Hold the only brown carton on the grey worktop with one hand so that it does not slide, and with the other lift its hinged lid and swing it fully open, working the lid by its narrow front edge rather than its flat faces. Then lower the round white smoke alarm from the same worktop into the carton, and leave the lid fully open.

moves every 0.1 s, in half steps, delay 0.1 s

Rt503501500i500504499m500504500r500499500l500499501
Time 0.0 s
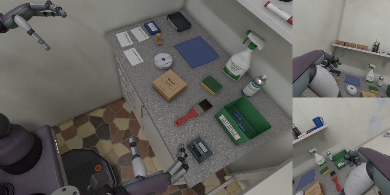C561 R509613277515549586599500483114t515476637i521609641m504609641r487610636l472611618e398557197 L419602374586549487463543418114t515524637i521391641m504391641r487390636l472389618e300583295

Rt499509502i502518494m500516497r500485502l499504497
Rt499509502i502518494m500518496r498482502l498496502
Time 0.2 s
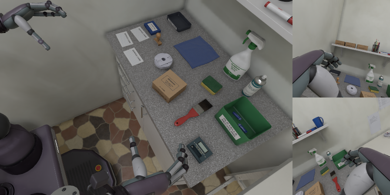C561 R509613277515549586599500483114t517477638i521612640m504612641r487609636l472610619e398557197 L419602374586549487463543418114t515524637i521391641m504391641r487390636l472389618e300583295

Rt498509501i502517492m500515496r496482501l496484507
Ri502515491m500510498r496482499l493484507
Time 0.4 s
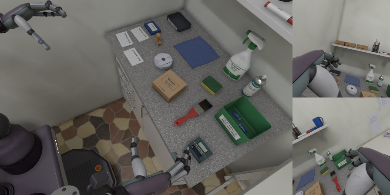C561 R509613277515549586599500483114t515484639i523627635m504626637r486594638l470610619e398557197 L419602374586549487463543418114t515524637i521391641m504391641r487390636l472389618e300583295

Rt500503500i501513492m500507499r499482498l494483506
Rm500506499r502483497l496483504
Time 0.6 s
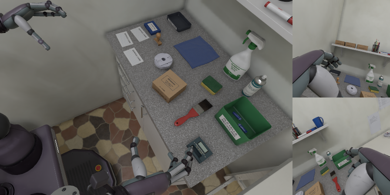C561 R509613277515549586599500483114t515487639i524636629m504632636r483583637l466596624e398557197 L419602374586549487463543418114t515524637i521391641m504391641r487390636l472389618e300583295

Rm500506499r503484496l497483503
Rm500506499r503484495l498483502
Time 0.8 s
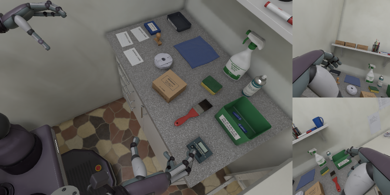C561 R509613277515549586599500483114t515488639i524641626m504636636r485572635l463585627e398557197 L419602374586549487463543418114t515524637i521391641m504391641r487390636l472389618e300583295

Rm500505499r502485494l499483500
Rm500505499r502485493l502484500
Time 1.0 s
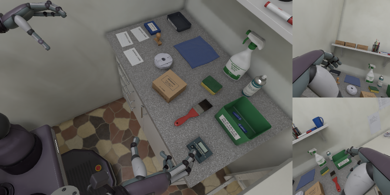C561 R509613277515549586599500483114t515488640i524641626m504640635r487561632l461575628e398557197 L419602374586549487463543418114t515524637i521391641m504391641r487390636l472389618e300583295

Rm500505499r502486492l504484499
Rm500505499r502487492l505485497
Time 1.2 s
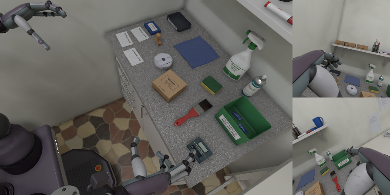C561 R509613277515549586599500483114t515488640i524641626m504643634r488552627l463564628e398557197 L419602374586549487463543418114t515524637i521391641m504391641r487390636l472389618e300583295

Rm500504499r502487491l505485497
Rr501488490l505486495
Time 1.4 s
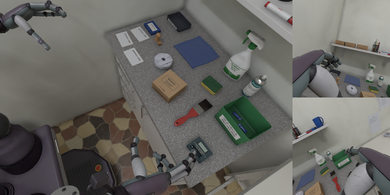C561 R509613277515549586599500483114t515488640i524641626m504647634r489543622l466553626e398557197 L419602374586549487463543418114t515524637i521391641m504391641r487390636l472389618e300583295

Rr501489490l506486494 Lt516494502i501485495m500510500r500510500l500499499
Rr500490489l506487494 Lt521487502i502482494m500518500r499518502l498498499
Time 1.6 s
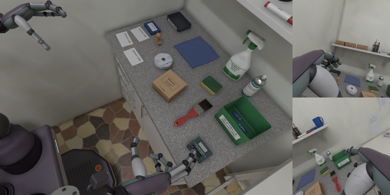C561 R509613277515549586599500483114t515488640i524641626m504648633r490535615l470544623e398557197 L419602374586549487463543418114t516524637i521390641m504391641r487390636l472389618e300583295

Rr502491489l505487493 Lt520479503i502483493m499517501r497518502l497511505
Rr501492488l504488492 Lt515465502i502483491m499515500r495518500l493516507
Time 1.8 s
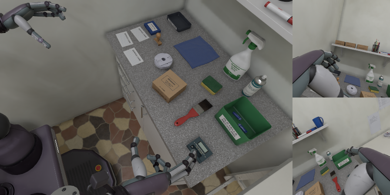C561 R509613277515549586599500483114t515488640i524641626m504648633r491529608l474535619e398557197 L419602374586549487463543418110t533515640i522375636m504404641r487404637l471390619e300583295

Rr502493488l505488491 Lt508466501i502484490m500517497r498518499l494516507
Rr501494488l504491492 Lt504472499i502484490m501517497r501517498l495517505
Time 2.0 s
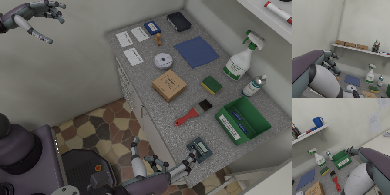C561 R509613277515549586599500483114t515488640i524641626m504648633r492524600l477527614e398557197 L419602374586549487463543418090t541494642i524365630m503413641r483414637l466402624e300583295

Rr501495488l503494493 Lt502481497i501490493m501517496r503517497l496517504
Rr500496487l501497495 Lt503489496m501516494r503516495l497518503
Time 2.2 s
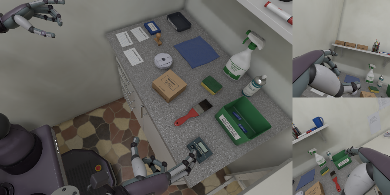C561 R509613277515549586599500483114t515488640i524641626m504648633r493520592l479521608e398557197 L419602374586549487463543418071t543477641i525355624m504425638r485426636l464414628e300583295

Rr500496487l501498496 Lt505494497m501515494r502516495l499518501
Rr500498490l501498496 Lt507498497m500515492r502515494l502517501
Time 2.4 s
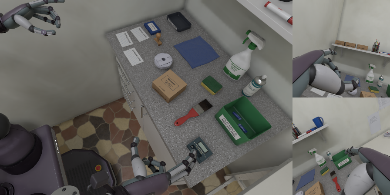C561 R509613277515549586599500483114t515488640i524641626m504648633r493517583l480519605e398557197 L419602374586549487463543418060t545469638i525352622m505436634r487437633l461424629e300583295

Rr500501492l501498495 Lt507498498m500514492r502514493l504516499
Rr500502495 Lt507498497m500513491r502514492l505516498
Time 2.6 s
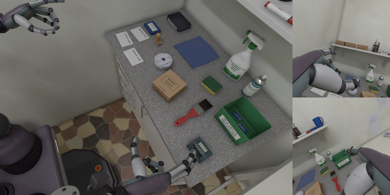C561 R509613277515549586599500483114t515488640i524641626m504648633r493516577l481518602e398557197 L419602374586549487463543418054t550468636i525352621m505445629r488447629l463437630e300583295

Rr500503496l500499496 Lt508499497m500512490r502513491l505515497
Rr500503496l500499496 Lt506501499m500511490r502512490l505515496
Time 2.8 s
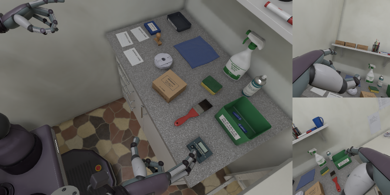C561 R509613277515549586599500483114t515488640i524641626m504648633r493517573l481517599e398557197 L419602374586549487463543418048t554466635i525352621m505454624r489456624l466447628e300583295

Rr500503496l501499496 Lt503501500m501511489r501511490l506514495
R506506506500498500500r500503496l501499496 L511506497497498500500m501510489r502510489l506514494
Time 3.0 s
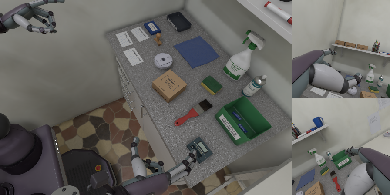C561 R509613277515549586599500483114t515488640i524641626m504648633r493520570l481516596e398557197 L419602374586549487463543418046t559467634i525352621m505461617r490464617l470457626e300583295

R511514517500494500500r499503496l501500496 L527514496494494500500m500509489r501510489l505512494
R522526534500486500500r499504496l500500496 L555530493489490500500m500508488r501509488l503508495
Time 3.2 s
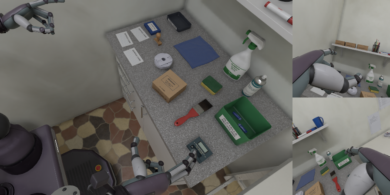C561 R509613277514549586599500484114t515488640i524641626m504648633r493522568l482516594e398557197 L420603374586549487463542417042t559467634i525352621m505468609r491470610l474466622e300583295

R532538550500480500500r499504497l500500496 L582544489484486498500m500507488r501508488l502505496
R543550564500476500500r500504497l500500495 L603556488482482498500m500506488r501507488l501504497
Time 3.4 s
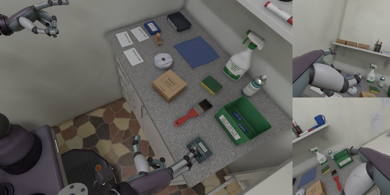C561 R510615280511549586599500488114t515488640i524641626m504648633r492524565l482516591e403557195 L424605373586549488466540415040t559467634i525352621m505473601r492476602l476471618e302581296

R550560577497472500500r500504497l500500495 L616564487479480498500m500505488r501506487l501503496
R555564584497470500500r500503497l500500495 L620568485477478500500m500504488r501505487l501503496
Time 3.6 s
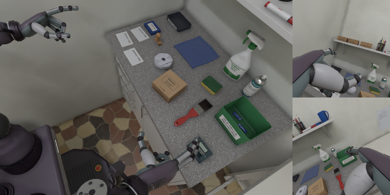C561 R514619285505549587600500495114t515488640i524641626m504648633r492527563l482516588e413558192 L433609373587548489470535411038t559467634i525352621m505477594r492481594l477473617e305578300

R555566587499468499500l500500495 L622570481475480500500m500503489r501504487l501502497
R555564589500468500500l500501495 L622572475475482500500m500500491r500501490l502503496
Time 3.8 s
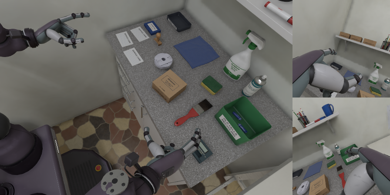C561 R518625292497550586600500503114t515488640i524641626m504648633r492529561l482516584e427560190 L443615372588547491475529408036t559467634i525352621m505479586r493484585l477476613e311574307

R553564591500468500500l500501495 L619572473475484500500m500499494r500499493l502503496
R553564591499468499500l500501496 L618572468476486498500m500497495r500498495l501503496
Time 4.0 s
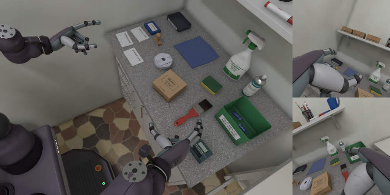C561 R522630299489550586599500513114t515488640i524641626m504648633r492529561l482516581e441565189 L452621370588546492480522405036t559467634i525352621m505479580r493485578l478477611e319570315

R552566589499468499500l500501495 L616570464476490498500m500497496r500498495l501502496
R553566588499468499500l500501495 L613572456476494498500m500497496r500497495l501502496
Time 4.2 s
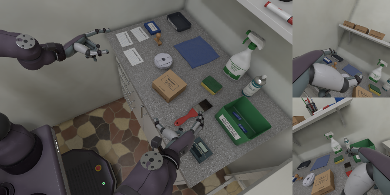C561 R526635307481551584598500522114t515488640i524641626m504648633r492529561l482517578e452570192 L462627368589546492484515403037t559467634i525352621m505478577r493483575l479479609e329567322

R553566588499468499500l500501495 L611572450475498500500m500497496r499497496l501502496
R553566588499468499500l500502496 L605572444475504500500m500497496r499497496l501502496
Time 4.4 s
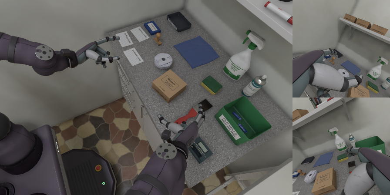C561 R530641314474551582595500531114t515488640i524641626m504648633r492529561l482518574e463576196 L472633364589545490485508401038t559467634i525352621m505476574r493481572l480480606e342564326

R550564588499468499500l500502496 L602570438475508500500t500499499m500496496r499497496l501502496
R552564587500470500500l500502496 L595572431475514500500m500496497r500497496l501501496
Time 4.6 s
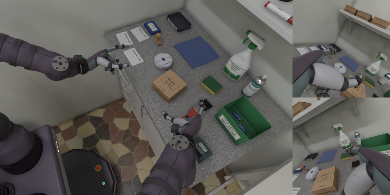C561 R534647321466552579592500540114t515488640i524641626m504648633r492529561l482519572e472583201 L480639360589544486484501401039t559467634i525352621m505474571r492479569l481482603e354561327

R552564589500470500500l499502496 L592572426476518498500m500496497r500496496l500501496
R550566588499470499500l499502496 L588572421476520498500m500497498r500496497l500501496
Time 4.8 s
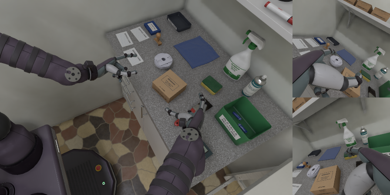C561 R538652328459552575588500548114t515488640i524641626m504648633r492529561l482520569e479590208 L489644354588543479480494402040t559467633i525352621m505471569r492477566l481483600e366561327

R547568588499470499500l499502496 L587572420473522498500r499496497l500501495
R538574584499474499500l499502496 L581578420473522498500r499496497l501501495
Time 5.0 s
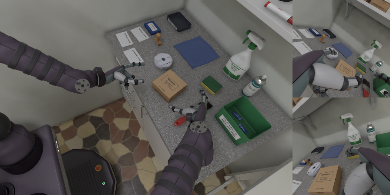C561 R542657335453552571583500556114t515488640i524641626m504648633r492529561l481521566e485600216 L496650347587541472474488404041t559467633i525352621m505469568r492474564l481483598e376562326

R525580577499478499500l499503496 L577584421476520498500l501501495
R511580562500484500500 L560588430482516498500r500498498l501501495
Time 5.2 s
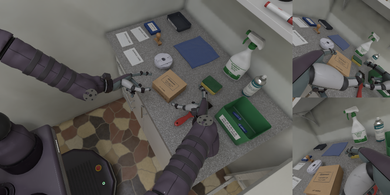C561 R545663342447553567578500562114t515488640i524641626m504648633r492529561l480523564e489610225 L503656340585538463468481407041t559467633i525352621m505468567r491472562l482484594e385564327

R498572547l500503497 L541588442487512499500l500500495
R490560532l500503497 L521578459l500500496
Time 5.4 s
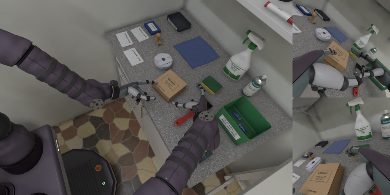C561 R546670347444553564575501566114t515488640i524641626m504648633r492529561l480525562e490619234 L508664334583536457464476410041t559467633i525352621m505468567r491471561l482485591e395567328

R487546521l499503497 L506564472l500500496
R487532513l499503497 L500542483l500500495
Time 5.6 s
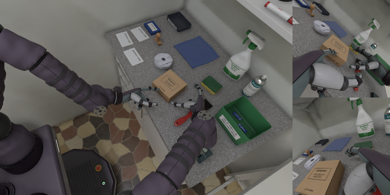C561 R545675350443553563575501566114t515488640i524641626m504648633r492529561l480527559e491624237 L510670331582535455462475411041t559467633i525352621m505468567r491470561l482484588e401571329

Rl499503497 L497524491l500500495
Ll500499495
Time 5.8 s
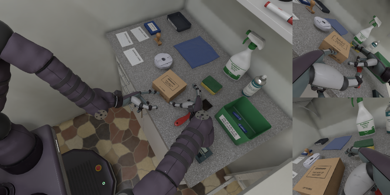C561 R544678351444553564575500566114t515488640i524641626m504648633r492529561l479529557e491626238 L510674330582534455462474411041t559467633i525352621m505468567r491470561l482485584e405573330

Ll500499496
Ll500499496
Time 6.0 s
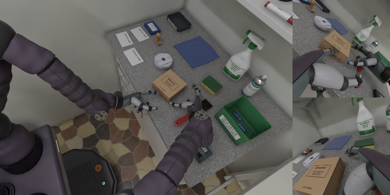C561 R544678351444553564575500566114t515488640i524641626m504648633r492529561l479530556e491626238 L510674330582534455462474411041t559467633i525352621m505468567r491470561l482484581e406574330

Ll500499495
Ll500499495
Ll500499495
L499496499l500498496
R497496497 L497496497l500498496
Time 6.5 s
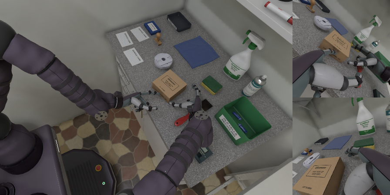C561 R544678351444553564575500566114t515488640i524641626m504648633r492529561l479530556e491626238 L510675329582535455462474411041t559467633i525352621m505468567r491470561l482482573e406574330

Ll500498496
Ll499498496
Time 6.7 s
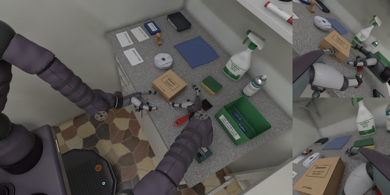C561 R544678351444553564575500566114t515488640i524641626m504648633r492529561l479530556e491626238 L510674329582535455462475411041t559467633i525352621m505468567r491470561l482481571e406574330

Ll499498496
Ll499498496
Ll500498496
R496498501 Ll500497496
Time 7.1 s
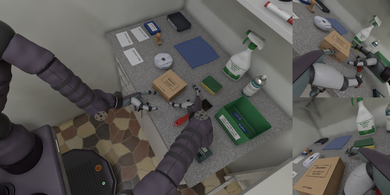C561 R544678351444553564575500566114t515488640i524641626m504648633r492529561l479530556e491626238 L510674329582535455462475411041t559467633i525352621m505468567r491470561l481478565e406574330

R487504510 Ll499497497
R479508518 Ll499497497
R473514527 Ll499497497
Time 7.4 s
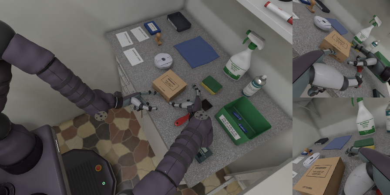C561 R543678351444553564575500566114t515488640i524641626m504648633r492529561l479530556e491626238 L510674329582535455462475411041t559467633i525352621m505468567r491470561l481476562e406574330

R473512530 Ll499497497
R479510530 Ll499497497
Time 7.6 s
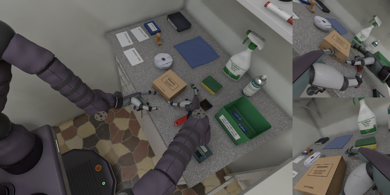C561 R541680353444553564575500566114t515488640i524641626m504648633r492529561l479530556e491626239 L510674329582535455462475411041t559467633i525352621m505468567r491470561l480474560e406574330

R487506527 Ll499497497
R493502518
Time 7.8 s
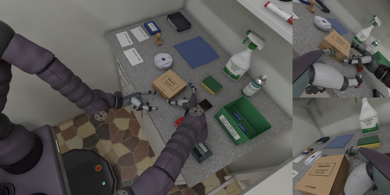C561 R540681356444553564575500566114t515488640i524641626m504648633r492529561l479530556e490626240 L510674329582535455462475411041t559467633i525352621m505468567r491470561l479472558e406574330

hold
hold
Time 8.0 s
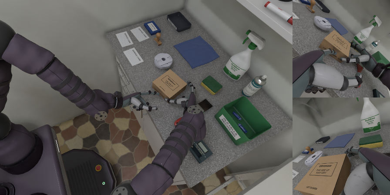C561 R539681358444553564575500566114t515488640i524641626m504648633r492529561l479530556e490627242 L510674329582535455462475411041t559467633i525352621m505468567r491470561l479470557e406574330

hold
Rt500502500i500499501m500498501
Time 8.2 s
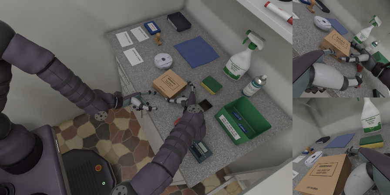C561 R539681358444553564575500566114t515488639i524641626m504648633r492529561l479530556e490627242 L510674329582535455462475411041t559467633i525352621m505468567r491470561l479470556e406574330

Rt500503500i499491506m500490506
R499498499i498491506m500490506
Ri498490505m500489505
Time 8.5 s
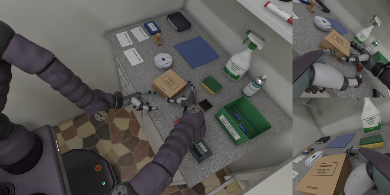C561 R539681358444553564575500566114t515490640i524639628m504645635r492529561l479530556e490627242 L510674329582535455462475411041t559467633i525352621m505468567r491470561l479470556e406574330

Ri498490505m500491504
Ri499490505m500492503
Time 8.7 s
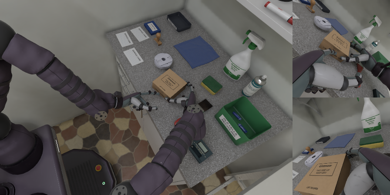C561 R539681358444553564575500566114t515490639i523633631m504637639r492529561l479530556e490627242 L510674329582535455462475411041t559467633i525352621m505468567r491470561l479470556e406574330

Rt501503501i499490505m500493502
Rt500505501i499490504
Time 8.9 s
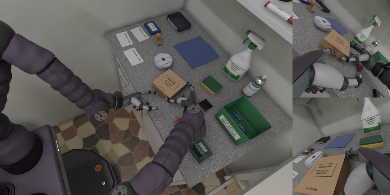C561 R539681358444553564575500566114t515489639i522629633m504632642r492529561l479530556e490627242 L510674329582535455462475411041t559467633i525352621m505468567r491470561l479470556e406574330

Rt498506501i499490504m500496500
Ri499490504m500496500
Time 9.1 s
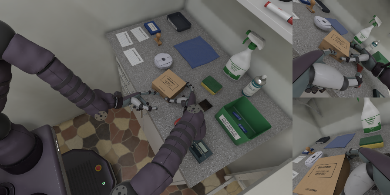C561 R539681358444553564575500566114t515488639i522626635m504627642r492529561l479530556e490627242 L510674329582535455462475411041t559467633i525352621m505468567r491470561l479470556e406574330

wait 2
R497502497 L504498501500498500500
L508500503500496500500
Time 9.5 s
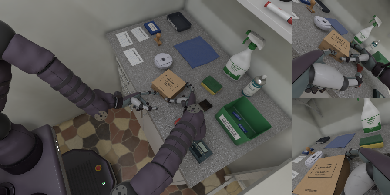C561 R539681358444553564575500566114t514488639i522625635m504625642r492529561l479530556e490627242 L510674329582535455462475411041t559467633i525352621m505468567r491470561l479470556e406574330

R497504497 L513500504500494500500
R497506500 L513500504500492500500
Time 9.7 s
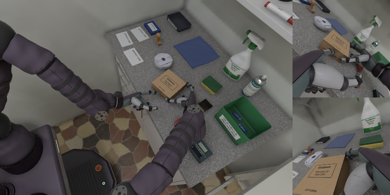C561 R539681358444553564575500566114t514488639i522625635m504625642r492529561l479530556e490627242 L510674330583535456463475411041t559467633i525352621m505468567r491470561l479470556e406574330

L510500504
hold
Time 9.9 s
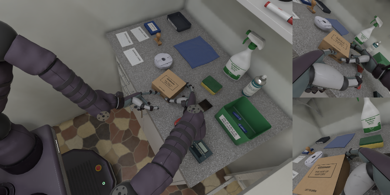C561 R539681358444553564575500566114t515488639i523625635m504625642r492529561l479530556e490627242 L512674330583535457464474410041t559467633i525352621m505468567r491470561l479470556e407574329

hold
hold
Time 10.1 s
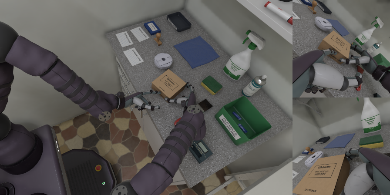C561 R539681358444553564575500566114t515488639i523625635m504625642r492529561l479530556e490627242 L512675330584534458466474410041t559467633i525352621m505468567r491470561l479470556e408575329

L499498499
hold
L500498500
R496504499 L503498503
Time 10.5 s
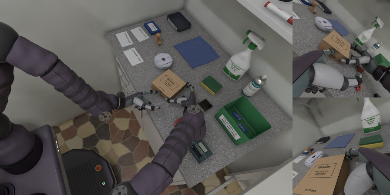C561 R539681358444553564575500566114t515488639i523625635m504625642r492529561l479530556e490627242 L513675330584535459466474410041t559467633i525352621m505468567r491470561l479470556e408575329

L506498506
L507498507
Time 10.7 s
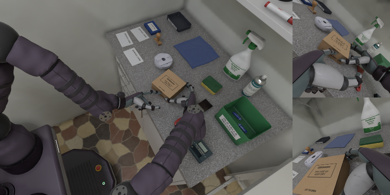C561 R539681358444553564575500566114t515488639i523625635m504625642r492529561l479530556e490627242 L513675331584535459466474410041t559467633i525352621m505468567r491470561l479470556e408575329

L504494507
L501490504
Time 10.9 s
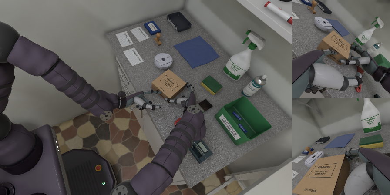C561 R539681358444553564575500566114t515488639i523625635m504625642r492529561l479530556e490627242 L514675331584535458466474410041t559467633i525352621m505468567r491470561l479470556e409575329

L500486503499500501500
L501484501i502498498
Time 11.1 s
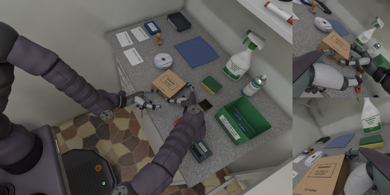C561 R539681358444553564575500566114t515488639i523625635m504625642r492529561l479530556e490627242 L514674332584535459466474410041t559467633i524353622m505468567r491470561l479470556e408575329

L501482501499500501500i504497497
L501480501i506496496
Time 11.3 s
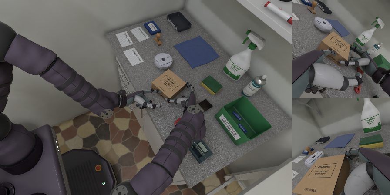C561 R539681358444553564575500566114t515488639i523625635m504625642r492529561l479530556e490627242 L514673332584535458466473410041t559467633i523353622m505468567r491470561l479470556e408574329

L501476501499500501500i508496496
L501474501i509495496
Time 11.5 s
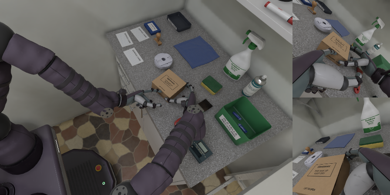C561 R539681358444553564575500566114t516488639i523625635m504625642r492529561l479530556e490627242 L514672332584535458467473410041t559467633i524352621m505468567r491470561l479470556e407574328

L501470501499500501500
L503468503499502501500
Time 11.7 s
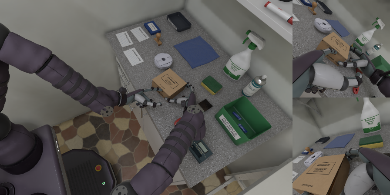C561 R539682358444553564575500566114t515488639i523626635m504625642r492529561l479530556e490627242 L514670332584535459467472410042t559467633i529350619m505468567r491470561l479470556e405572328

L504460504499502501500i500501502
L507454504497502503500i494505504
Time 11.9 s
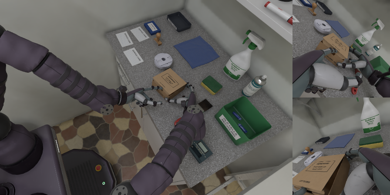C561 R539682358444553564575500566114t514488639i523626635m504625642r492529561l479530556e490627242 L514667332584535458468471410043t559467633i531349618m505468567r491470561l479470556e404571327

L510446507496502504500i490505504
L514436511494502506500i489498498
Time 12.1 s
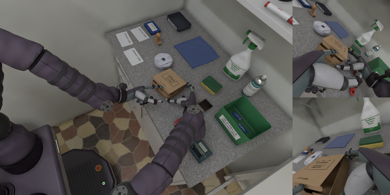C561 R539682358444553564575500566114t513488639i523626635m504625642r492529561l479530556e490627242 L515664333584536458468470410041t559467633i526352622m505468567r491470561l479470556e402570327

L518428519493502507500i497500499
L525422526491502508500i504499499
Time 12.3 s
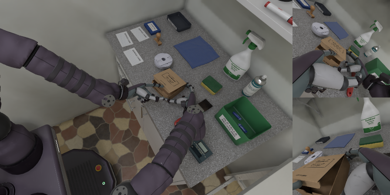C561 R539682358444553564575500566114t513488639i523625635m504625642r492529561l479530556e490627242 L516659334583537457468468411042t559467633i519351621m505468567r491470561l479470556e399568325

L534420531491502508500i512495495
L542418537491502508500i514496494
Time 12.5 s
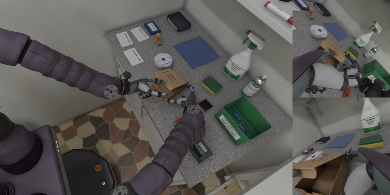C561 R539682358444553564575500566114t513488639i523625635m504625642r492529561l479530556e490628242 L518653336582537457469465412041t559467633i523353622m505468567r491470561l479470556e397566323

L549422544490502510500i513496494
L555426550490502510500i505498496
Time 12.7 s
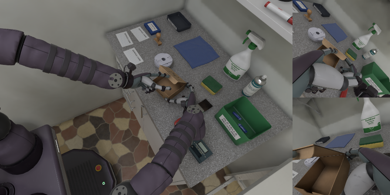C561 R539682358444553564575500566114t513488639i523625635m504625642r492529561l479530556e490628242 L521647339581538455470462412042t559467633i533350619m505468567r491470561l479470556e397565319

L558434556490500510500i494500501
L560442558493500510500i489503504
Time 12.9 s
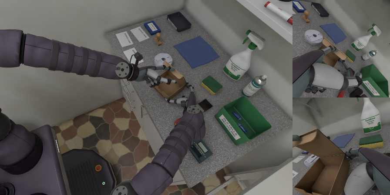C561 R539682358444553564575500566114t513488639i523625635m504625642r492529561l479530556e490627242 L526641343579539454470459414043t559467633i536349616m505468567r491470561l479470556e400565314

L563456561491500511500
L566466564491500511500i493503504
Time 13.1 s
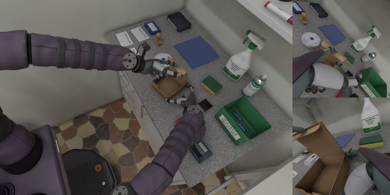C561 R539682358444553564575500566114t513488639i523625635m504625642r492529561l479530556e490627242 L531637348578540453472456415042t559467633i528350619m505468567r491470561l479470556e405567310

L566478564490500510500i493504505
L565488563491500508500i493505506
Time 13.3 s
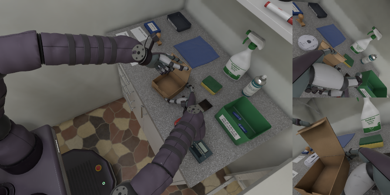C561 R539682358444553564575500566114t513488639i523625635m504625642r492529561l479530556e490627242 L536634353577542452473453416041t559467633i526352621m505468567r491470561l479470556e411570310

L562500560490500507500i494504504
L558508556490500507500i497500499
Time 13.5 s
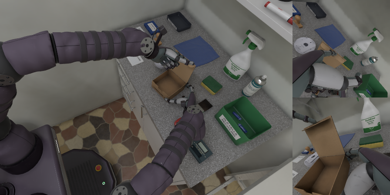C561 R539682358444553564575500566114t513488639i523625635m504625642r492529561l479530556e490627242 L542633358576543451474451417040t559467633i523354624m505468567r491470561l479470556e417575312

L548514548490498507500i500494495
L541516538491498506500i503494495
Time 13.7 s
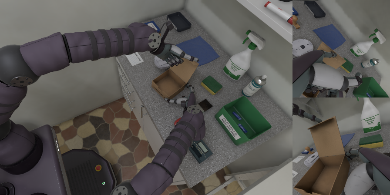C561 R539682358444553564575500566114t513488639i523625635m504625642r492529561l479530556e490627242 L547634363575543450475448418039t559467633i522356626m505468567r491470561l479470556e423581315

L531516531493498504500i504494495
L522514526494500503500i505494495
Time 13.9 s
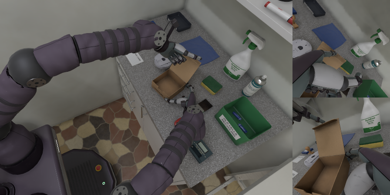C561 R539682358444553564575500566114t513488639i523625635m504625642r492529561l479530556e490627242 L550635366574544449477446419041t559467633i525352622m505468567r491470561l479470556e427586318

L514508517i504495494
L507504510i501494494
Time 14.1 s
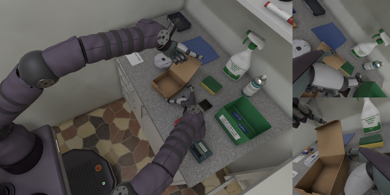C561 R539682358444553564575500566114t514488639i523625635m504625642r492529561l479530556e490627242 L552637368574544449477444420043t559467633i528349620m505468567r491470561l479470556e430590320

Li498494494
L500500500500500500500i496494494
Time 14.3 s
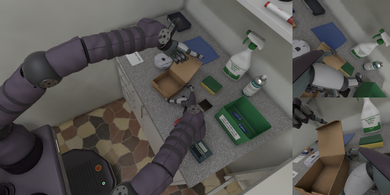C561 R539682358444553564575500566114t515488639i522625635m504625642r492529561l479530556e490627242 L553637369574544448477444420043t559467633i528349619m505468567r491470561l479470556e431592321

Li494494494
Li494495494
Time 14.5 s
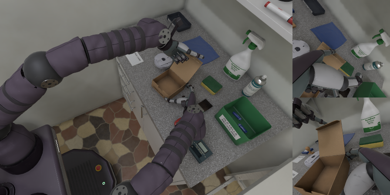C561 R539682358444553564575500566114t515488639i522625635m504625642r492529561l479530556e490627242 L553637369574544448477444420044t559467633i525346617m505468567r491470561l479470556e431592321

L497500500i496495494
L501490504i498495494
L504480510
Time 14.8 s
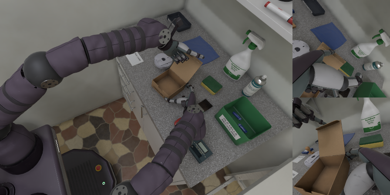C561 R539682358444553564575501566114t515488639i522625635m504625642r492529561l479530556e490627242 L553637369574544449477445420045t559467633i523345616m505468567r491470561l479470556e431592321

L501474521504504504500i499495494
L494476531513510507500i499496495
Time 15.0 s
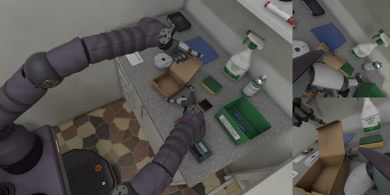C561 R539682358444553564575500566114t515488639i522625635m504625642r492529561l479530556e490627242 L553636369574544448477444420045t559467633i521344615m505468567r491470561l479470556e431593322

L483484539521518513500
L476492544530522516500
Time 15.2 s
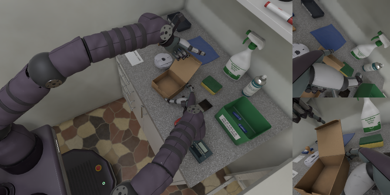C561 R539682358444553564575500566114t514488639i522625635m504625642r492529561l479530556e490627242 L553634372572546448477446419046t559467633i521342613m505468567r491470561l479470556e432595323

L469496548532526519500
L464498546534526520500
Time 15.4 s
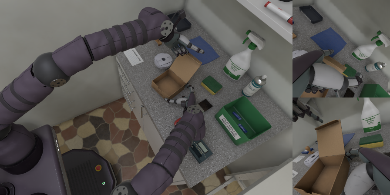C561 R539682358444553564575500566114t514488639i522625635m504625642r492529561l479530556e490627242 L552633375567553448474451417046t559467633i520342612m505468567r491470561l479470556e433598326

L457502545534526520500
L452504542535526519500
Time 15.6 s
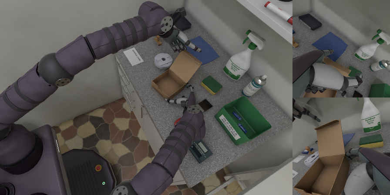C561 R539682358444553564575500566114t514488639i522625635m504625642r492529561l479530556e490627242 L549634379560562449471457415046t559467633i520342612m505468567r491470561l479470556e434601329

L449506536535528519500
L449508536534528520500
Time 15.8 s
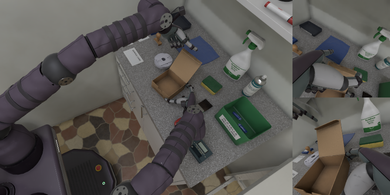C561 R539682358444553564575500566114t514488639i522625635m504625642r492529561l479530556e490627242 L545635383552570451467464413046t559467633i520342612m505468567r491470561l479470556e434602330

L450512535534528520500
L454516536534526520500
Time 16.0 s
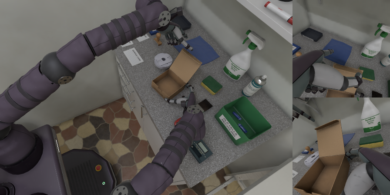C561 R539682358444553564575500566114t514488639i522625635m504625642r492529561l479530556e490627242 L541636386545577454461470413046t559467633i520342612m505468567r491470561l479470556e434602331

L457520536534526520500
L463526537534526520500
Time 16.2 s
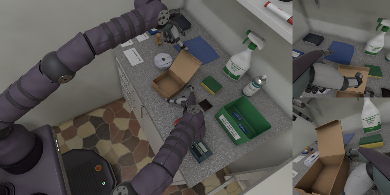C561 R539682358444553564575500566114t514488639i522625635m504625642r492529561l479530556e490627242 L537637390537583459456476413046t559467633i520342612m505468567r491470561l479470556e433602332

L469536539534526520500
L473544541534526520500
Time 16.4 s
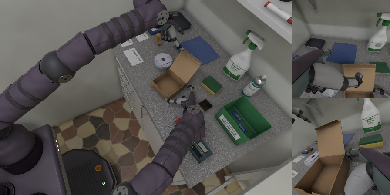C561 R539682358444553564575500566114t514488639i522625635m504625642r492529561l479530556e490627242 L533639393529589464451482415046t559467633i520342612m505468567r491470561l479470556e433602332

L477552542535526519500
L480556542535526519500
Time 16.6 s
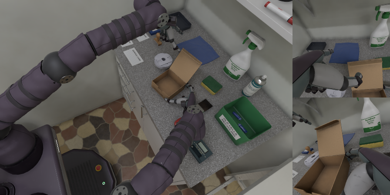C561 R539682358444553564575500566114t514488639i522625635m504625642r492529561l479530556e490627242 L531643397522593471446487417046t559467633i520342612m505468567r491470561l479470556e434604333

L486560542535528519500
L488562542534526520500
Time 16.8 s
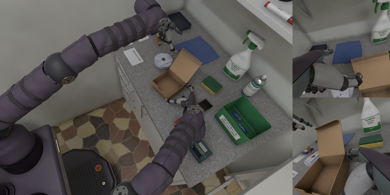C561 R539682358444553564575500566114t514488639i522625635m504625642r492529561l479530556e490627242 L529648401515597479440492420046t559467633i520342612m505468567r491470561l479470556e434605333

L491568542532524519500
L496572538527520516500
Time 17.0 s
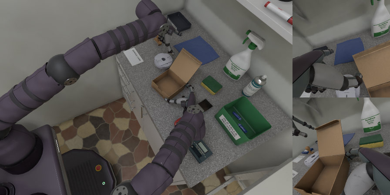C561 R539682358444553564575500566114t514488639i522625635m504625642r492529561l479530556e490627242 L528653405508599487435496424046t559467633i520342612m505468567r491470561l479470556e436607333

L498572527518514510500
L501562518511508506500
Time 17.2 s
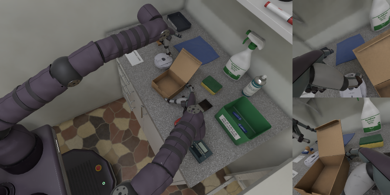C561 R539682358444553564575500566114t514488639i522625635m504625642r492529561l479530556e490627242 L527659409502600496430499428046t559467633i520342612m505468567r491470561l479470556e437610333

L500538508
hold
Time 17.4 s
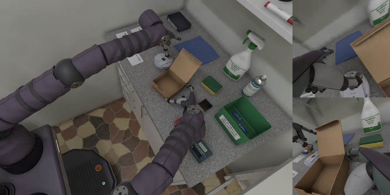C561 R539682358444553564575500566114t514488639i522625635m504625642r492529561l479530556e490627242 L527665411500600499428499430046t559467633i520342612m505468567r491470561l479470556e438613334

L499504499
hold
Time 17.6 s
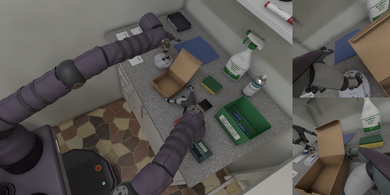C561 R539682358444553564575500566114t514488639i522625635m504625642r492529561l479530556e490627242 L527667412500600500428500431046t559467633i520342612m505468567r491470561l479470556e438614334

hold
hold
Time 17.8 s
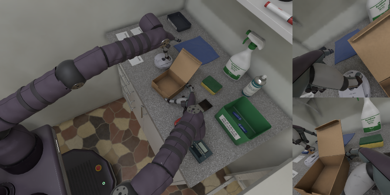C561 R539682358444553564575500566114t514488639i522625635m504625642r492529561l479530556e490627242 L528667412500600500428500431046t559467633i520342612m505468567r491470561l479470556e438614334

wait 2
L496498496
hold
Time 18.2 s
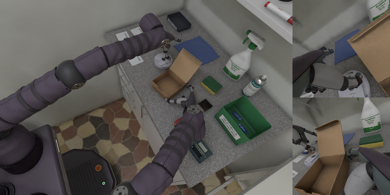C561 R539682358444553564575500566114t514488639i522625635m504625642r492529561l479530556e490627242 L528667412500600500428500431046t559467633i520342612m505468567r491470561l479470556e438614334

hold
hold
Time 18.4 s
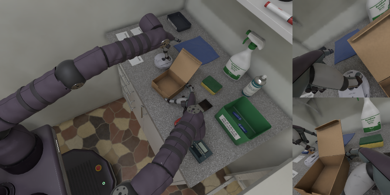C561 R539682358444553564575500566114t514488639i522625635m504625642r492529561l479530556e490627242 L527667411500600500428500431046t559467633i520342612m505468567r491470561l479470556e438614334

hold
Lt499502500i501500500
Lt493512504i502511510m500502512r500500501
Lt481533508i503524519m500488546r500500503l500500501
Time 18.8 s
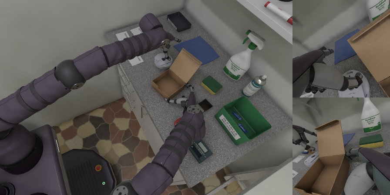C561 R539682358444553564575500566114t514488639i522625635m504625642r492529561l479530556e490627242 L527667411500600500428500431047t558468633i520343613m505468568r491470561l479470556e438613334

Lt467547506i503539523m500455567r500499506l500499503
Lt466544500i502532516m502430556r500498507l500499505
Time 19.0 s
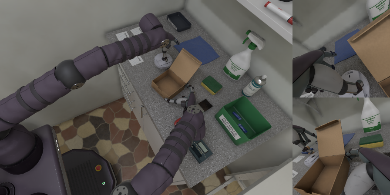C561 R539682358444553564575500566114t514488639i522625635m504625642r492529561l479530556e490627242 L527667411500600500428500431060t546489640i522361629m503466600r491470563l479470557e438613334

Li501520507m502443525l499499505
Lt489511496i500509502m499473504r500498504
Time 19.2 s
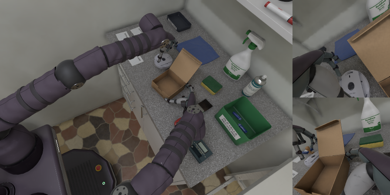C561 R539682358444553564575500566114t514488639i522625635m504625642r492529561l479530556e490627242 L527667411500600500428500431104t522518640i523384640m506415640r491469568l479469560e438613334

Lm500483500r500499502
hold
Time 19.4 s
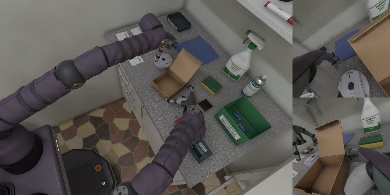C561 R539682358444553564575500566114t514488639i522625635m504625642r492529561l479530556e490627242 L527667411500600500428500431113t516524637i523389640m506401640r491468570l478468562e438613334

Rt500493499i501510495m500509497
Rt502495500m500511496
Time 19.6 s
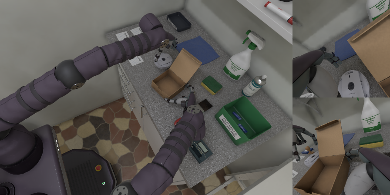C561 R539682358444553564575500566114t514488639i522625635m504625642r492529561l479530556e490627242 L527667411500600500428500431114t516524637i523390640m506391641r491468570l478468562e438613334

Rt503497501i502510495
Rt501494499i501504498m500505499
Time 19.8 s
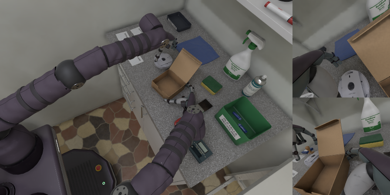C561 R539682358444553564575500566114t515483639i523633631m504634639r492529561l479530556e490627242 L527667411500600500428500431114t515524637i523390640m506390641r491468570l478468562e438613334

Rt500493498i500499500m500503499
Rt499493497i499498501
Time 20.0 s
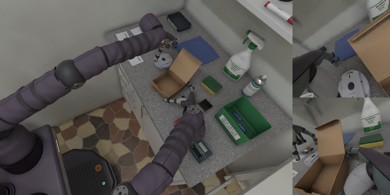C561 R539682358444553564575500566114t515480639i524636630m504637638r492529561l479530556e490627242 L527667412500600500428500431114t515524637i523390640m506390641r491468570l478468562e438613334

Rt500495498
R499498499t500498500
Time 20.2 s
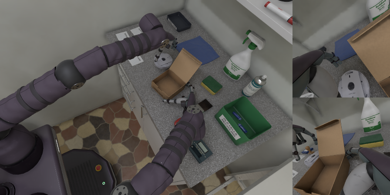C561 R539682358444553564575500566114t515476637i523634631m504638638r492529561l479530556e490627242 L527667411500600500428500431114t515524637i523390640m506390641r491468570l478468562e438613334

Rt501500501
Rt500500501
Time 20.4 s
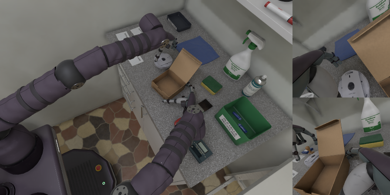C561 R539682358444553564575500566114t515474637i523634631m504638637r492529561l479530556e490627242 L527667411500600500428500431114t515524637i523390640m506390641r491468570l478468562e438613334

Rt500499500
hold
hold
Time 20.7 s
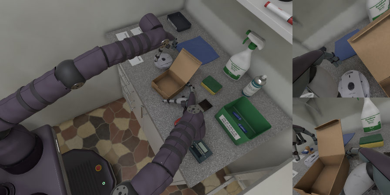C561 R539682358444553564575500566114t515474637i523633631m504638637r492529561l479530556e490627242 L527667411500600500428500431114t515524637i523390640m506390641r491468570l478468562e438613334

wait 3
R506492489 L496518499
R514484477 L494536497
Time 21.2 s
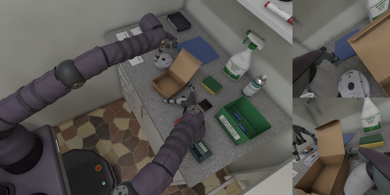C561 R539682358444553564575500566114t515474637i523633631m504638637r492529561l479530556e490627242 L527667411500600500428500431114t515524637i523390640m506390641r491468570l478468562e438613334

R529472461 L494552497
R536462445 L496552496
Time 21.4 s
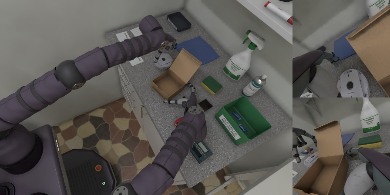C561 R540681356444553564575500566114t515474637i523633631m504638637r492529561l479530556e490627242 L527671412500600500428500431114t515524637i523390640m506390641r491468570l478468562e438613333

R536442428 L497548497
R529424418 L497540497
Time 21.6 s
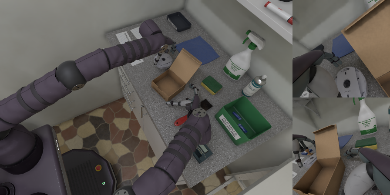C561 R544678352444553564575500566114t515474637i523633631m504638637r492529561l479530556e490626240 L527675411500600500428500431114t515524637i523390640m506390641r491468570l478468562e439614333

R520408412 L497528497
R515404410
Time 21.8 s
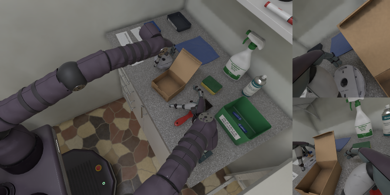C561 R546672345444553564575500566114t515474637i523633631m504638637r492529561l479530556e491623235 L527678411500600500428500431114t515524637i523390640m506390641r491468570l478468562e439615333

R512406412
R508414419
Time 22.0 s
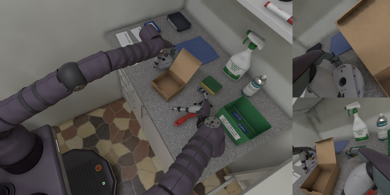C561 R548664338444553564575500566114t515474637i523633631m504638637r492529561l479530556e491617229 L527680411500600500428500431114t515524637i523390640m506390641r491468570l478468562e439615333

R506428435500498500500
R503446452
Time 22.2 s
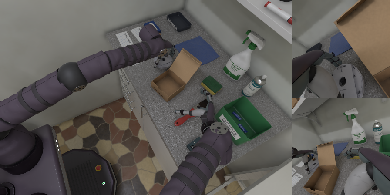C561 R548658332444553564575500566114t515474637i523633631m504638637r492529561l479530556e490612224 L527680411500600500428500431114t515524637i523390640m506390641r491468570l478468562e439615333

R502468470 L497498500
hold
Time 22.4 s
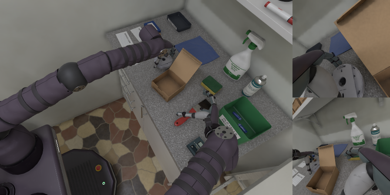C561 R549653328444553564575500566114t515474637i523633631m504638637r492529561l479530556e489609221 L527680411500600500428500431114t515524637i523390640m506390641r491468570l478468562e439615333

hold
R499496499
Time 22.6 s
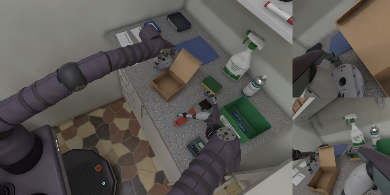C561 R549652327444553564575500566114t515474637i523633631m504638637r492529561l479530556e489608220 L527680411500600500428500431114t515524637i523390640m506390641r491468570l478468562e439615333

hold
hold
hold
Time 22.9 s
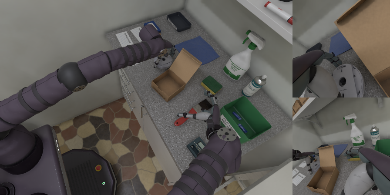C561 R549652327443553563575500566114t515474637i523633631m504638637r492529561l479530556e489608220 L527680411500600500428500431114t515524637i523390640m506390641r491468570l478468562e439615333

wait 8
Lt500496502i500503500m500503500
Lt500487502i500513500m500512499
Lt500488502
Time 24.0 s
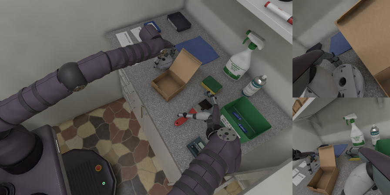C561 R549652327443553563575500566114t515474637i523633631m504638637r492529561l479530556e489608220 L527680411500600500428500431114t515524637i523391640m506391641r491468570l478468562e439615333

Li500511500m500511500
Lt500496501i500501500m500501500
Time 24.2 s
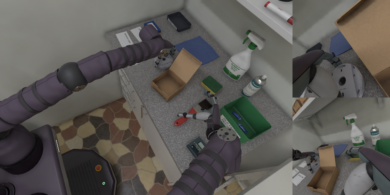C561 R549652327443553563575500566114t515474637i523633631m504638637r492529561l479530556e489608220 L527680411500600500428500431100t515514639i523400640m506399640r491468570l478468562e439615333

Lt500487503i500504501m500504501r500500498l500500498
Lt500479503i500508501m500507500r500500496l500500497
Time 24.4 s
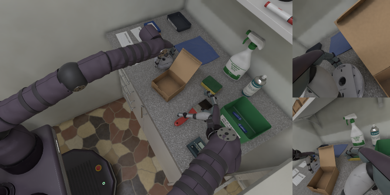C561 R549652327443553563575500566114t515474637i523633631m504638637r492529561l479530556e489608220 L527680411500600500428500431099t516515639i523401640m506401640r491468570l478468562e439615333

Lt500477503i499512501m500512500
Lt500479502r500500496l500499497
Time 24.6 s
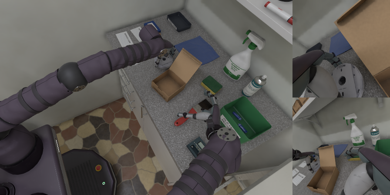C561 R549652327443553563575500566114t515474637i523633631m504638637r492529561l479530556e489608220 L527680411500600500428500431098t515512640i524400640m506399641r491468568l478468561e439615333

Li499513501r500499496l500499497
Ll500499497
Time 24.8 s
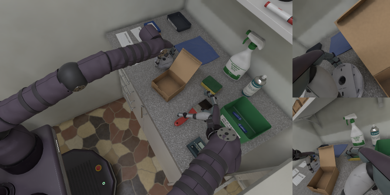C561 R549652327443553563575500566114t515474637i523633631m504638637r492529561l479530556e489608220 L527680411500600500428500431097t515511640i524400640m506399641r491468566l478468559e439615333

Lr500499497l500499497
Lr500499497l500499497
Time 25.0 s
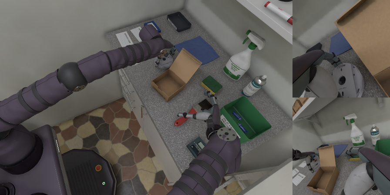C561 R549652327443553563575500566114t515474637i523633631m504638637r492529561l479530556e489608220 L527680411500600500428500431097t515511640i524400641m506399641r491467563l478467557e439615333

hold
Lr500499497l500499498
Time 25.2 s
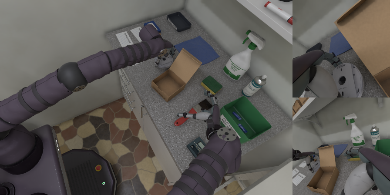C561 R549652327443553563575500566114t515474637i523633631m504638637r492529561l479530556e489608220 L527680411500600500428500431097t515511640i524400641m506399641r491466561l478467555e439615333

L496494499
L496480499
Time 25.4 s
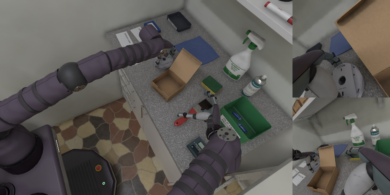C561 R549652327443553563575500566114t515474637i523633631m504638637r492529561l479530556e489608220 L527680411500600500428500431097t515511640i524400641m506399641r491466560l478466554e439615333

L497460497m500513499r500498499l499499499
L497432497
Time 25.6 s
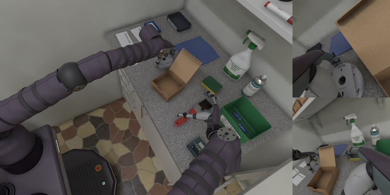C561 R549652327443553563575500566114t515474637i523633631m504638637r492529561l479530556e489608220 L527679411500600500428500431097t515511640i524399641m506399641r491465558l477466553e439615333

L493410493500502500500
L485394487500510500500
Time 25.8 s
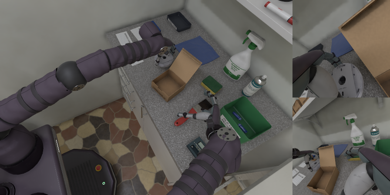C561 R549652327443553563575500566114t515474637i523633631m504638637r492529561l479530556e489608220 L527675411500600500428500431097t515511640i524399641m506399641r491464558l477465552e439614333

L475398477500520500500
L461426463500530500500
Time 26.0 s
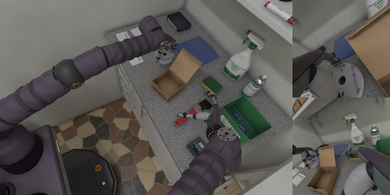C561 R549652327443553563575500566114t515474637i523633631m504638637r492529561l479530556e489608220 L527667411500600500427500432097t515511640i524399641m506399641r491463558l477465552e438611333

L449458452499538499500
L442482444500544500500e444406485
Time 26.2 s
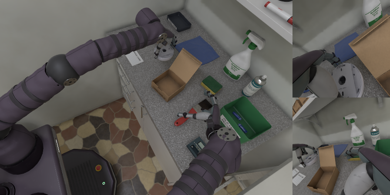C561 R549652327443553563575500567114t515474637i523633631m504638637r492529561l479530556e489608220 L524660409500600501422500437097t516511640i524399641m506399641r491463558l477465552e434604332

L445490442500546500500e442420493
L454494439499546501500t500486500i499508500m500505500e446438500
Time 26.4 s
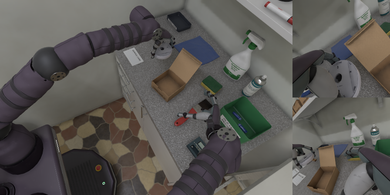C561 R549652327443553563575500567114t515474637i523633631m504638637r492529561l479530556e489608220 L520658404500600500415500447080t515502641i524406641m506407640r491463558l477465552e429595330

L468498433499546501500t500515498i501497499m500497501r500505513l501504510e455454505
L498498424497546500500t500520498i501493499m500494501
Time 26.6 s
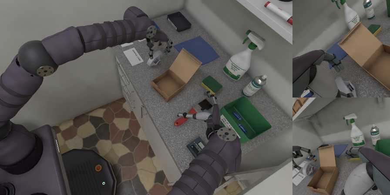C561 R549652327443553563575500567114t515474637i523633631m504638637r492529561l479530556e489608220 L516658400500600501409500458064t515491642i523413641m506412640r491463558l477465552e424589329

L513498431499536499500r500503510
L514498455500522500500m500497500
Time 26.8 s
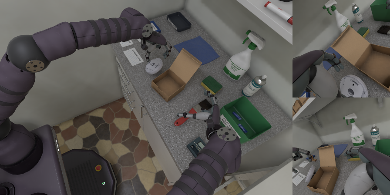C561 R549652327443553563575500567114t515474637i523633631m504638637r492529561l479530556e489608220 L515658394500600500405500470080t515504641i524409641m506408641r491468568l477469560e421585330

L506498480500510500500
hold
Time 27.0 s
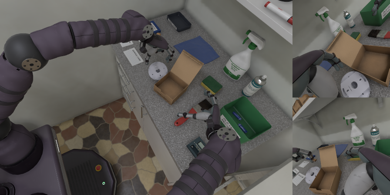C561 R549652327443553563575500567114t515474637i523633631m504638637r492529561l479530556e489609220 L517658389500600500402500479089t515510640i524406640m506406641r491468570l477469562e420585330

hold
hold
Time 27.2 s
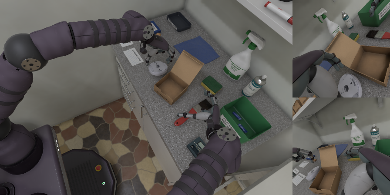C561 R549652327443553563575500566114t515474637i523633631m504638637r492529561l479530556e489608220 L517658389500600500402500480090t515511640i524406640m506406641r491468570l477469562e420585330

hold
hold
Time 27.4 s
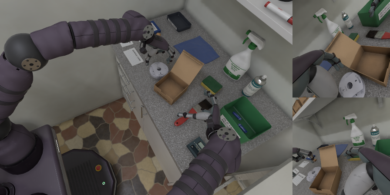C561 R549652327443553563575500566114t515474637i523633631m504638637r492529561l479530556e489608220 L517658389500600500402500480090t515511640i524406640m506406641r491468570l477469562e420585330

L500498503500494500500t500506500i500493500m500493500
L503498506500488500500t500513498i500485500m500485500
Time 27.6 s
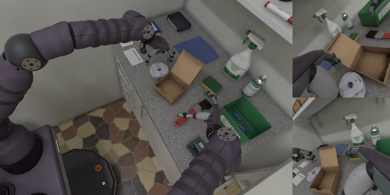C561 R549652327443553563575500566114t515474637i523633631m504638637r492529561l479530556e489608220 L517658388500600500402500480090t515511640i524406640m506406641r491468570l477469562e420585330

L507498510500480500500
L510498513500472500500t500507498
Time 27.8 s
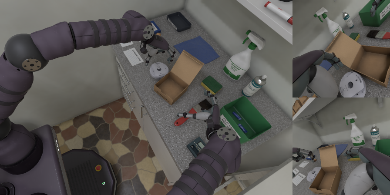C561 R549652327443553563575500566114t515474637i523633631m504638637r492529561l479530556e489608220 L517658389500600500403500478104t515518639i524398641m506398641r491468570l477469562e421585329

L511498517500464500500
L514504520500462500500
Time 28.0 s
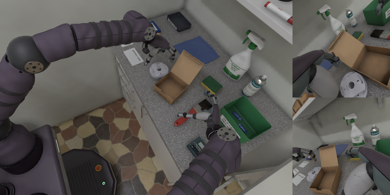C561 R549652327443553563575500566114t515474637i523633631m504638637r492529561l479530556e489608220 L518658390500600500404500471114t515523638i524391640m506391641r491468570l477469562e422586328

L513522518501464499500
L510542516501472499500
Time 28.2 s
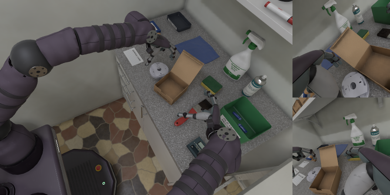C561 R549652327443553563575500566114t515474637i523633631m504638637r492529561l479530556e489608220 L519658391500600499408500461114t515524637i524391640m506391641r491468570l477469562e425587326

L506552509501482499500
L501550504
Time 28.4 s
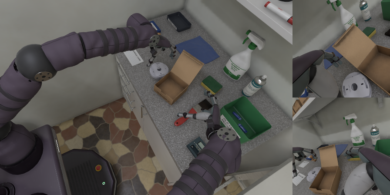C561 R549652327443553563575500566114t515474637i523633631m504638637r492529561l479530556e489608220 L520661393500600500412500453114t515524637i524391640m506391641r491468570l477469562e428589324

L499534501
hold
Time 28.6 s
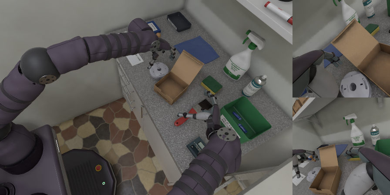C561 R549652327443553563575500566114t515474637i523633631m504638637r492529561l479530556e489608220 L521665394500600500414500450114t515524637i524391640m506391641r491468570l477469562e429591323

hold
hold
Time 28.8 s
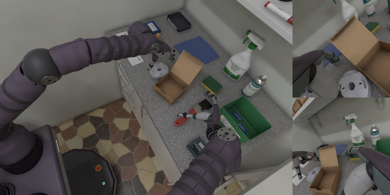C561 R549652327443553563575500566114t515474637i523633631m504638637r492529561l479530556e489608220 L521667394501600500414500449114t515524637i524391640m506391641r491468570l477469562e430591324

hold
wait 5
L497518500
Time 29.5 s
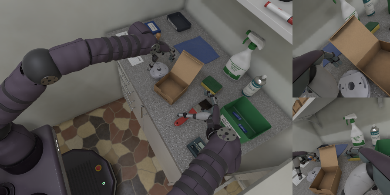C561 R549652327443553563575500566114t515474637i523633631m504638637r492529561l479530556e489608220 L521667394501600500414500449114t515524637i524391640m506391641r491468570l477469562e430591324

L497536500
L497552500
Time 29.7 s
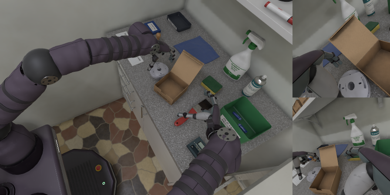C561 R549652327443553563575500566114t515474637i523633631m504638637r492529561l479530556e489608220 L521669394501600500414501449114t515524637i524391640m506391641r491468570l477469562e430591324

L497552500
L497548500
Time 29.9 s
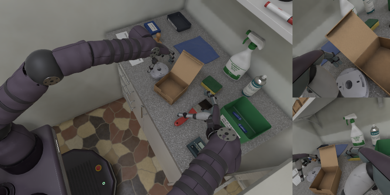C561 R549652327443553563575500566114t515474637i523633631m504638637r492529561l479530556e489608220 L521673394500600500414500449114t515524637i524391640m506391641r491468570l477469562e430593324

L497540500
L497528500
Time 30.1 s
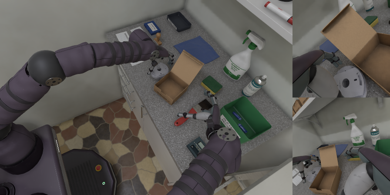C561 R549652327443553563575500566114t515474637i523633631m504638637r492529561l479530556e489608220 L521677394500600500414500450114t515524637i524391640m506391641r491468570l477469562e431594324

hold
hold
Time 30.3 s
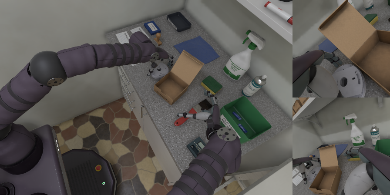C561 R549652327443553563575500566114t515474637i523633631m504638637r492529561l479530556e489608220 L521680394500600500414500450114t515524637i524391640m506391641r491468570l477469562e432595325

hold
hold
Lt500490502i500512500m500512500
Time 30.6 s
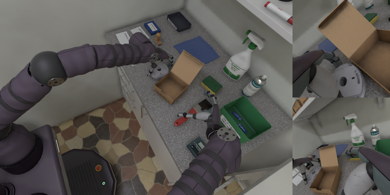C561 R549652327443553563575500566114t515474637i523633631m504638637r492529561l479530556e489608220 L521680394501600500414501449114t515524637i524391640m506391641r491468570l477469562e432595325

Lt500489502
Lt500489502i500512500m500512500
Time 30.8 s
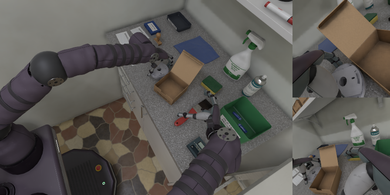C561 R549652327443553563575500566114t515474637i523633631m504638637r492529561l479530556e489608220 L521680394501600500414500449108t515521638i524398641m506398641r491468570l477469562e432595325

Lt500495503i500499501m500498500r500500499
Lt500487505i499502501m500501500r500499497l500499498
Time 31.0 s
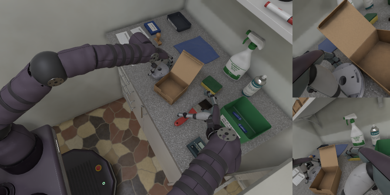C561 R549652327443553563575500566114t515474637i523633631m504638637r492529561l479530556e489608220 L521680394501600500414500449104t515519637i524400640m506400641r491468570l477469562e432595325

Lt500480506i499507501m500506500r500500496l500499497
Li499511501m500510500r500500496
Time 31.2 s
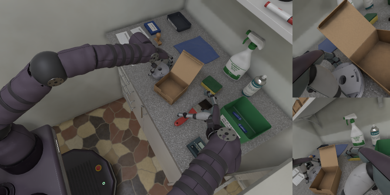C561 R549652327443553563575500566114t515474637i523633631m504638637r492529561l479530556e489608220 L521680394500600500414500449103t515516640i524398641m506398641r491468568l477468561e432595325

Lt500483504i499512501m500511500r500499496l500499497
Lt500485503i499512501r500499496l500499497
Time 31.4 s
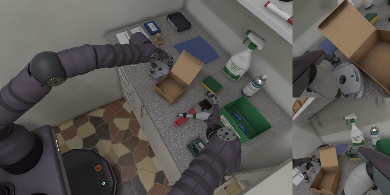C561 R549652327443553563575500566114t515474637i523633631m504638637r492529561l479530556e489608220 L521680394500600500414500449100t515513641i524399641m506399641r491468566l477468559e432595325

Lr500499497l500499497
Lr500499497l500499497
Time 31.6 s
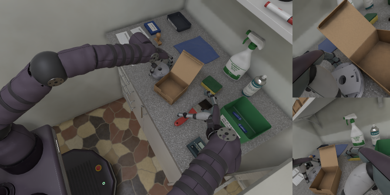C561 R549652327443553563575500566114t515474637i523633631m504638637r492529561l479530556e489608220 L521680394501600500414501449100t515514641i524399641m506399641r491467563l477467557e432595325

hold
L499496499r500499497l500499497
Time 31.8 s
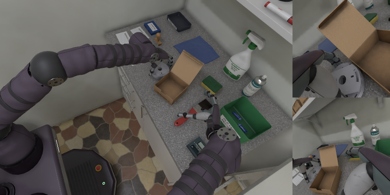C561 R549652327443553563575500566114t515474637i523633631m504638637r492529561l479530556e489608220 L521680394501600500414501449099t515514641i524399641m506399641r491466561l477466555e432595325

L499482499
L499464499r500499498l500499498
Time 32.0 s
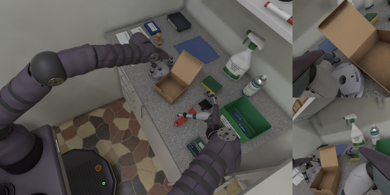C561 R549652327443553563575500566114t515474637i523633631m504638637r492529561l479530556e489608220 L521680394501600500414500449099t515514641i524399641m506399641r491466560l477466554e432595325

L497434500
L496412499r500498499
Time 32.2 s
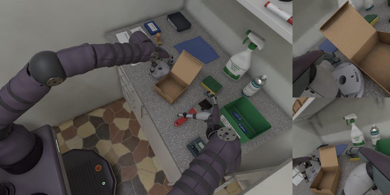C561 R549652327443553563575500566114t515474637i523633631m504638637r492529561l479530556e489608220 L521677394500600500414500449099t515514641i524399641m506399641r491465559l477465552e432595325

L492394494500508500500
L486394486501518501500
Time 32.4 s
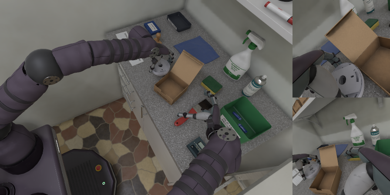C561 R549652327443553563575500566114t515474637i523633631m504638637r492529561l479530556e489608220 L521670394501600500414501449099t515514641i524399641m506399641r491464558l477465552e430593324

L479420476500530500500
L476452467500540500500
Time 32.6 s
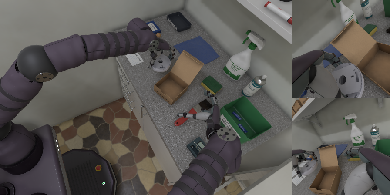C561 R549652327443553563575500567114t515474637i523633631m504638637r492529561l479530556e489608220 L520662393500600500411500454099t515514641i524399641m506399641r491463558l477465552e427589324

L490478450499544501500e473480518
L512490435499546501500e489496511
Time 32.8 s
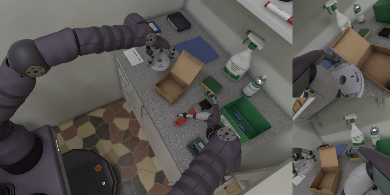C561 R549652327443553563575500566114t515474637i523633631m504638637r492529561l479530556e489608220 L518658390500600500407500464099t515514641i524399641m506399641r491463558l477465552e424586326

L542496417500542500500
L566500407500538500500
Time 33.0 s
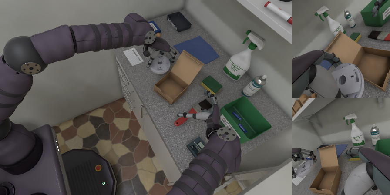C561 R549652327443553563575500567114t515474637i523633631m504638637r492529561l479530556e489608220 L518658386500600500404500474099t515514641i524399641m506399641r491463558l477465552e422584327

L576504406500534500500t500486503
L574510413499530499500
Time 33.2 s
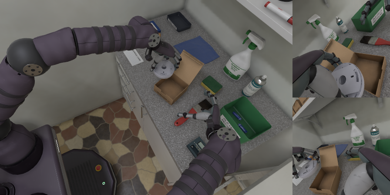C561 R549652327443553563575500566114t515474637i523633631m504638637r492529561l479530556e489608220 L525658377500600501401500487099t515514641i524399641m506399641r491463558l477465552e423585326

L556522437499520499500
L533530462499512499500
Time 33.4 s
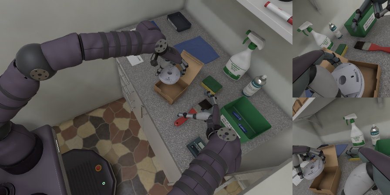C561 R549652327443553563575500566114t515474637i523633631m504638637r492529561l479530556e489608220 L531659370500600500400500495099t515514641i524400641m506400641r491463558l477465552e427589325

L513526482
hold
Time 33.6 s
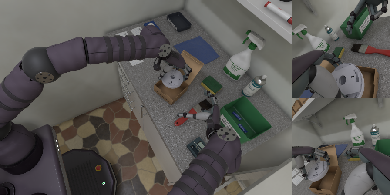C561 R549652327443553563575500566114t515474637i523633631m504638637r492529561l479530556e489608220 L534662367500600500400500498099t515514641i524400641m506400641r491463558l477465552e429591325

hold
hold
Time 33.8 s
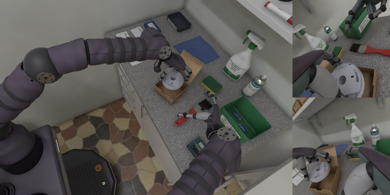C561 R549652327443553563575500566114t515474637i523633631m504638637r492529561l479530556e489608220 L534663367500600500400500499099t515514641i524400641m506400641r491463558l477465552e429592325

hold
L497514500
L494532500
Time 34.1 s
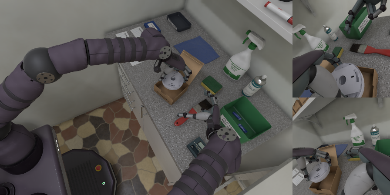C561 R549652327443553563575500566114t515474637i523633631m504638637r492529561l479530556e489608220 L534663367500600500400500499099t515514641i524400641m506400641r491463558l477465552e429592325

L493552501
L494562500
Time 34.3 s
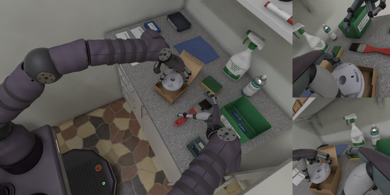C561 R549652327443553563575500566114t515474637i523633631m504638637r492529561l479530556e489608220 L534666367500600500400500499099t515514641i524400641m506400641r491463558l477465552e430592325

L496558499
L497550497
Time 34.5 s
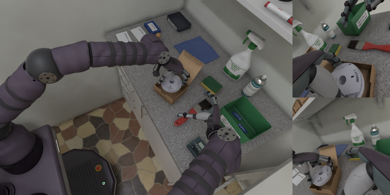C561 R549652327443553563575500566114t515474637i523633631m504638637r492529561l479530556e489608220 L534671367500600500400500499099t515514641i524400641m506400641r491463558l477465552e430593326

L497542497
L497536500
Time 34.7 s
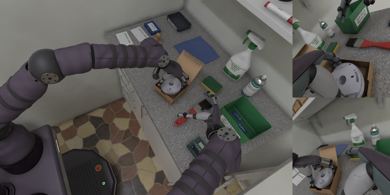C561 R549652327443553563575500566114t515474637i523633631m504638637r492529561l479530556e489608220 L534675367500600500400500499099t515514641i524400641m506400641r491463558l477465552e431594326

L497524500t501487503
hold
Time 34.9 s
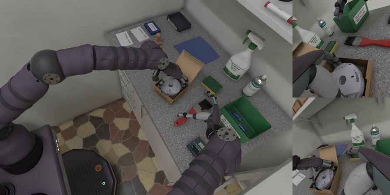C561 R549652327443553563575500566114t515474637i523633631m504638637r492529561l479530556e489608220 L534679367500600500400500499100t515514641i524400641m506400641r491463558l477465552e431595327

hold
hold
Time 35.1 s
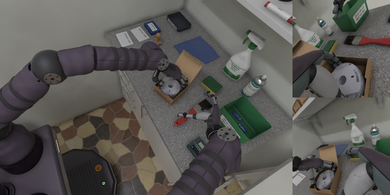C561 R549652327443553563575500566114t515474637i523633631m504638637r492529561l479530556e489608220 L534679367500600500400500499100t515515641i524400641m506400641r491463558l477465552e432596327

Lt500493501i499505500m500504500
Lt499500500i500500501m500500501
Lt500501500i500498500m500498500
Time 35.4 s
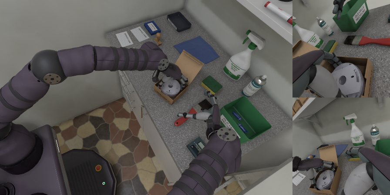C561 R549652327443553563575500566114t515474637i523633631m504638637r492529561l479530556e489608220 L534679367500600500400500499100t515515641i524400641m506400641r491463558l477465552e432596327

Lt500501500
L497492500
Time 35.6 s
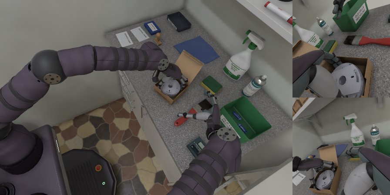C561 R549652327443553563575500566114t515474637i523633631m504638637r492529561l479530556e489608220 L534679367500600500400500499103t515517640i524399641m506399641r491463558l477465552e432596327

L497482500
L497466500
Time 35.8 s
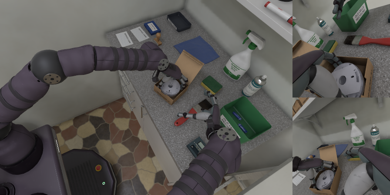C561 R549652327443553563575500566114t515474637i523633631m504638637r492529561l479530556e489608220 L533679367500600500400500499104t515517640i524398641m506398641r491463558l477465552e432596327

L497454500
L494438500t500499500
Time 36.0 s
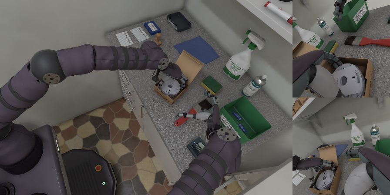C561 R549652327443553563575500566114t515474637i523633631m504638637r492529561l479530556e489608220 L533678367500600500400500499104t515517640i524398641m506398641r491463558l477465552e431595327

L492420500501502499500t500501500m500498500r500502503l500501502
L473408501503502494500i500499500r500503507l500502505
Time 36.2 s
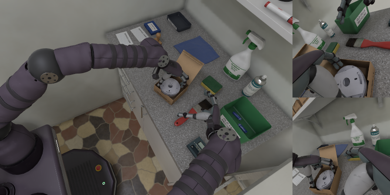C561 R549652327443553563575500566114t515474637i523633631m504638637r492529561l479530556e489608220 L533673367500600500400500499103t515516640i524398641m506398641r491463558l477465552e430594326

L446404502504500487500t500503499r500504508l501503507e436424487
L417412504507500482500r500501507l500502507
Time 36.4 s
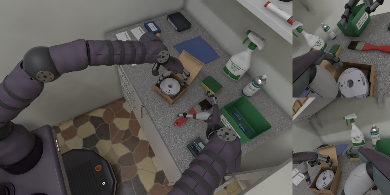C561 R549652327443553563575500567114t515474637i523633631m504638637r492529561l479530556e489608220 L533666367501600501400501499105t515517640i524398641m506397641r491466561l477466554e428591326

L398418505510500476500r500501505l500501505
L391428506510500476500i500499500
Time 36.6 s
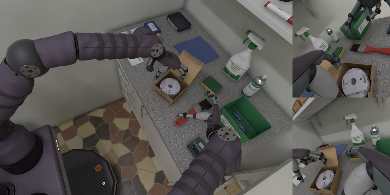C561 R549652327443553563575500567114t515474637i523633631m504638637r492529561l479530556e489608220 L527659367506600502400506499107t515519640i524397641m506396641r491467566l478468559e421583325

L395436508510500476500r500501502
L409448505509500480500l500500501
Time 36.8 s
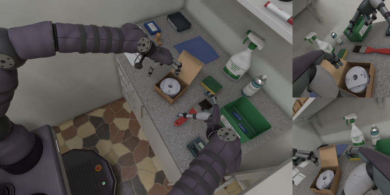C561 R549652327443553563575500567114t515474637i523633631m504638637r492529561l479530556e489608220 L519653368513599505401513500107t515519639i524397641m506396641r491468569l478468562e410574324

L428458504507500484500
L453472501504500490500
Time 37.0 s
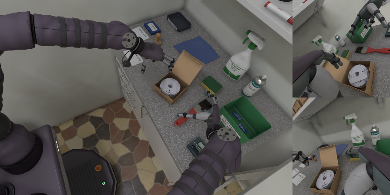C561 R549652327443553563575500567114t515474637i523633631m504638637r492529561l479530556e489609220 L512648369520598508402520500108t515519639i524396641m506396641r491468570l478468562e400569325

L475484500
hold
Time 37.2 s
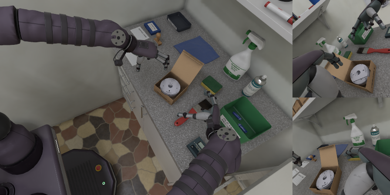C561 R549652327443553563575500567114t515474637i523633631m504638637r492529561l479530556e489609220 L507645369523597510403523500108t515519639i524396641m506396641r491468570l478468563e394566326

hold
hold
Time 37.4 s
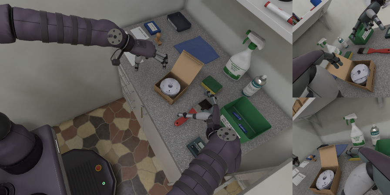C561 R549652327443553563575500567114t515474637i523633631m504638637r492529561l479530556e489609220 L506645369524597510403524500108t515519639i524396641m506396641r491468570l478468563e393566326

Lt500501500
hold
L497498500
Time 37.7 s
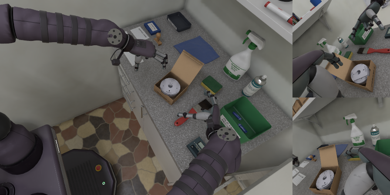C561 R549652327443553563575500566114t515474637i523633631m504638637r492529561l479530556e489609220 L506645369524597510403524500108t515520639i524396641m506396641r491468570l478468563e393566326

hold
hold
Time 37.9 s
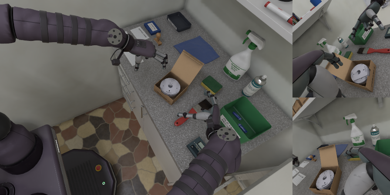C561 R549652327443553563575500566114t515474637i523633631m504638637r492529561l479530556e489608220 L506645369524597510403524500109t515520639i524396641m506396641r491468570l478468563e393566326

hold
hold
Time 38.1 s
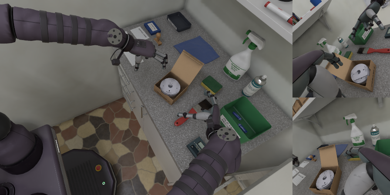C561 R549652327443553563575500566114t515474637i523633631m504638637r492529561l479530556e489608220 L506645370524597510403524500109t515520639i524396641m506396641r491468570l478468563e393566326

hold
hold
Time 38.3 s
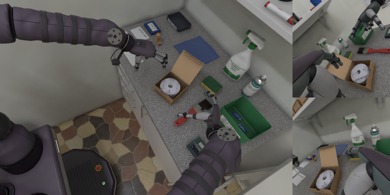C561 R549652327443553563575500566114t515474637i523633631m504638637r492529561l479530556e489608220 L506645370524597510403524500109t515520639i524396641m506396641r491468570l478468563e393566326

hold
hold
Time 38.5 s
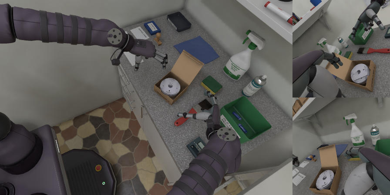C561 R549652327443553563575500566114t515474637i523633631m504638637r492529561l479530556e489608220 L506645370524597510403524500109t515520639i524396641m506396641r491468570l478468563e393566326

done
